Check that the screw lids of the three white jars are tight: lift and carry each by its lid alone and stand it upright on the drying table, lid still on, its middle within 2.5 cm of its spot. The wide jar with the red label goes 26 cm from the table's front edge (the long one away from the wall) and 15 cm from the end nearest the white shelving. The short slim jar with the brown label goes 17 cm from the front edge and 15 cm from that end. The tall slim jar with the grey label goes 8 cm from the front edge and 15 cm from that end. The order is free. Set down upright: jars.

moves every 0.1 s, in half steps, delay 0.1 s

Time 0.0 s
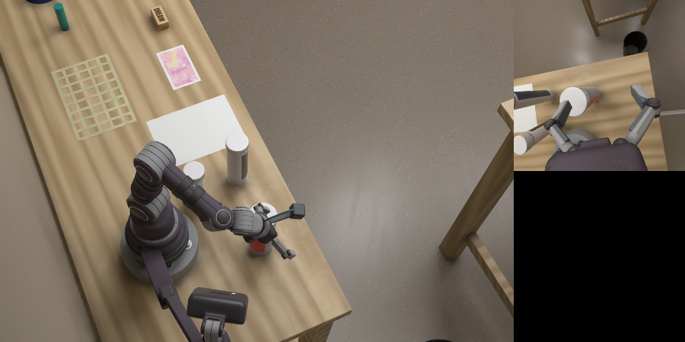C561 R517831395540588527549505413092e461770400

hold
R500500502498494502500
R497498504497484504500
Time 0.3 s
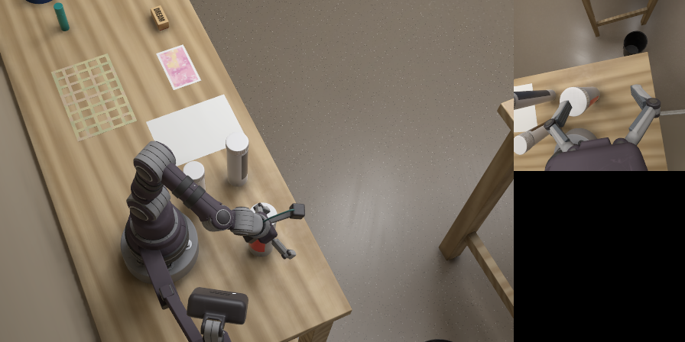C561 R517831395540588527549505413092e461770400

R493496507493466509500
R490494513486444514500
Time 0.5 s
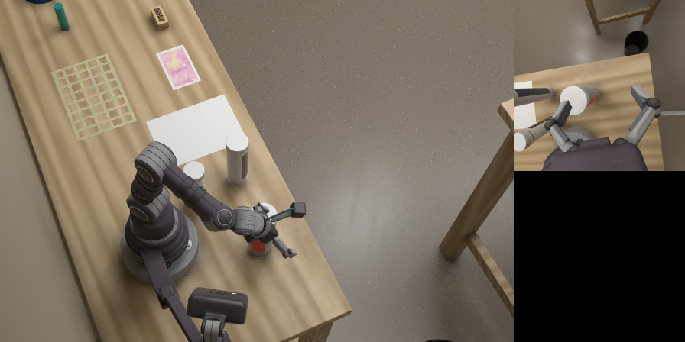C561 R517831395538588528552505415092e461770400

R486492516479426519500
R485490518475412521500
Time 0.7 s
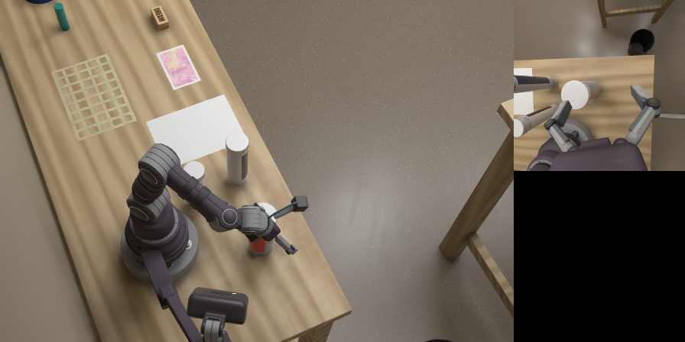C561 R516830397528591530567504425092e463770399

R483490520471406518500
R483490520468404514500
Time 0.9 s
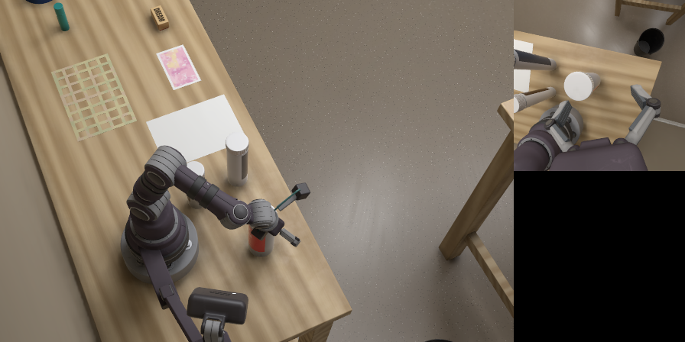C561 R515829398515595529583503445092e466771399

R483492520464404509500
R485494520465402505500
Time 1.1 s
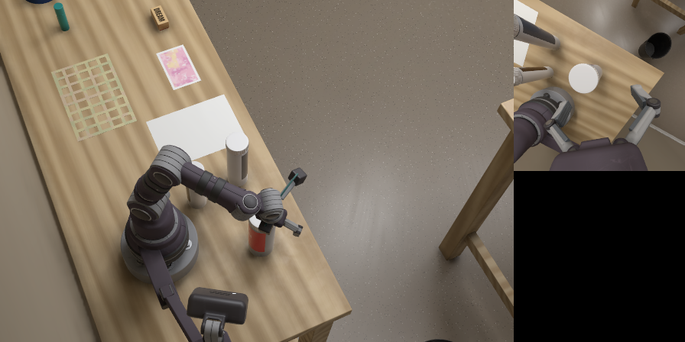C561 R513828400504597522595503469092e468771399

R485496520466402499500
R485498520466402495500
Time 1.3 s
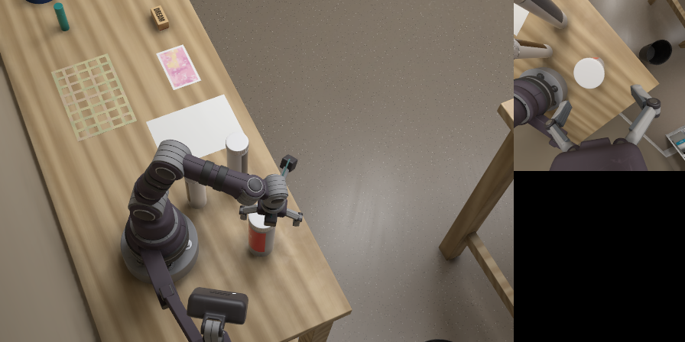C561 R512828401498599512600502497092e468771402

R485498520465402489500
R485500520468402485500
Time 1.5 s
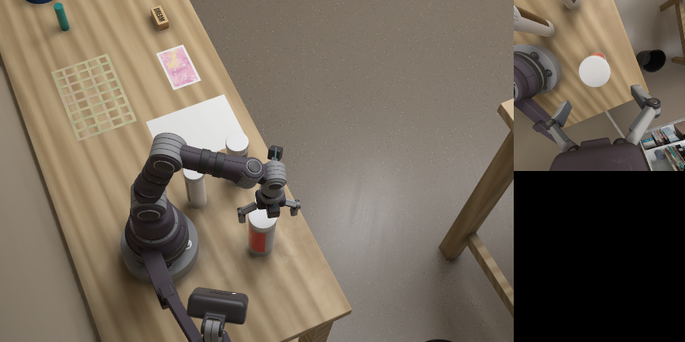C561 R511828403498600502597501524092e466771405

R485502520469402479500
R485504520471402476500
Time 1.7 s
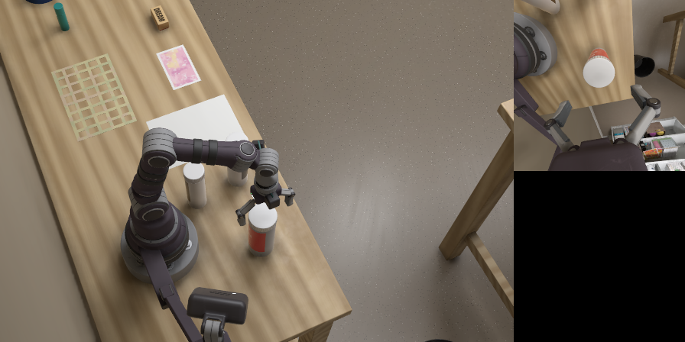C561 R510828405504600493586500550092e463770407

R485504518475404474500
R487504518480408473500
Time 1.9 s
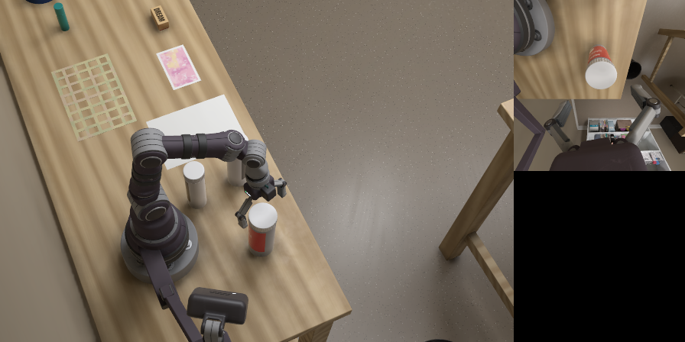C561 R509828407514598487569500572092e458769407

R490502515485424476500
R492502513491444480500
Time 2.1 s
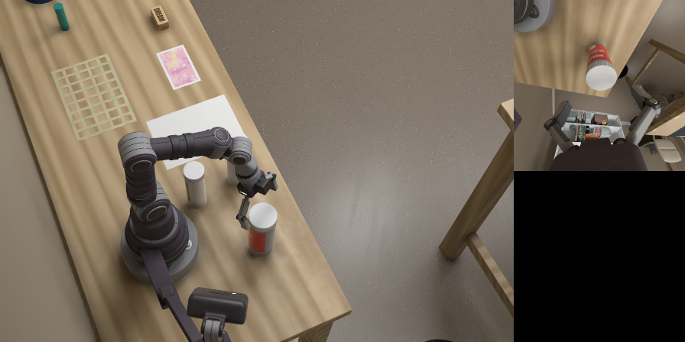C561 R507829408525596487548500588092e453769404

R495502507495466489500
R497502504499482496500
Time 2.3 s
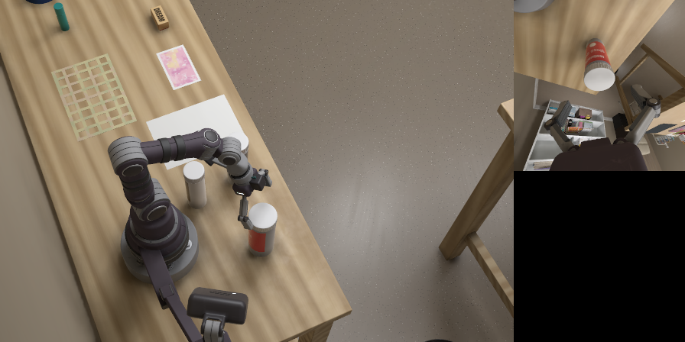C561 R507829409532594489533500594092e450769402

R500500502
hold
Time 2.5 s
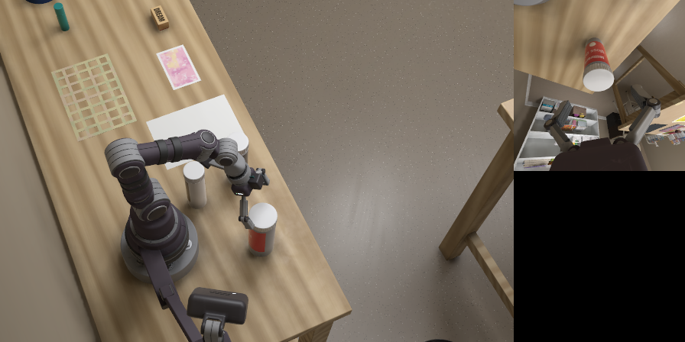C561 R507829410534594490529500596092e448769401

hold
R500502500
R502510498
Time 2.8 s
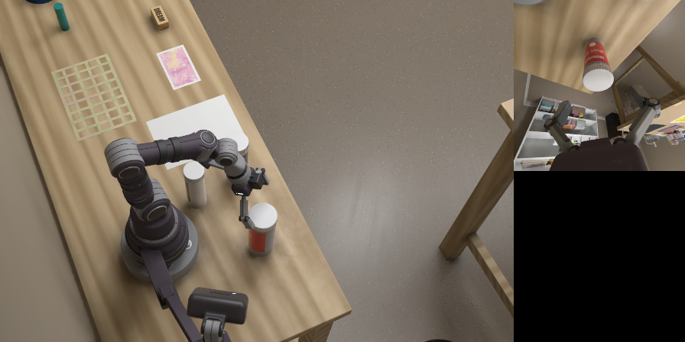C561 R507829410534594490528500596092e448769401

R504522499
R507542497
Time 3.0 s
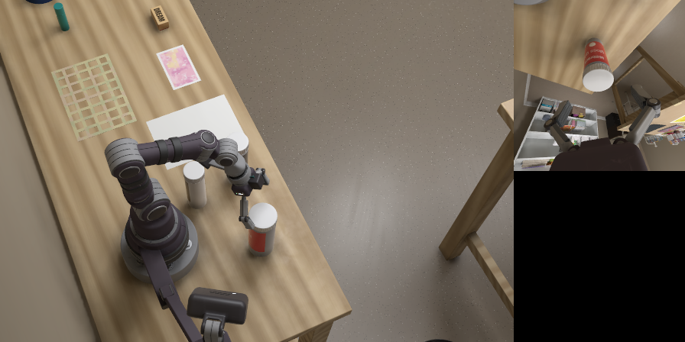C561 R507829410534594490528500596092e448769401

R510556497
R508554497
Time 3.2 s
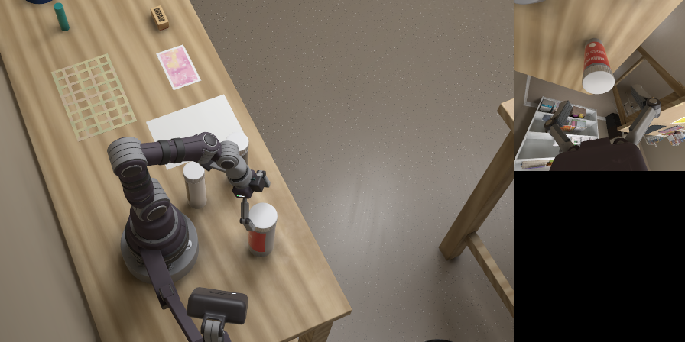C561 R507832409534594490528500596092e450769402

R508542497
R504524499
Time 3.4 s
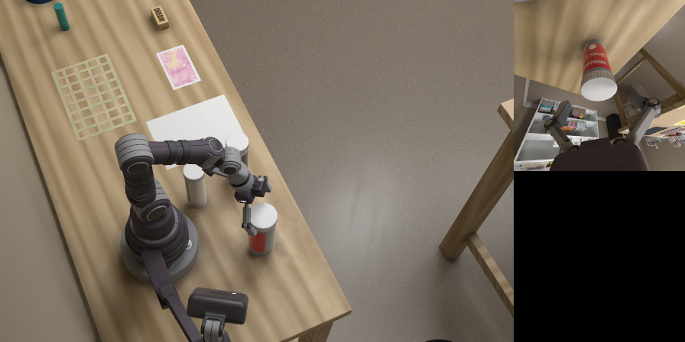C561 R508837409533594490528500596092e453769404

hold
hold
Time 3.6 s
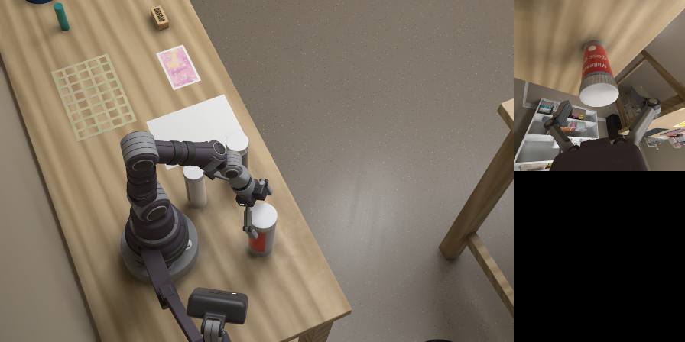C561 R509840409533594490528500596092e455769405

hold
R500500500500500500460
R500500500500500500460
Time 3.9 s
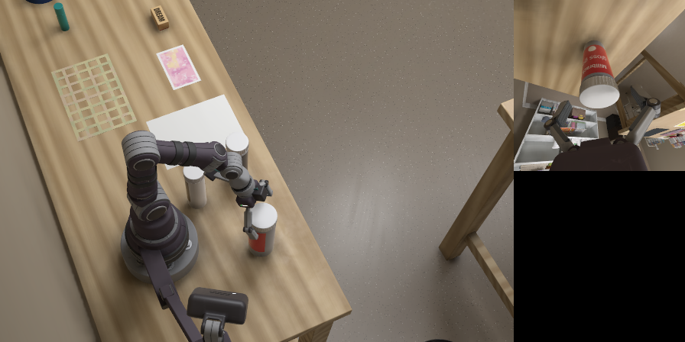C561 R509840409534594490528500596092e455769405

R500500500500500500460
hold
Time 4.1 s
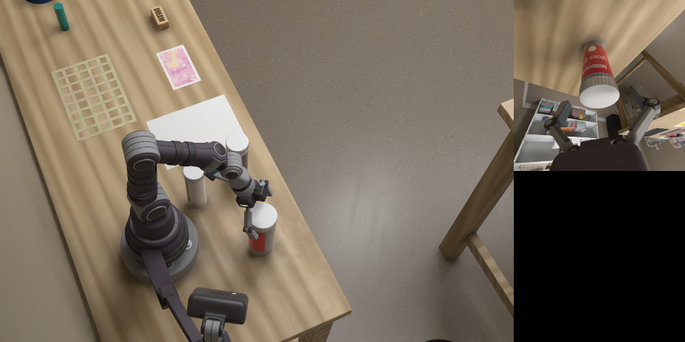C561 R509840409534594490528500596091e455769405

R500500500500500500460
R500500500500500500460
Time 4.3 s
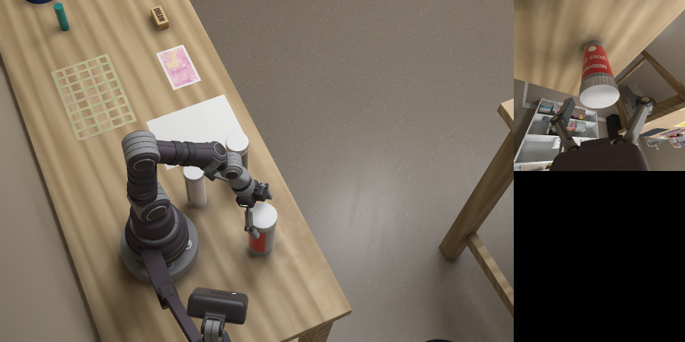C561 R509840409534594490528500596078e455769405

R500500500500500500460
R500500500500500500460
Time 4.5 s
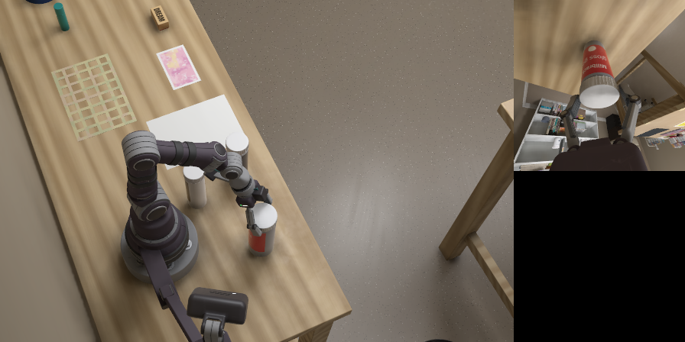C561 R509840409534594490528500596060e455769405

R500500500500500500490
R500500500500500500490
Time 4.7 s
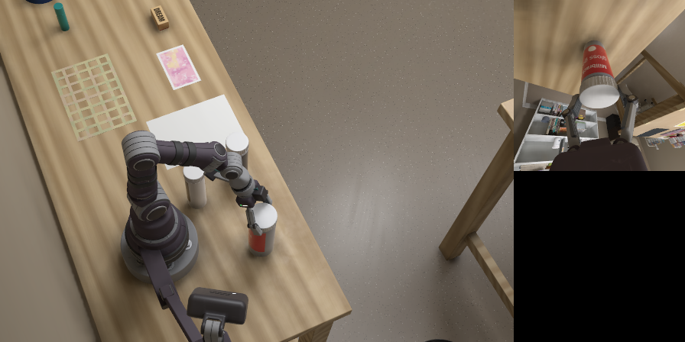C561 R509840409534594490529500596059e455769405

R500500500500500500490
R500492500
R500482500
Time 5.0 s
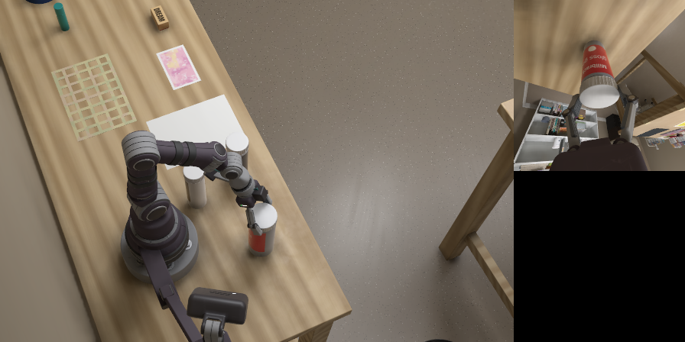C561 R509840409534594490529500596059e455769405

R500462500
R500450500
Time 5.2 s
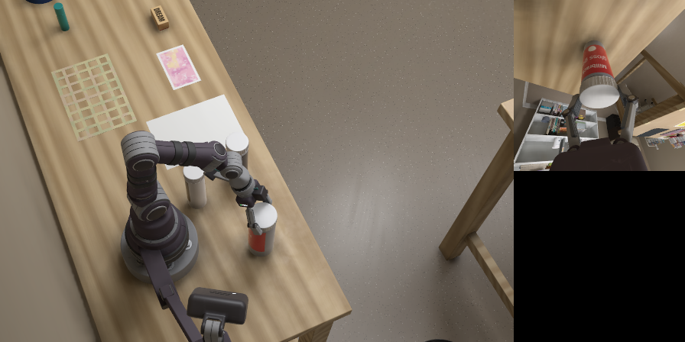C561 R509839409533594490528500596059e454769405

R500450500
R500460500
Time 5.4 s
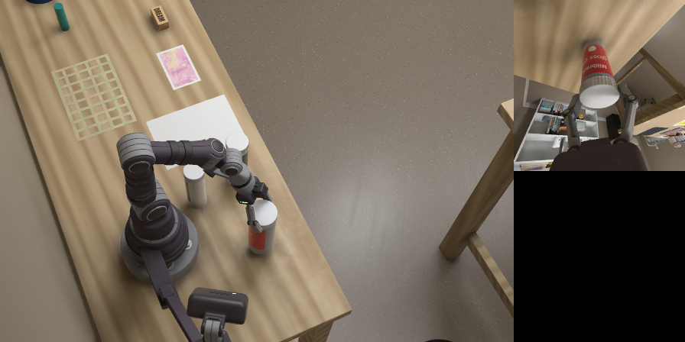C561 R509835409533594490528500596059e452769404

R500476500
hold
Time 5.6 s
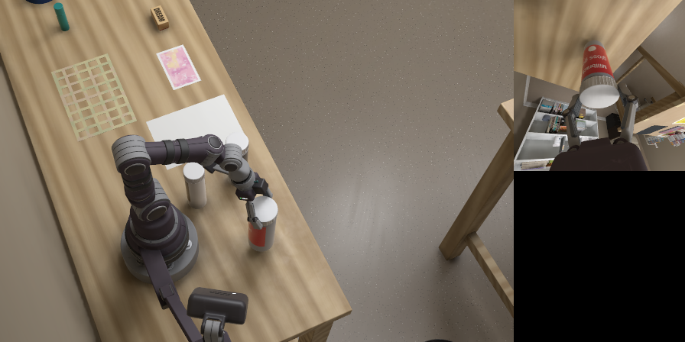C561 R509831409533594490529500596059e451769403

hold
hold
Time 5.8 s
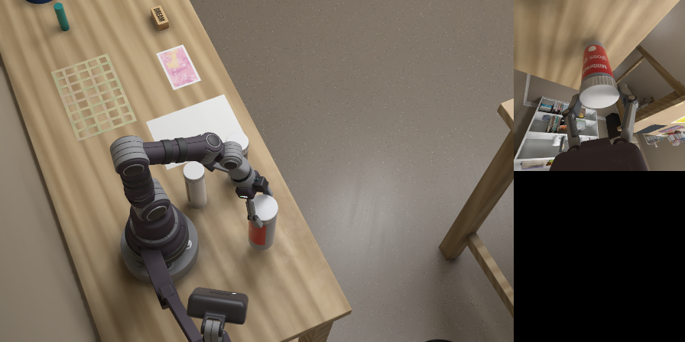C561 R509830409533594490528500596059e450769402

R497498495500506498500
R490498488500516498500
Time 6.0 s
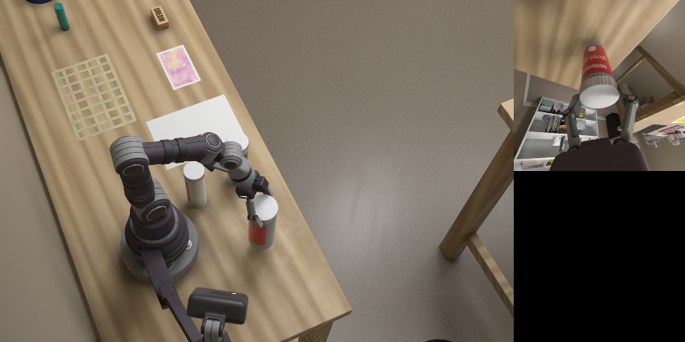C561 R509830409534594490529500596059e450769402

R479500475500532500500
R469500461500548502500
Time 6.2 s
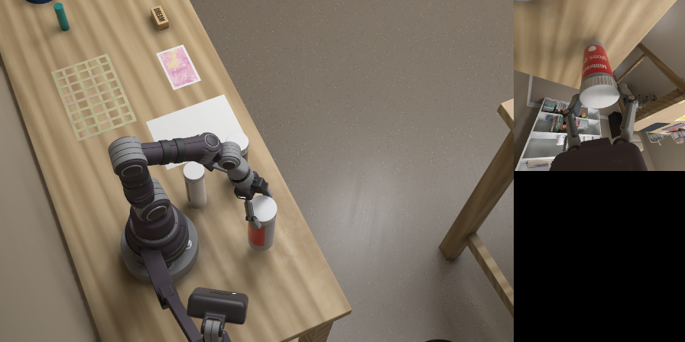C561 R508830408534593489533500594059e450769402

R461500450500562500500
R454500443498570500500
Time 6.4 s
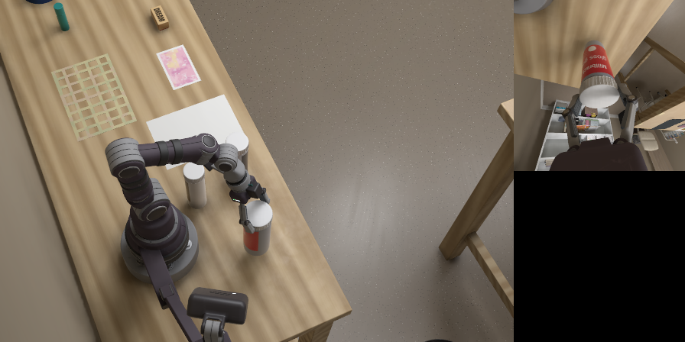C561 R505830404531594484546500589059e448769401

R452500441498574500500
R450500438500576500500
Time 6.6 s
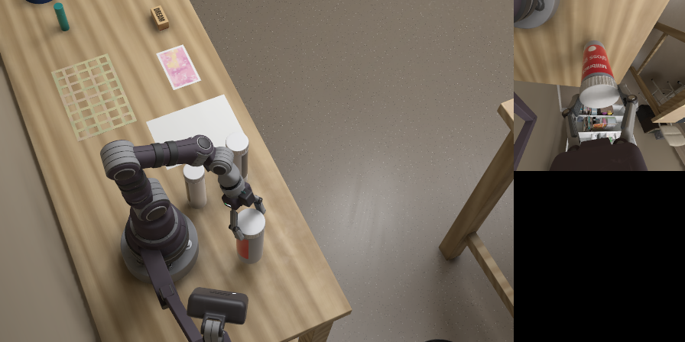C561 R501830400528594478563500577059e446769401

R450500438500576500500
R450500438500576500500
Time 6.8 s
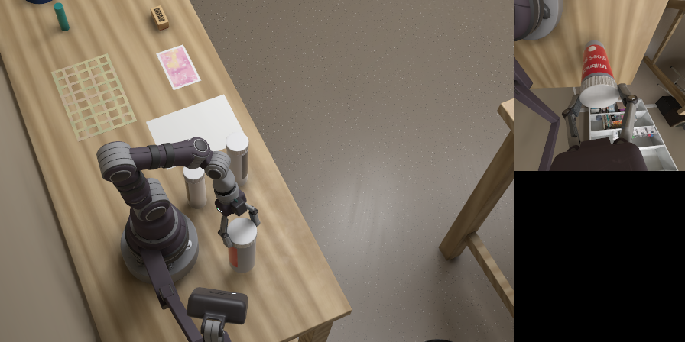C561 R497830394522594472579500562059e445770400

R450500440500576502500
R450500440500574502500
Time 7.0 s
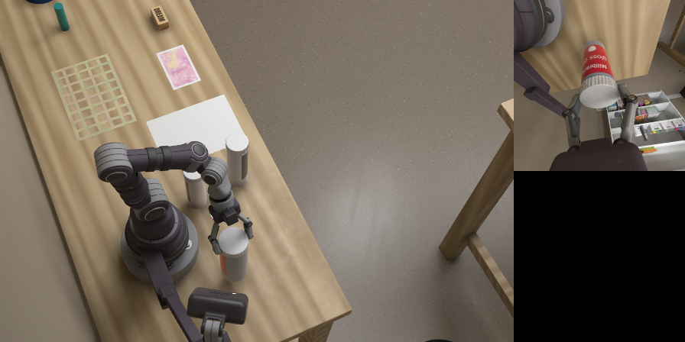C561 R493830389516594468590500543059e443770400

R455506447500568500500
R462514454498558500500
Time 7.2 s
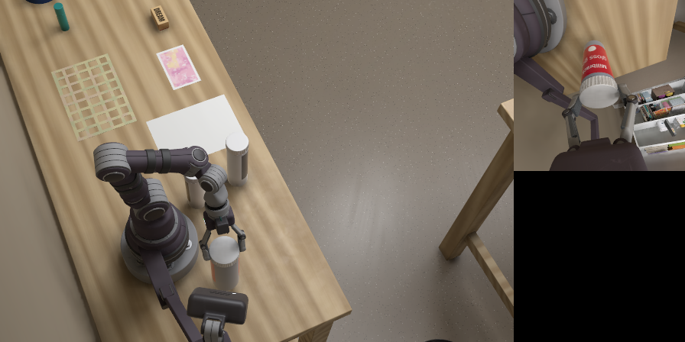C561 R490830386510594467596500528059e443770400

R472534468498540500500
R482550481500524500500
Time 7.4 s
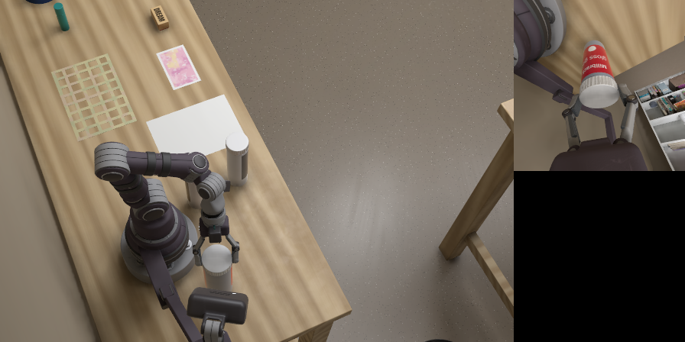C561 R486832381503594465600500507059e443770400

R491550493
R496538497
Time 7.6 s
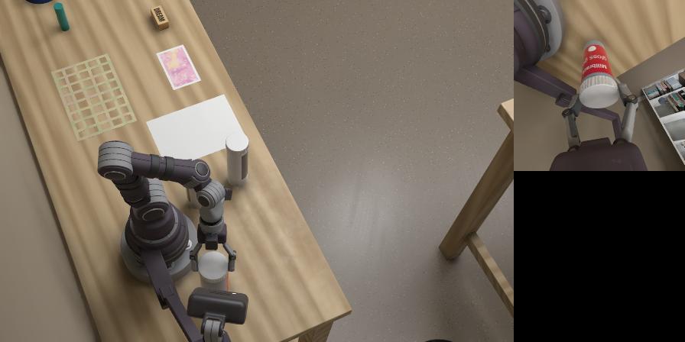C561 R484837379500593464600500501059e444770401

R500522500500502500500
hold
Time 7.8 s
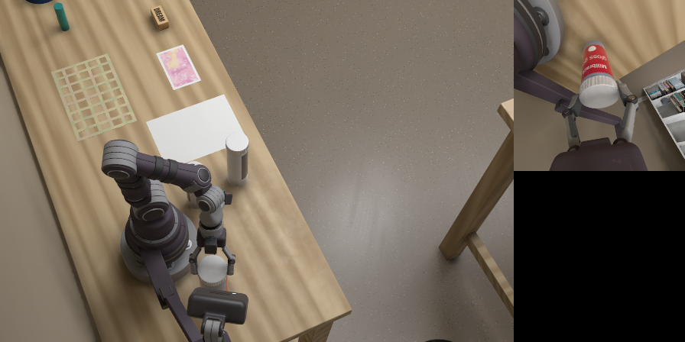C561 R484840379500594465600500500059e446769401

hold
hold
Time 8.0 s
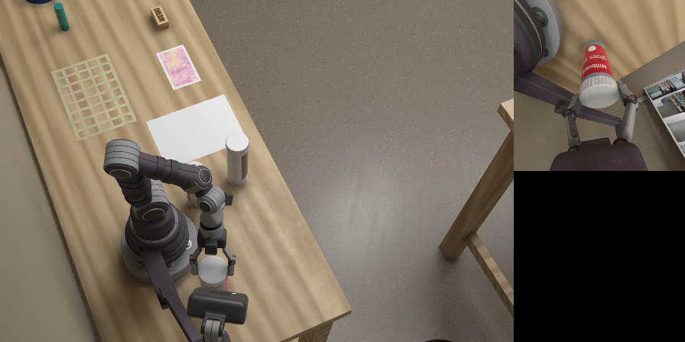C561 R484840379500593464600500499059e447769401

hold
R500504500500500500521
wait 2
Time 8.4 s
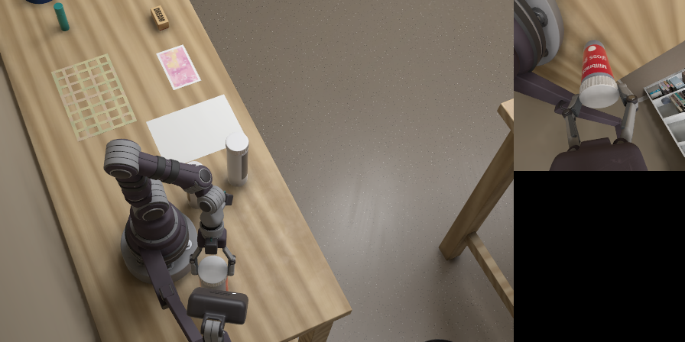C561 R484840379500593464600500499059e447769401

hold
hold
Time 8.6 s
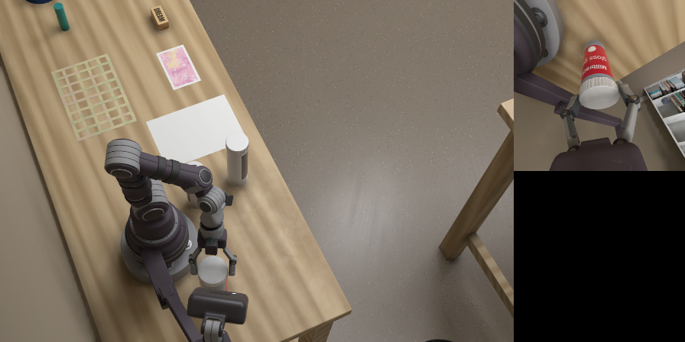C561 R484841379500593464600500499066e448769401

hold
hold
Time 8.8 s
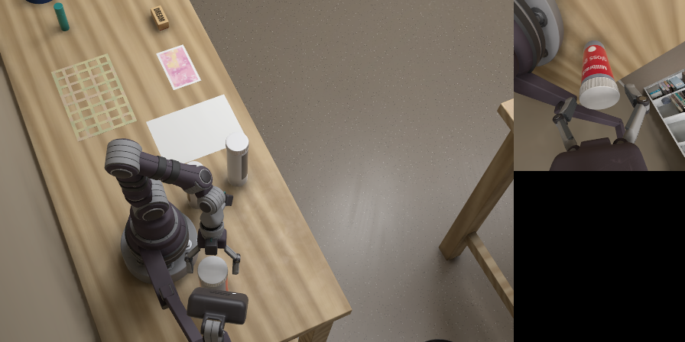C561 R484841379500593464600500499080e448769401

hold
R500492500
R500478502
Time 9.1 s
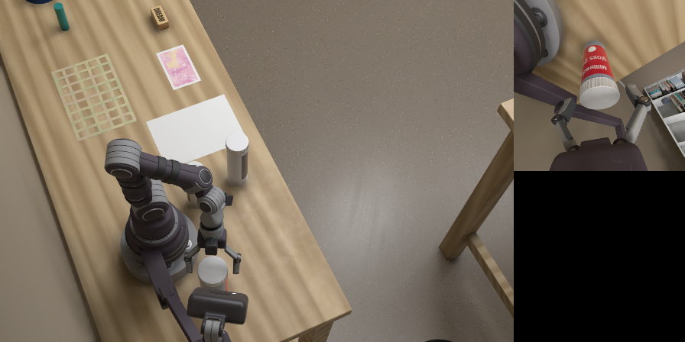C561 R484841379500593464600500499080e448769401

R501456508500498500500
R504436517500494500500
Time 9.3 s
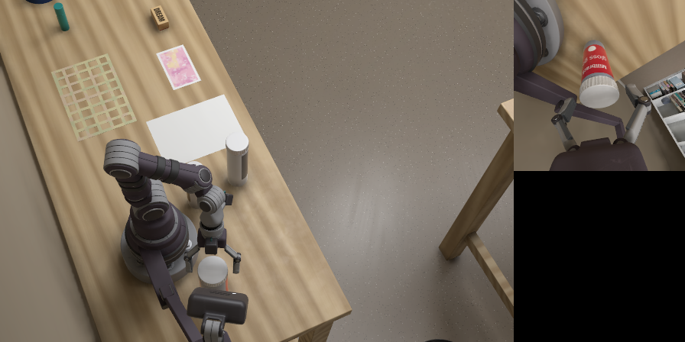C561 R484839379500593464600500499080e447769401

R507432539502480500500
R513446568502462500500
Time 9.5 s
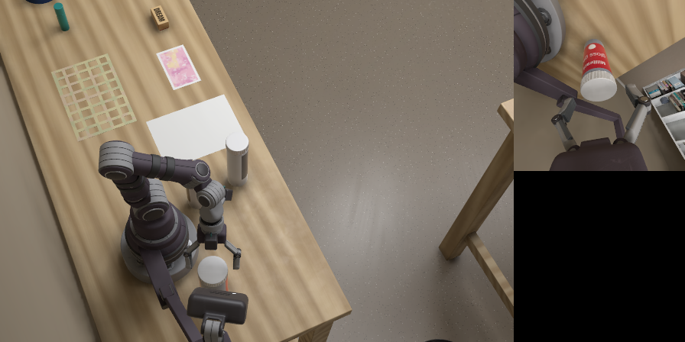C561 R485835380500593464600500501080e444770400

R516466599502440500500
R519482626502424502500
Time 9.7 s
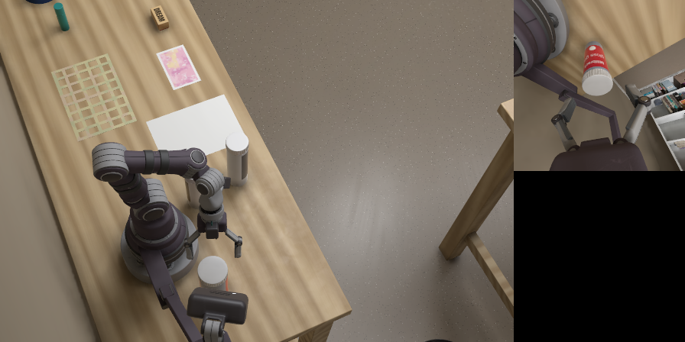C561 R485829385503594465600500509080e442770400

R510492641504410503500
R499498649504402503500
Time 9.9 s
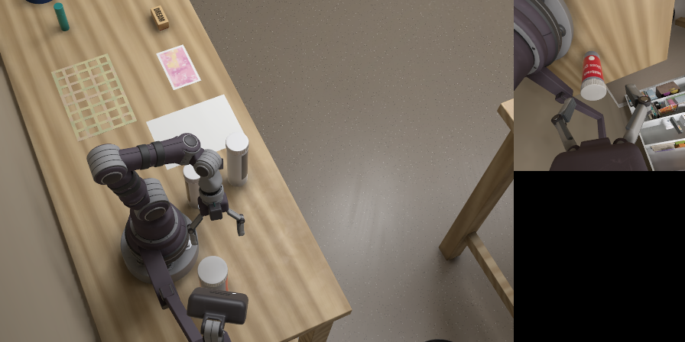C561 R487827394510594467596500529080e441771399

R479504649506400503500
R455510643503398505500
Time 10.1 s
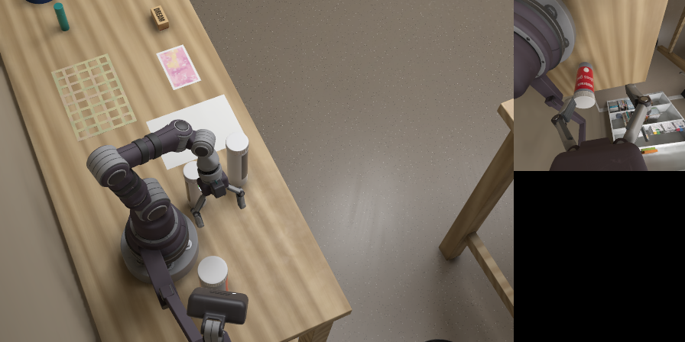C561 R488827403516594470588500547080e441771398

R433516630503404505500
R416518611503412505500
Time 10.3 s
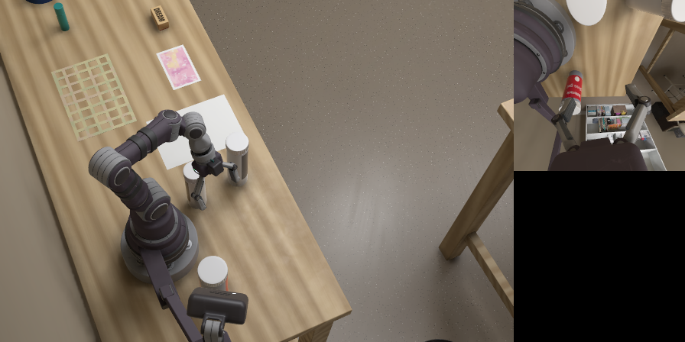C561 R485827419525594478566500575080e442770397

R417516585503428505500
R431512559503448505500
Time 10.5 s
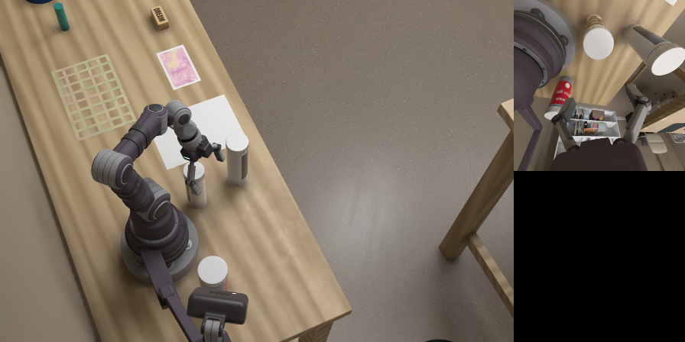C561 R479829429529595485544501590080e444770397

R453508536502468502500
R473506518502484502500
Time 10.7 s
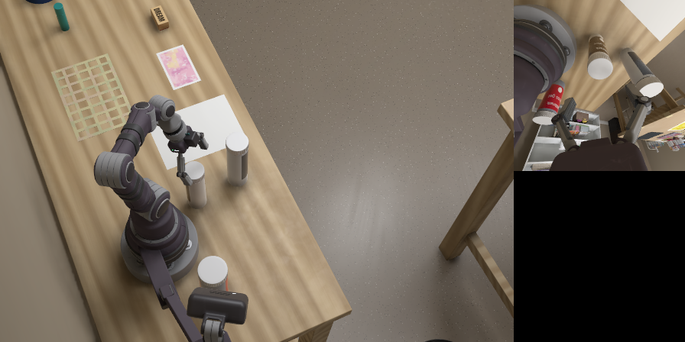C561 R473830434530595491528500596080e444770396

hold
hold
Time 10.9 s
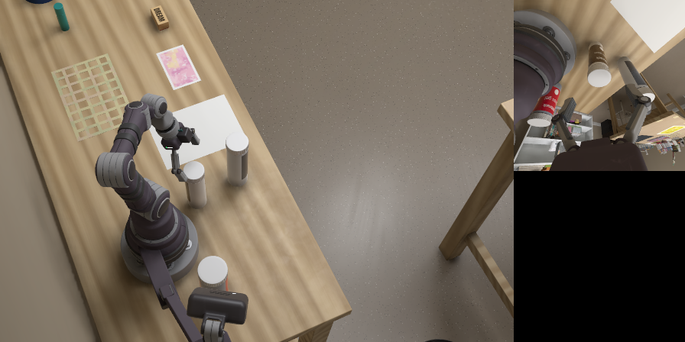C561 R470830436530595493522500598080e445770396

R500500500
hold
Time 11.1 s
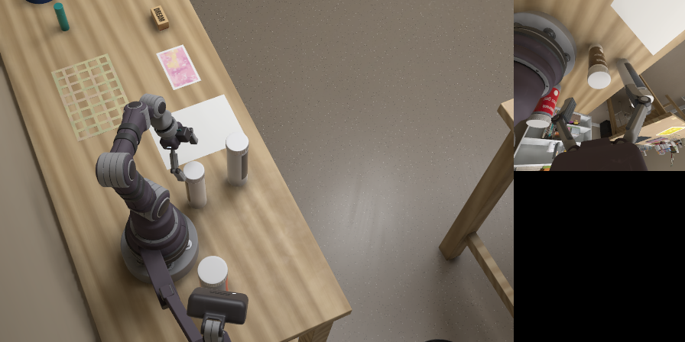C561 R469831437530595493521500598080e445770396

hold
R502510500
R504522499
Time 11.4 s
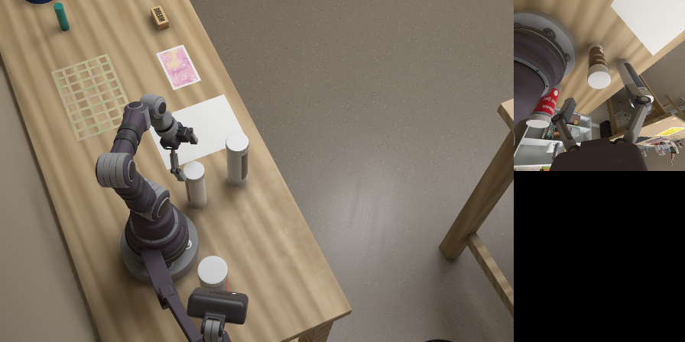C561 R469831437530595494521500598080e445770396

R508542499
R510556497
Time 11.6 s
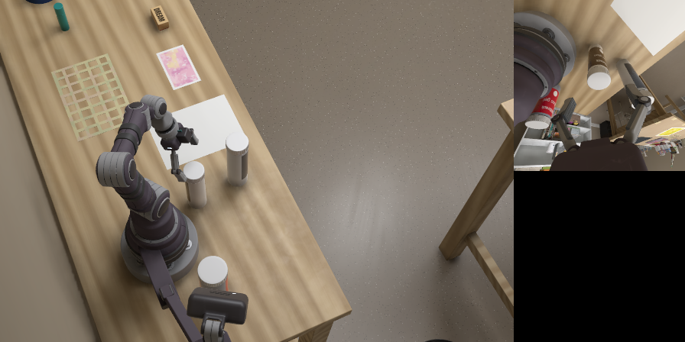C561 R470832437530595494521500598080e445770397

R510554497
R507542497
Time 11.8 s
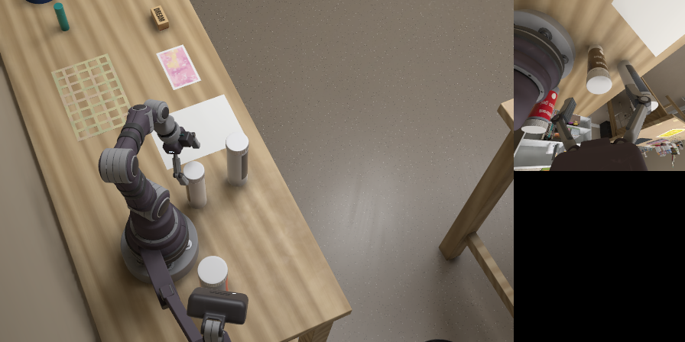C561 R471836436530595493521500598080e446769399

R504524499
hold
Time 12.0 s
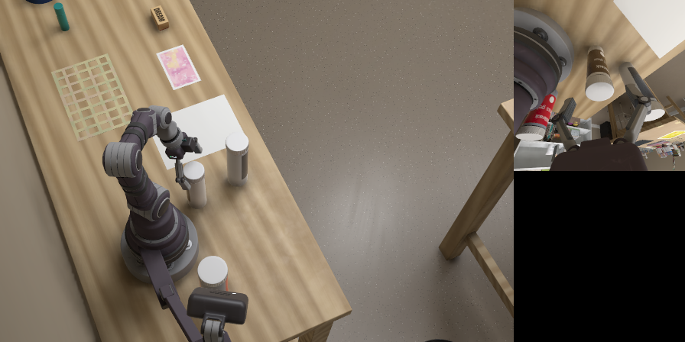C561 R471840436530595493521500598080e448769401

hold
R500500500
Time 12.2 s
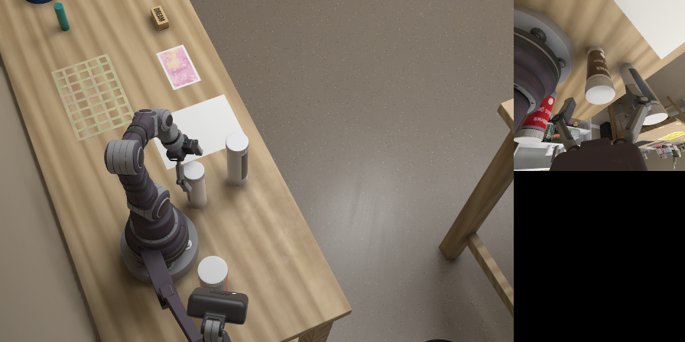C561 R471842436530595493521500598080e448769402

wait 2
R500500500500500500460
R500500500500500500460
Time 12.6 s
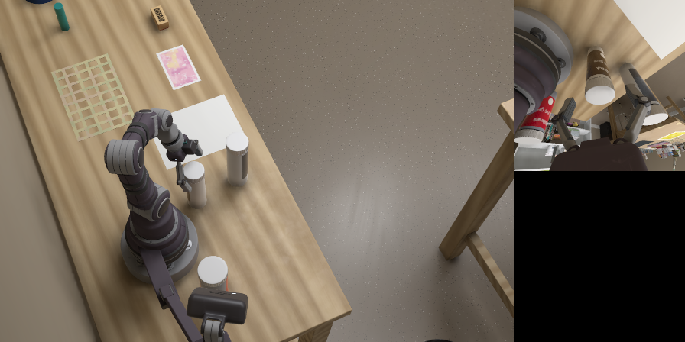C561 R471842436530595494521500598080e448769402

R500500500500500500460
hold
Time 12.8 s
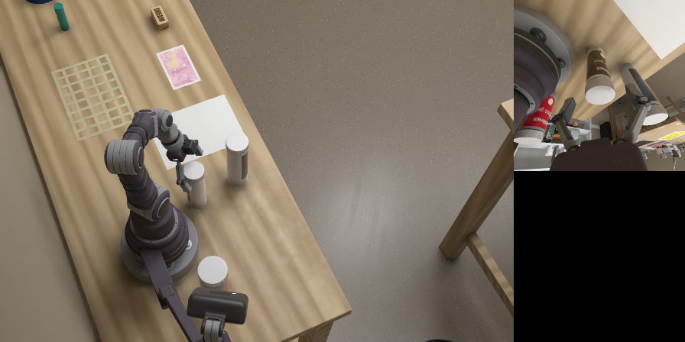C561 R472842436530595494521500598078e448769402

R500500500500500500460
R500500500500500500460
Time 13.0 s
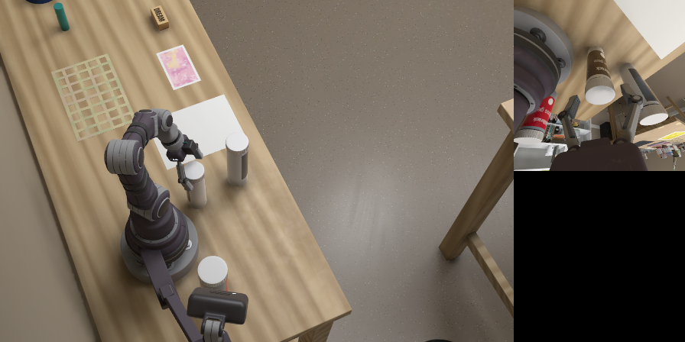C561 R472842436530595494521500598064e448769402

R500500500500500500460
R500500500500500500460
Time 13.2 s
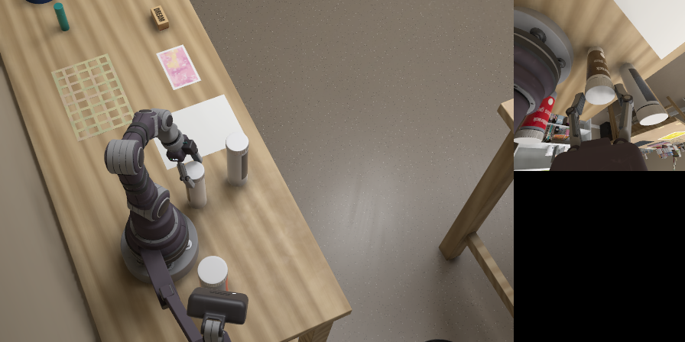C561 R472842436530595494521500598046e448769402

R500500500500500500490
R500500500500500500490
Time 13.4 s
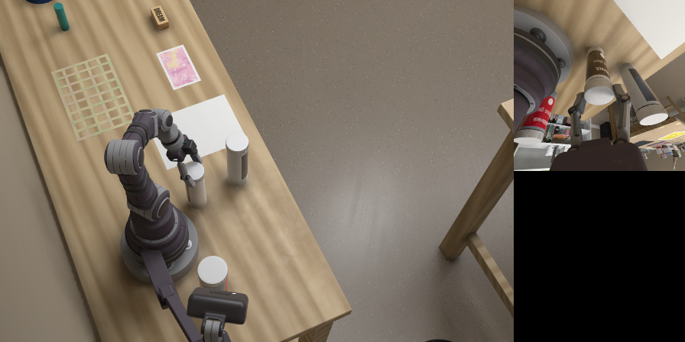C561 R471842436530595494521500598045e448769402

R500496500500500500490
R500488500
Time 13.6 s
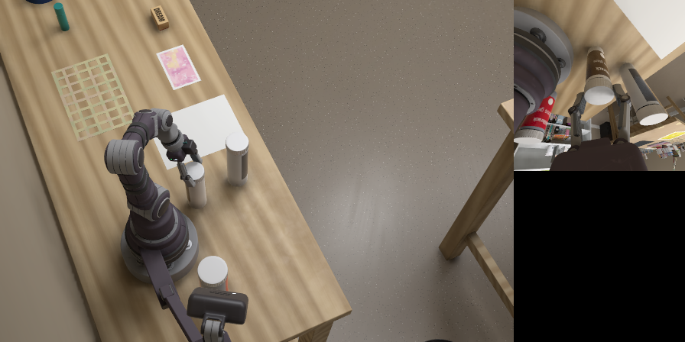C561 R471842436530595494521500598045e448769402

R500472500
R500454500
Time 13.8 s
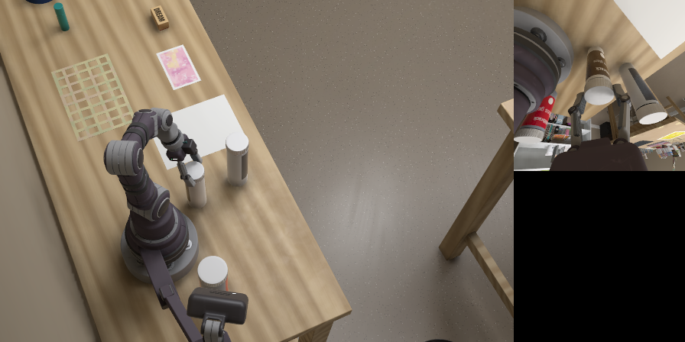C561 R472841436530595494521500598045e448769402

R500448500
R500454500
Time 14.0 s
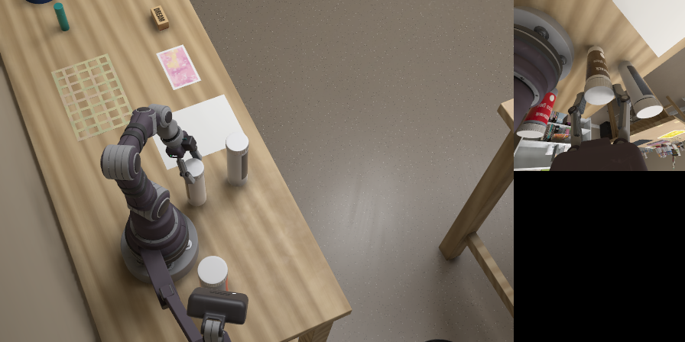C561 R472837436530595494521500598045e447769400

R500468500
hold
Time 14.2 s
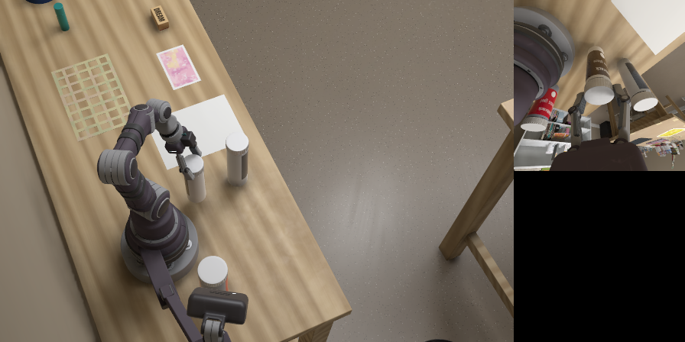C561 R471833436530595494521500598045e445770397

hold
hold
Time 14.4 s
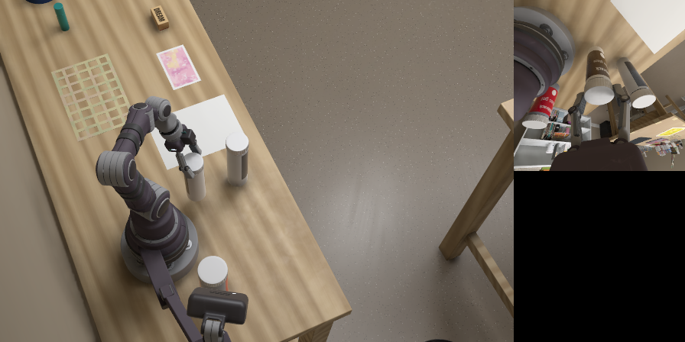C561 R472832436530595494521500598045e445770397

hold
R515500494
R534500489
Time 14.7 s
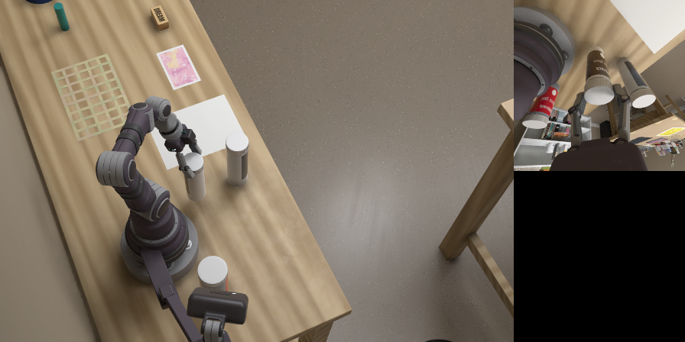C561 R472832436530595494521500598045e445770397

R566500473
R595498459
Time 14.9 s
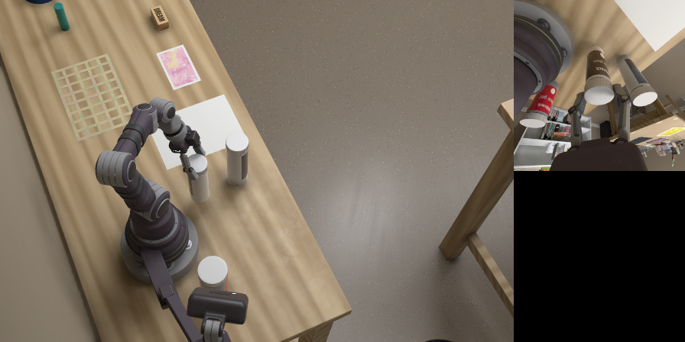C561 R475832435530595494521500598045e445770397

R616498436
R623500418
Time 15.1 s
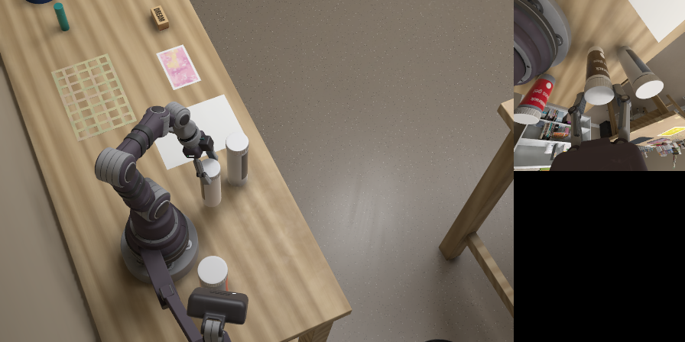C561 R483832431529595494521500598045e445770397

R614500395500502498500
R596500376
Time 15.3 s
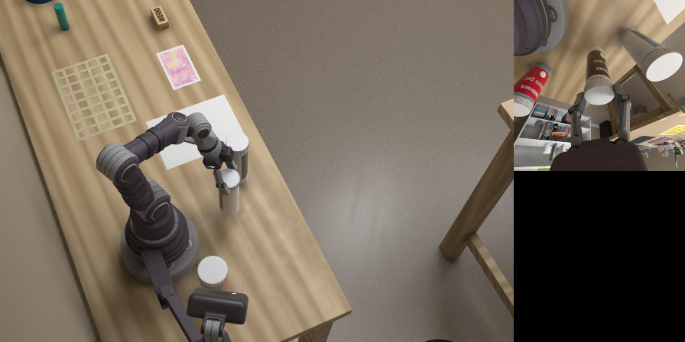C561 R493832425529596494521500598045e445770399

R570498360
R545500353498502498500
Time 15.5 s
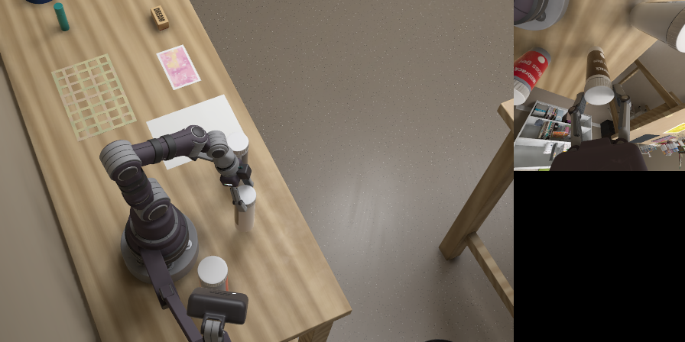C561 R501832414529595494522499598045e447769400

R520502361
R505510381
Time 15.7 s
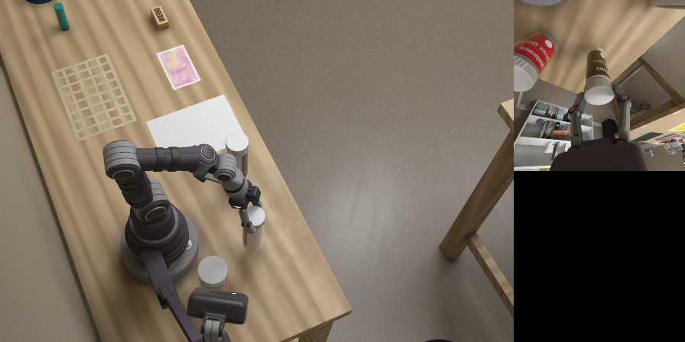C561 R505832402530595494522499597045e447769401

R495530419
R495550451
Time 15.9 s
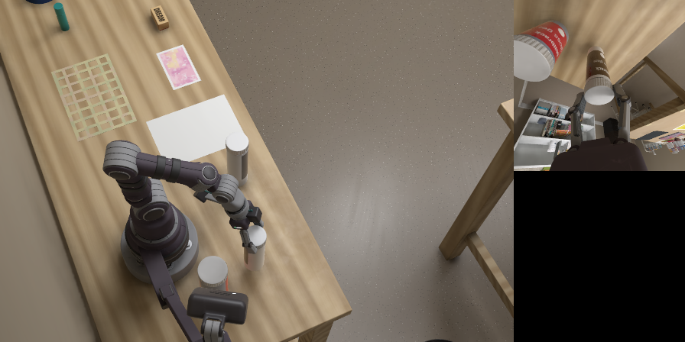C561 R505833393530595494523499597045e447769401

R497552477
R497542492
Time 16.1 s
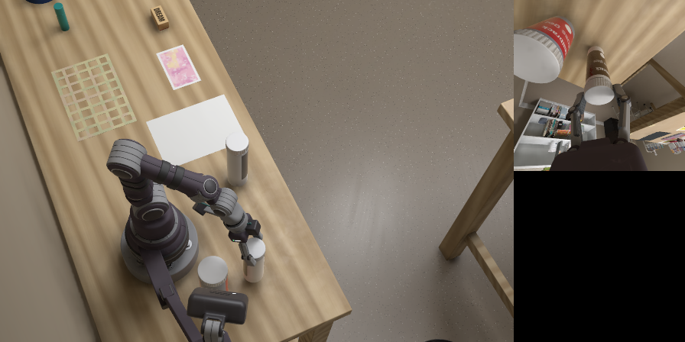C561 R505838389530595493523500597045e449769401

R498524498
hold
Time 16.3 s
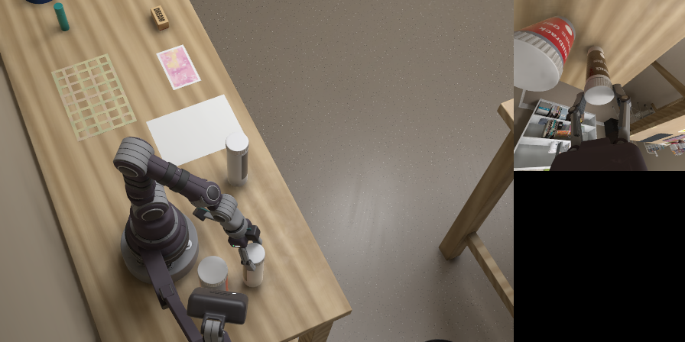C561 R504841388530595493523500597045e452769402

hold
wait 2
R500504500500502500535
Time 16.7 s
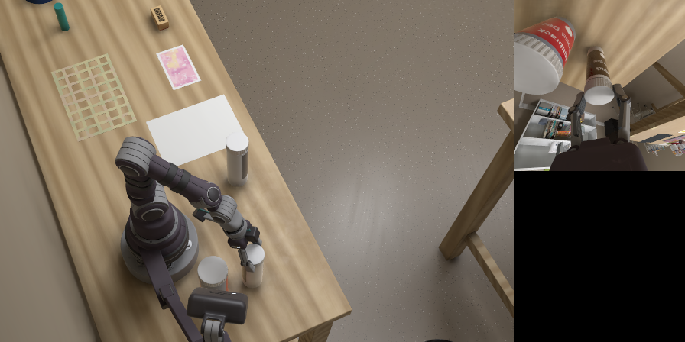C561 R504842388530595493523500597045e453769402

hold
hold
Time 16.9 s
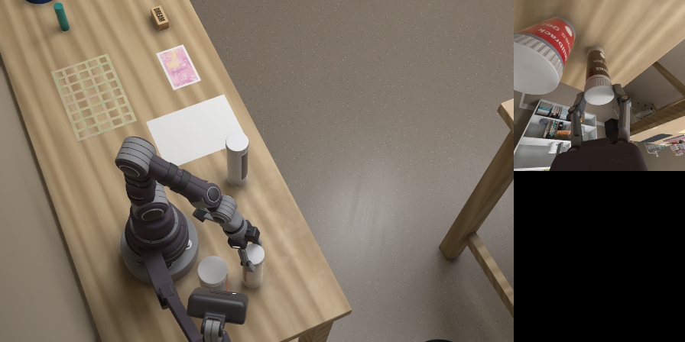C561 R504842388530595493523500597046e453769402

R500500500
hold
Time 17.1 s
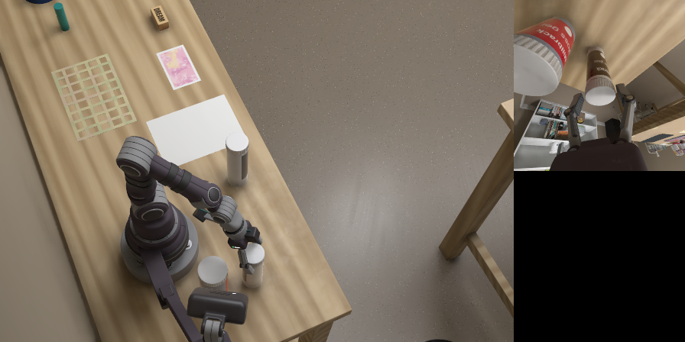C561 R504842388530595493524500597059e453769402

hold
hold
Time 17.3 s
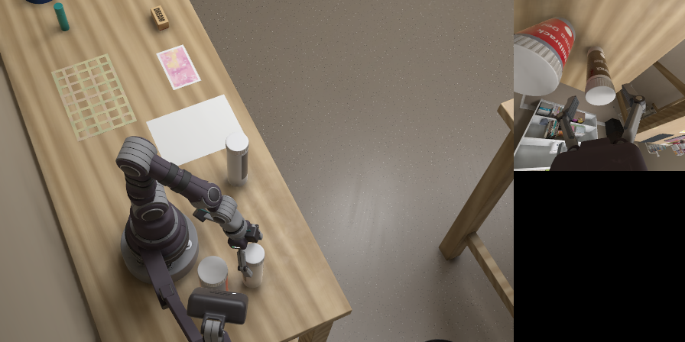C561 R504842388530595493524500597076e453769402

hold
R500492500
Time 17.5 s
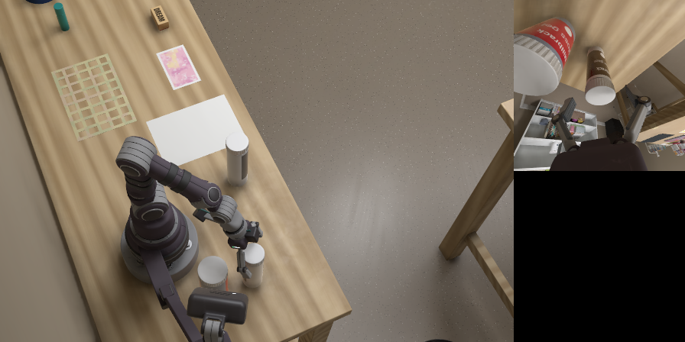C561 R504842388530595493524500597080e453769402

R498480502
R497458506500498500500
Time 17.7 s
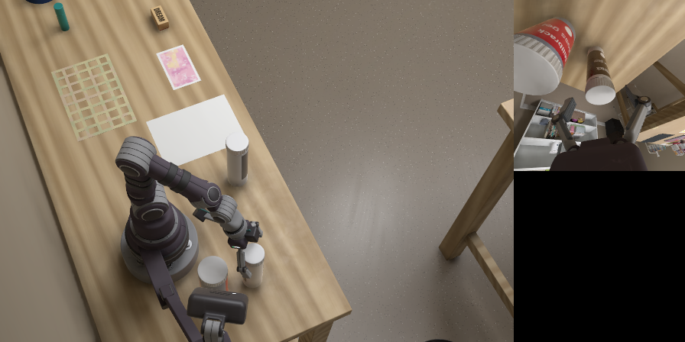C561 R504842388530595493524500597080e453769402

R494436511500494500500
R496430530500486498500
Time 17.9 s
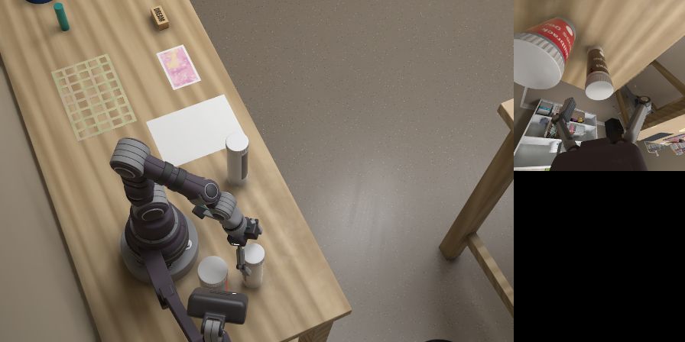C561 R504838389530595493523500597080e451769401

R498440560498474498500
R501456595499458496500
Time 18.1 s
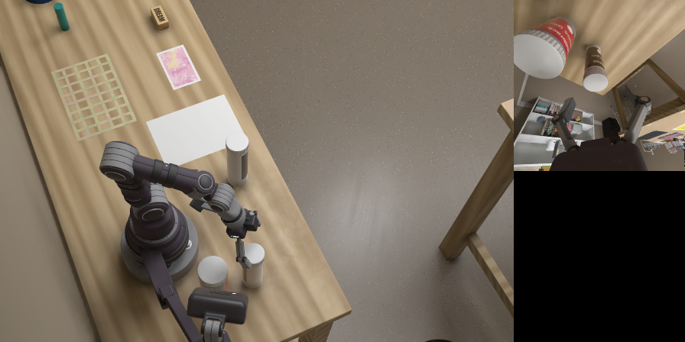C561 R504832391531595494519500598080e446769400

R501468621499446494500
R498476639501436492500
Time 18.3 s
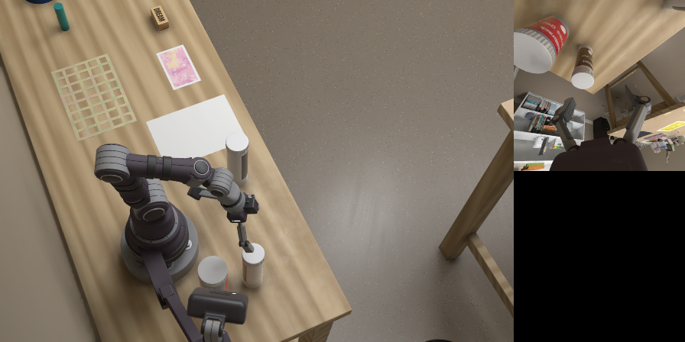C561 R504828399532595497507501600080e443770399

R491484648503432490500
R481490651503430490500
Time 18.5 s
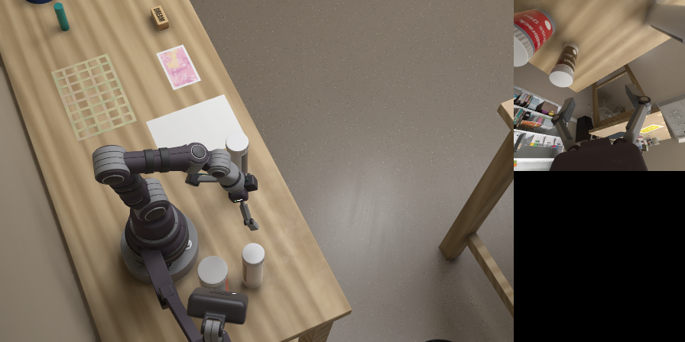C561 R504826411535594503489501599080e442770399

R470496651505430491500
R459500644505432493500
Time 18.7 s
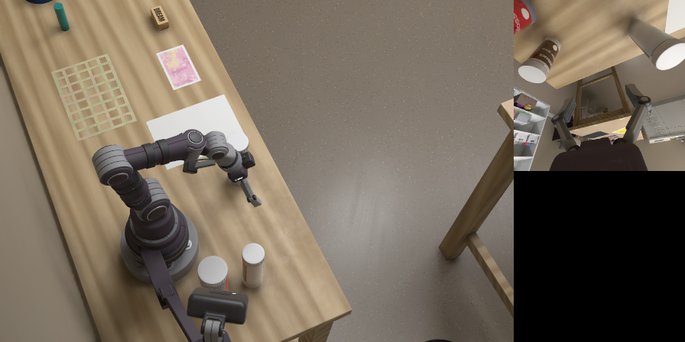C561 R502825423536593511470501595080e443770398

R449504634507436493500
R448504612507444495500
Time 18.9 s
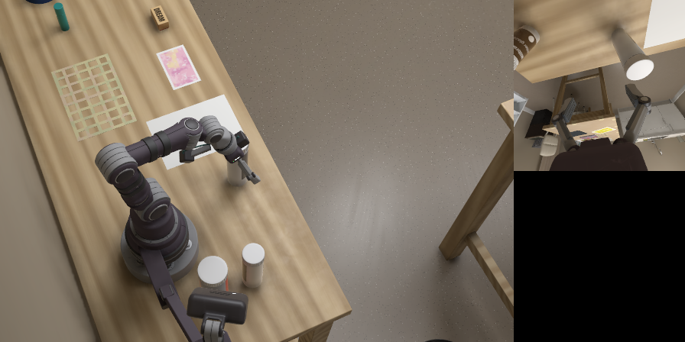C561 R499825435535592518452501588080e445770399

R456506583505458497500
R471504550504474499500
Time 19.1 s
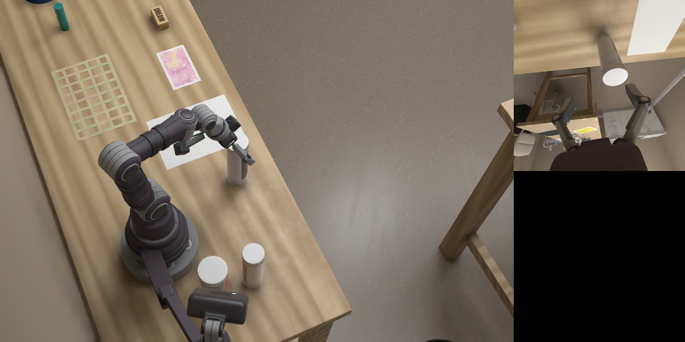C561 R495826444534591525439501579080e446769400

R484502526
R493502509502494500500
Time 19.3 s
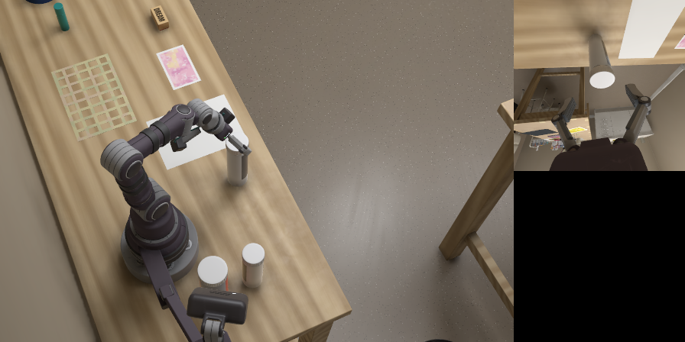C561 R493826448532590528434500575080e447769401

R497502504
hold
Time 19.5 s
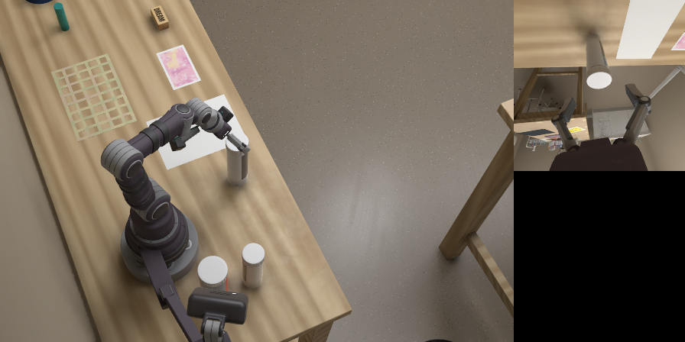C561 R492826449532590529433500574080e447769401

hold
R502510502
R506522503
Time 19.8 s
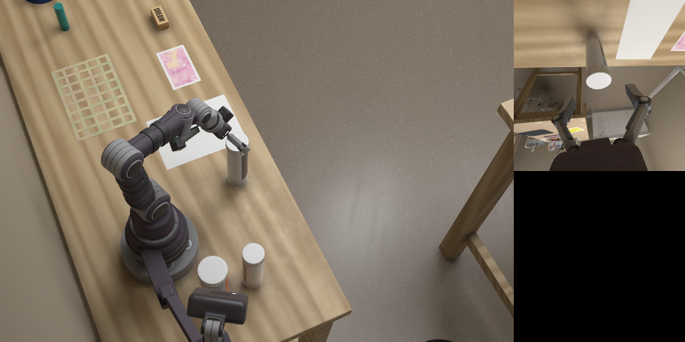C561 R492826449532590529432500574080e447769401

R509542507
R511554510
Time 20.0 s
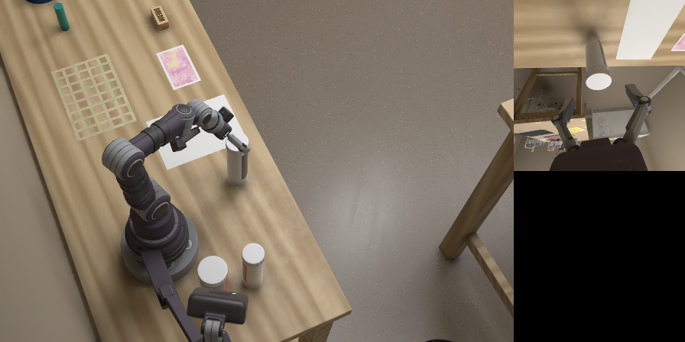C561 R492828449532590529432500574080e448769401

R509552509
R507540507
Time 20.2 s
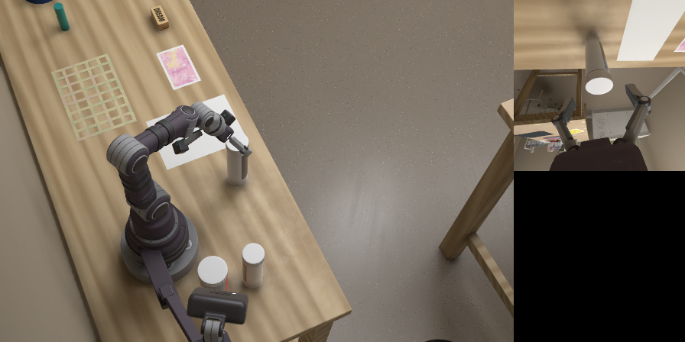C561 R493832450532590529432500574080e450769404

R504524503
hold
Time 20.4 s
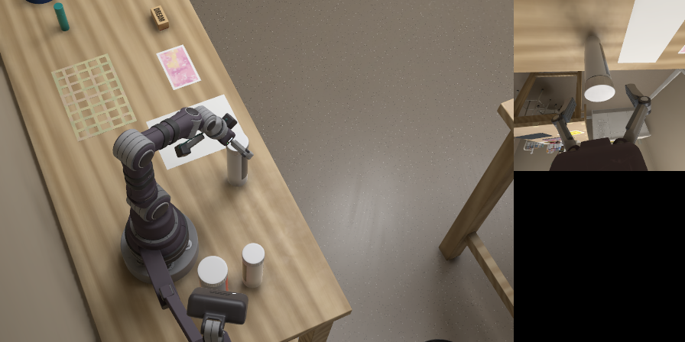C561 R494836451531590529432500574080e452769406

R502504500
hold
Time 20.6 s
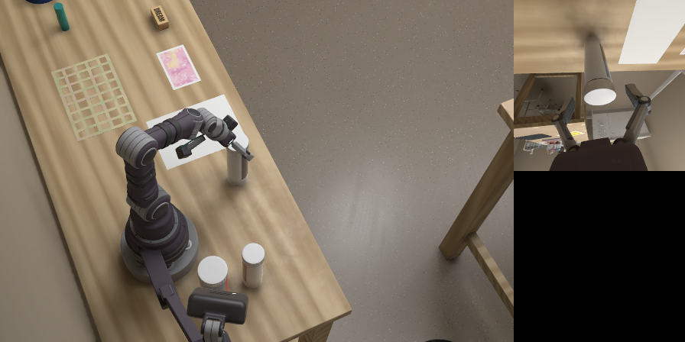C561 R494837451532590529432500574080e453769407

hold
hold
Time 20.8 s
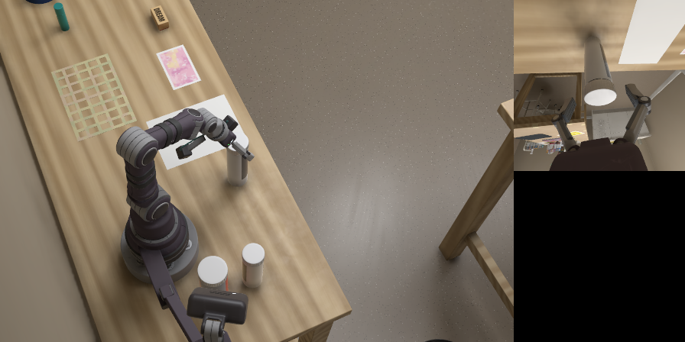C561 R494837451532590529432500574080e453769407

R500500500500500500460
R500500500500500500460
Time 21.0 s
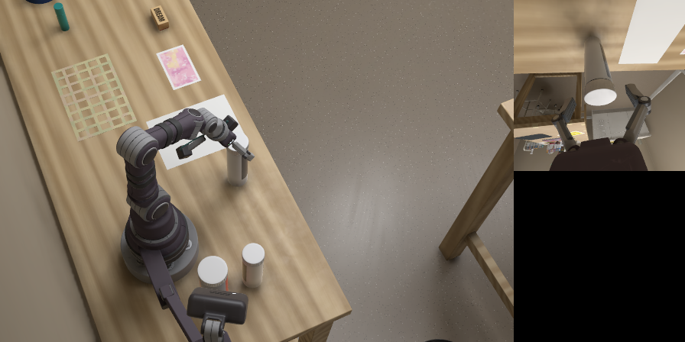C561 R494837451532590529432500574080e453769407

R500500500500500500460
R500500500500500500460
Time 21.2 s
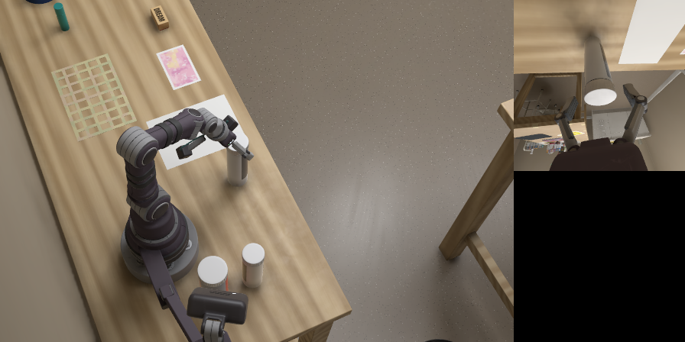C561 R494837451532590529432500574075e453769407

R500500500500500500460
R500500500500500500460
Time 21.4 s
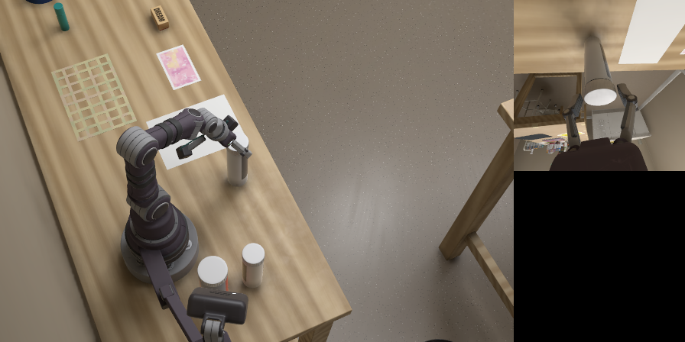C561 R494837451532590529432500574054e453769407

R500500500500500500460
R500500500500500500490
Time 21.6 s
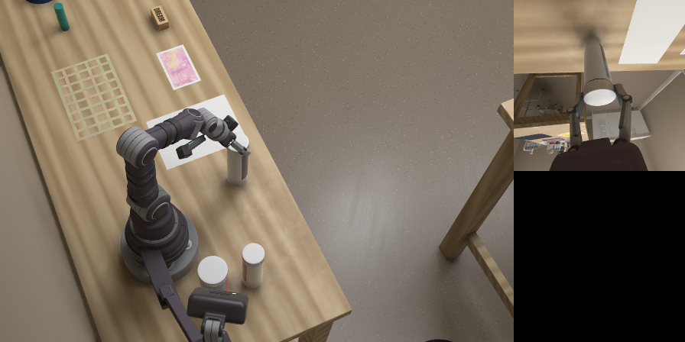C561 R494837451532590529432500574049e453769407

R500500500500500500490
R500500500500500500490
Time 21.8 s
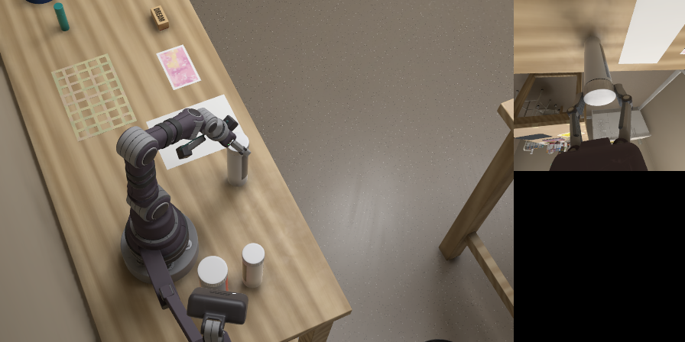C561 R494837451532590529432500574048e453769407

R500496500
R500488500
R500472500
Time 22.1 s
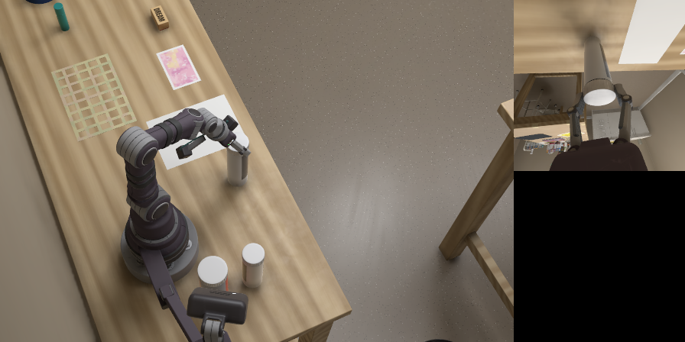C561 R494837451532590529432500574048e453769407

R500454500
R500448500
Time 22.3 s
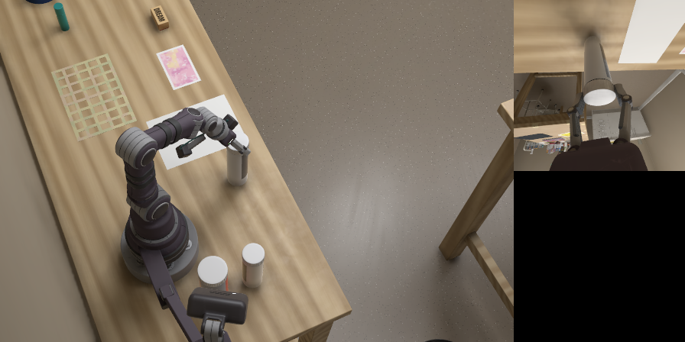C561 R494836451532590529432500574048e453769406

R500452500
R500468500
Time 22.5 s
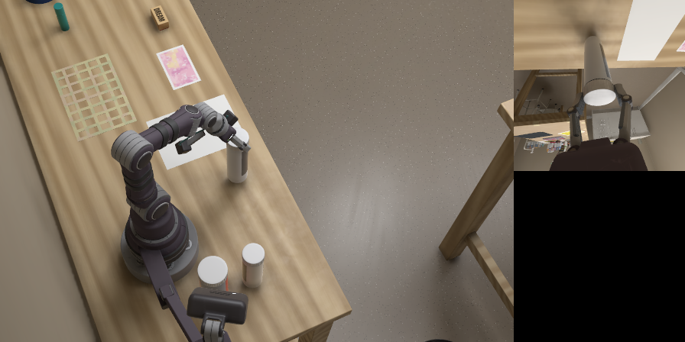C561 R494831451531590529432500574048e451769404

R500482500
hold
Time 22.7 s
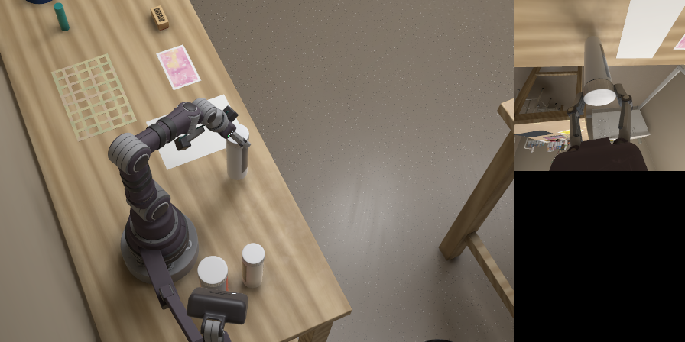C561 R494828451532590529432500574048e450769403

hold
hold
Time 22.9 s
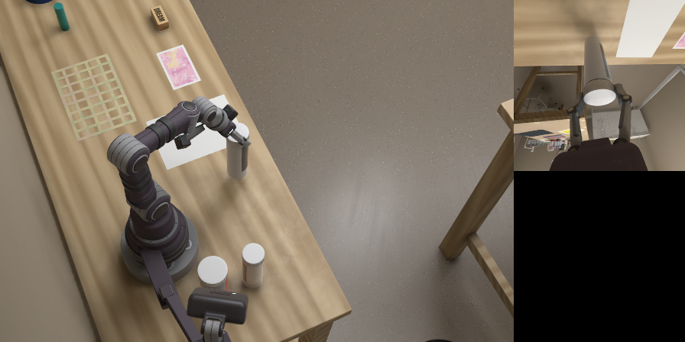C561 R494827451532590529432500574048e450769403

R508500489500506500500
R516500472500514500500
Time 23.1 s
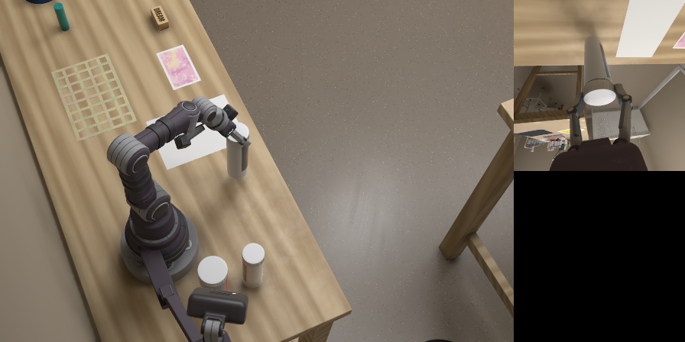C561 R494827451532590529432500574048e450769403

R535500440500528500500
R549500412500540500500
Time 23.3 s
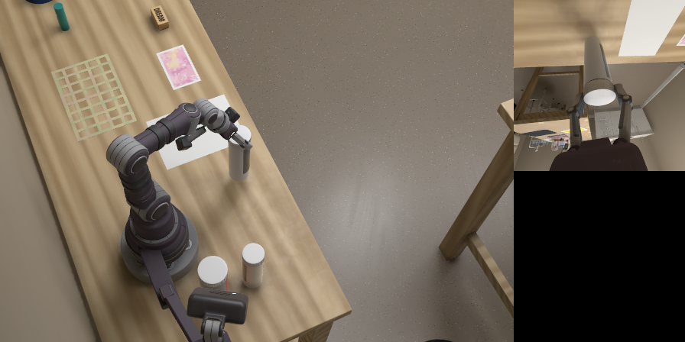C561 R496827448533590528436500577048e449769403

R562500390500550500500
R570500377500558500500
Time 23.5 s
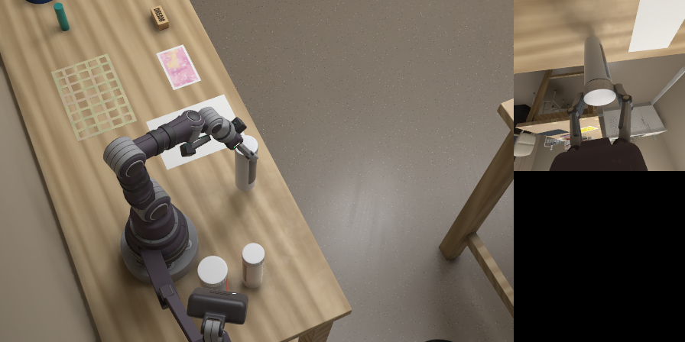C561 R500827441536590524445499584048e448769402

R575500369498560500500
R576500365498562500500
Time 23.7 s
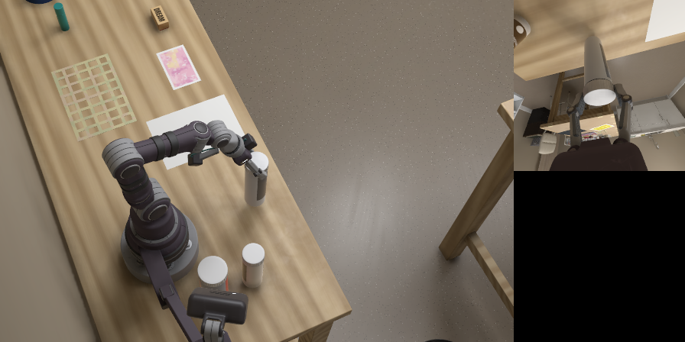C561 R506827431539590518459499591048e448769401

R576500365498562500500
R573500367498562498500
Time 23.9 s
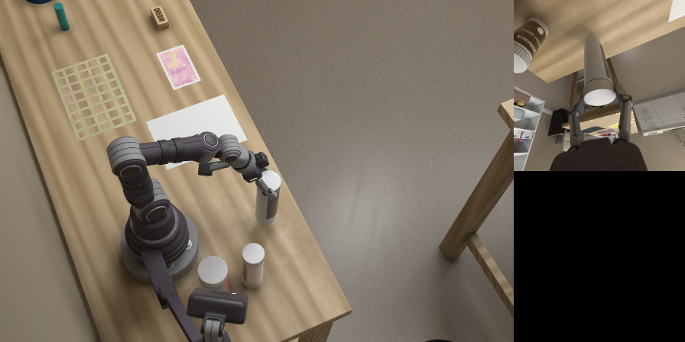C561 R512827420541590511476499597048e449769402

R565504382498554498500
R552512402498544498500
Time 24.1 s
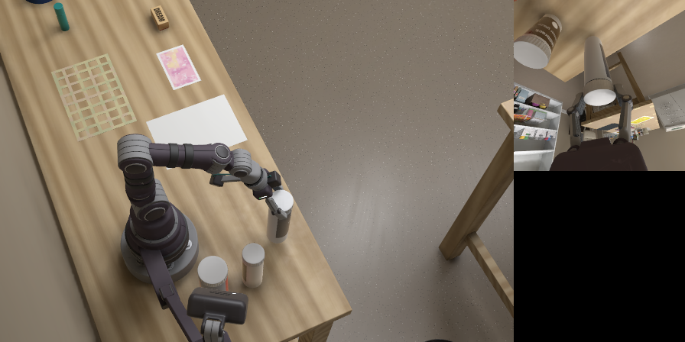C561 R519828409543590503493500600048e452769403

R536532434500530500500
R519550462500518500500
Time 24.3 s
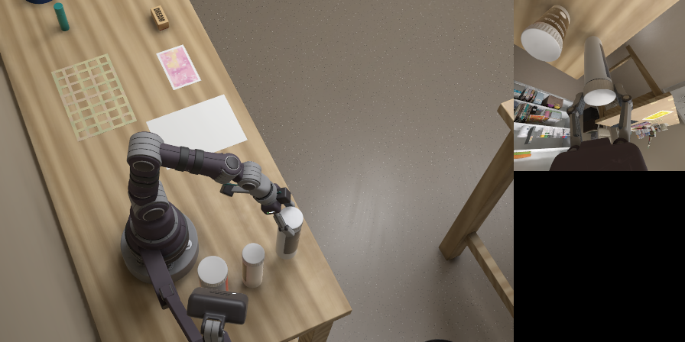C561 R523829401543590498505500600048e457769405

R508552483
R503542494
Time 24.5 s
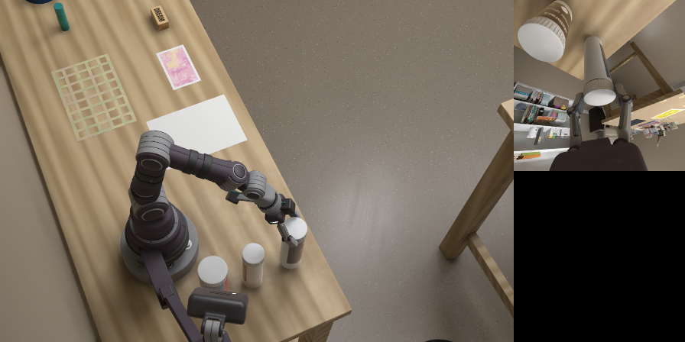C561 R524833398543590496510500600048e461769406

hold
R500510500
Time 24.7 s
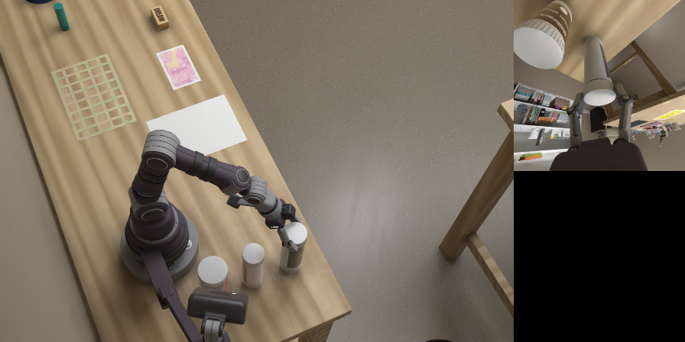C561 R524837398543590495511500599048e463770406

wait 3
R500502500500500500540
R500502500500500500540
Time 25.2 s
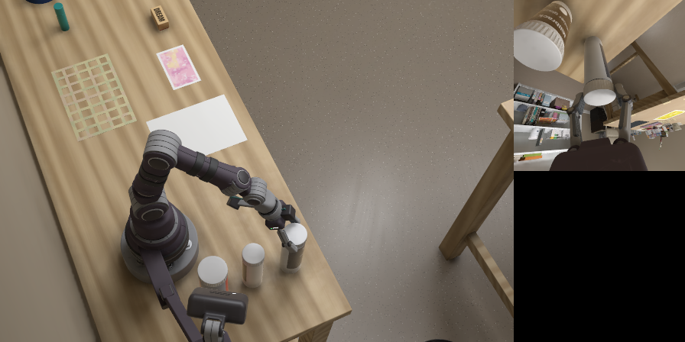C561 R524837398543590495511500599048e464770406

R500502500500500500540
R500502500500500500540
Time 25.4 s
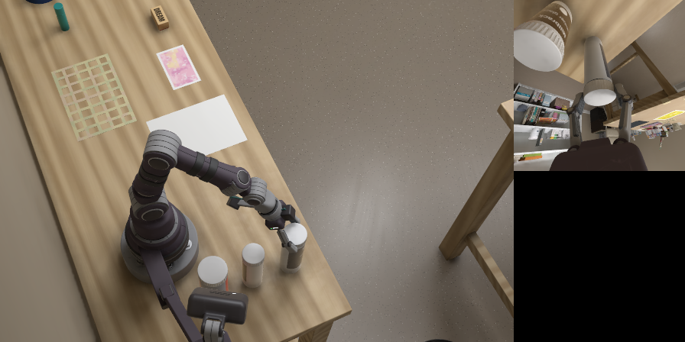C561 R524837398543590495511500599051e464770406

R500500500500500500534
hold
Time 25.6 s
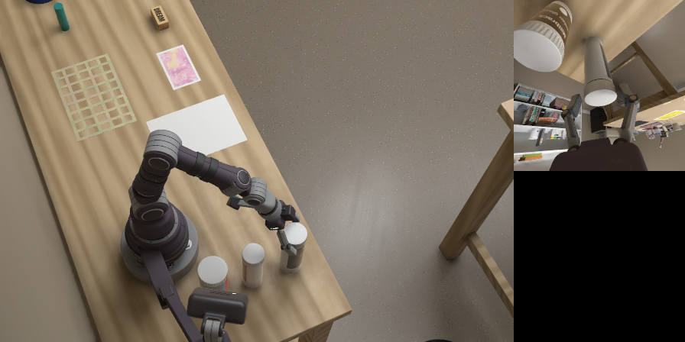C561 R524838398543590495511500599066e464770406

hold
hold
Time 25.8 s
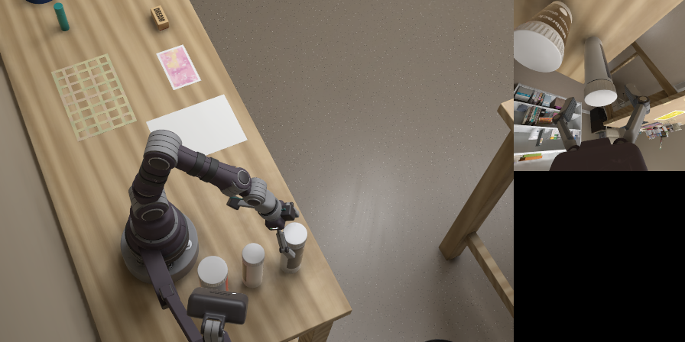C561 R524838398543590495511500599083e464770406

hold
hold
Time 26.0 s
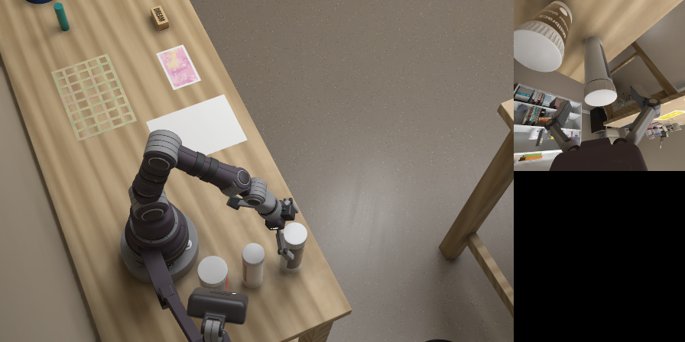C561 R524838398543590495511500599092e464770406

R500494500
R498486502
R494466501
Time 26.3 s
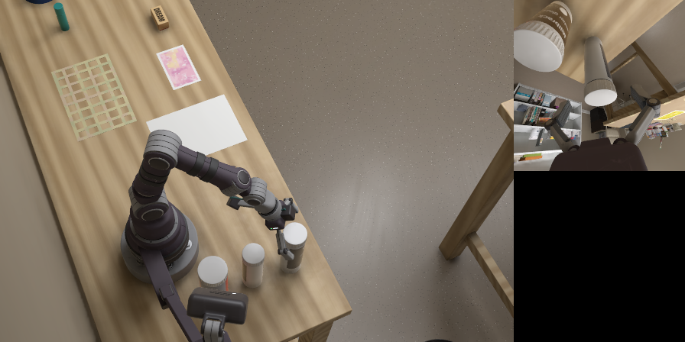C561 R524837398543590495511500599092e464770406

R490442501
R488420500
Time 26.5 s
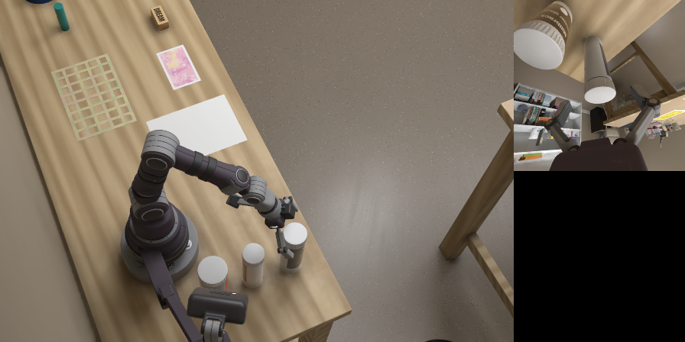C561 R524835398543590495511500599092e462770406

R488410502
R488418502
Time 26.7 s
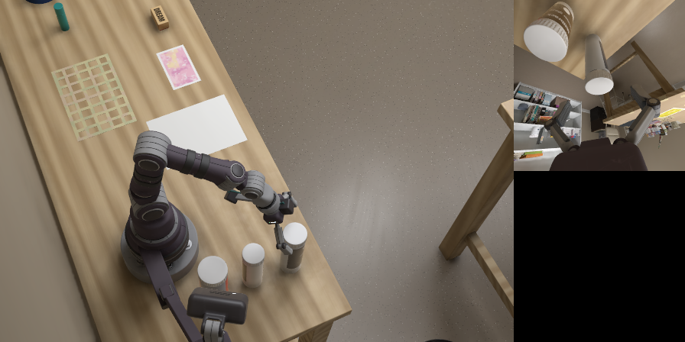C561 R523829398543590495511500599092e459769405

R490436503
R494460501
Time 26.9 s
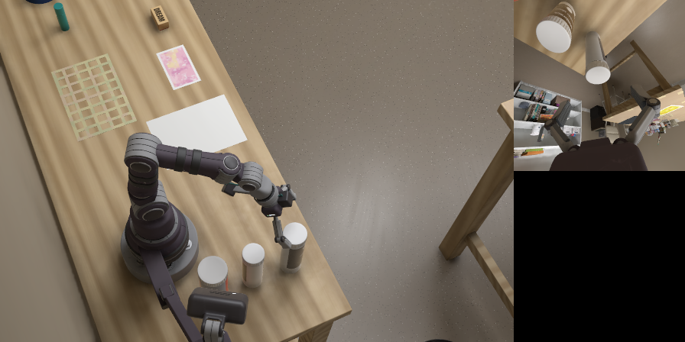C561 R522822398543590495511500599092e455769404

hold
hold
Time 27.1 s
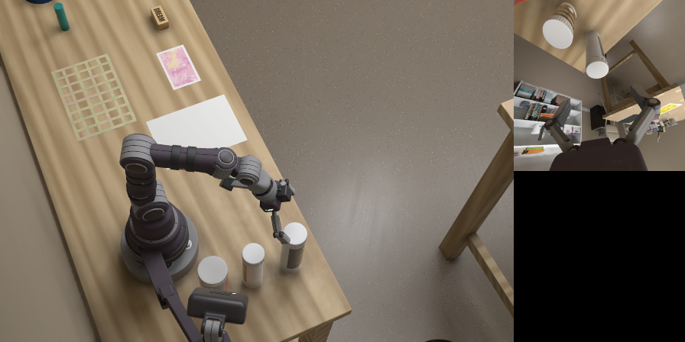C561 R521817398543590496511500599092e454769404

R500498500
hold
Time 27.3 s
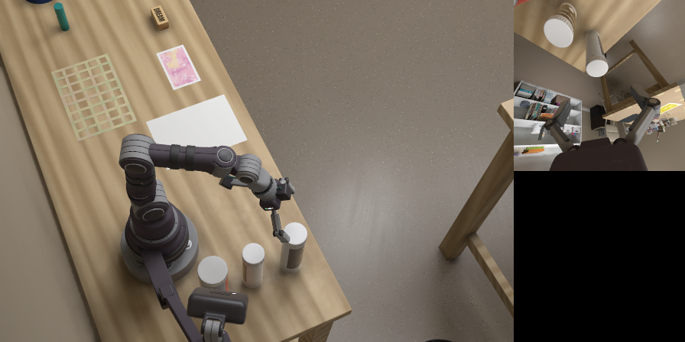C561 R521817398543590496511500599092e454769403

hold
hold
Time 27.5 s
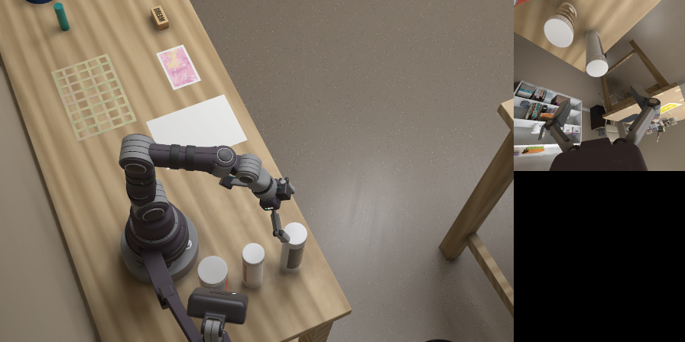C561 R521817398543590495511500599092e454769403

hold
hold
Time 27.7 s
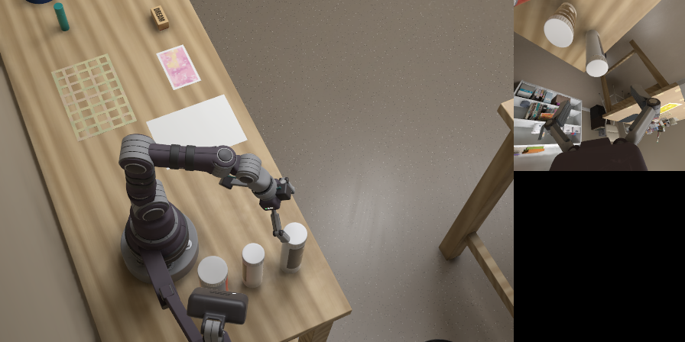C561 R521817398543590495511500599092e454769403

hold
hold
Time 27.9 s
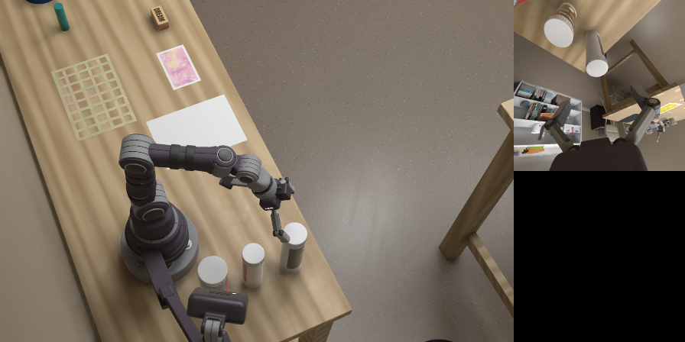C561 R521817398543590495511500599092e454769403

hold
hold
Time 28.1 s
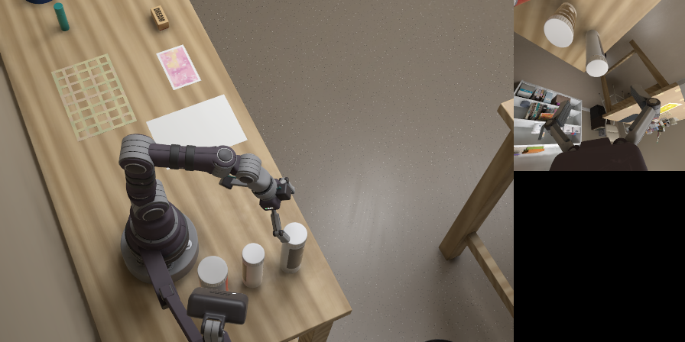C561 R521817398543590495511500599092e454769403

done
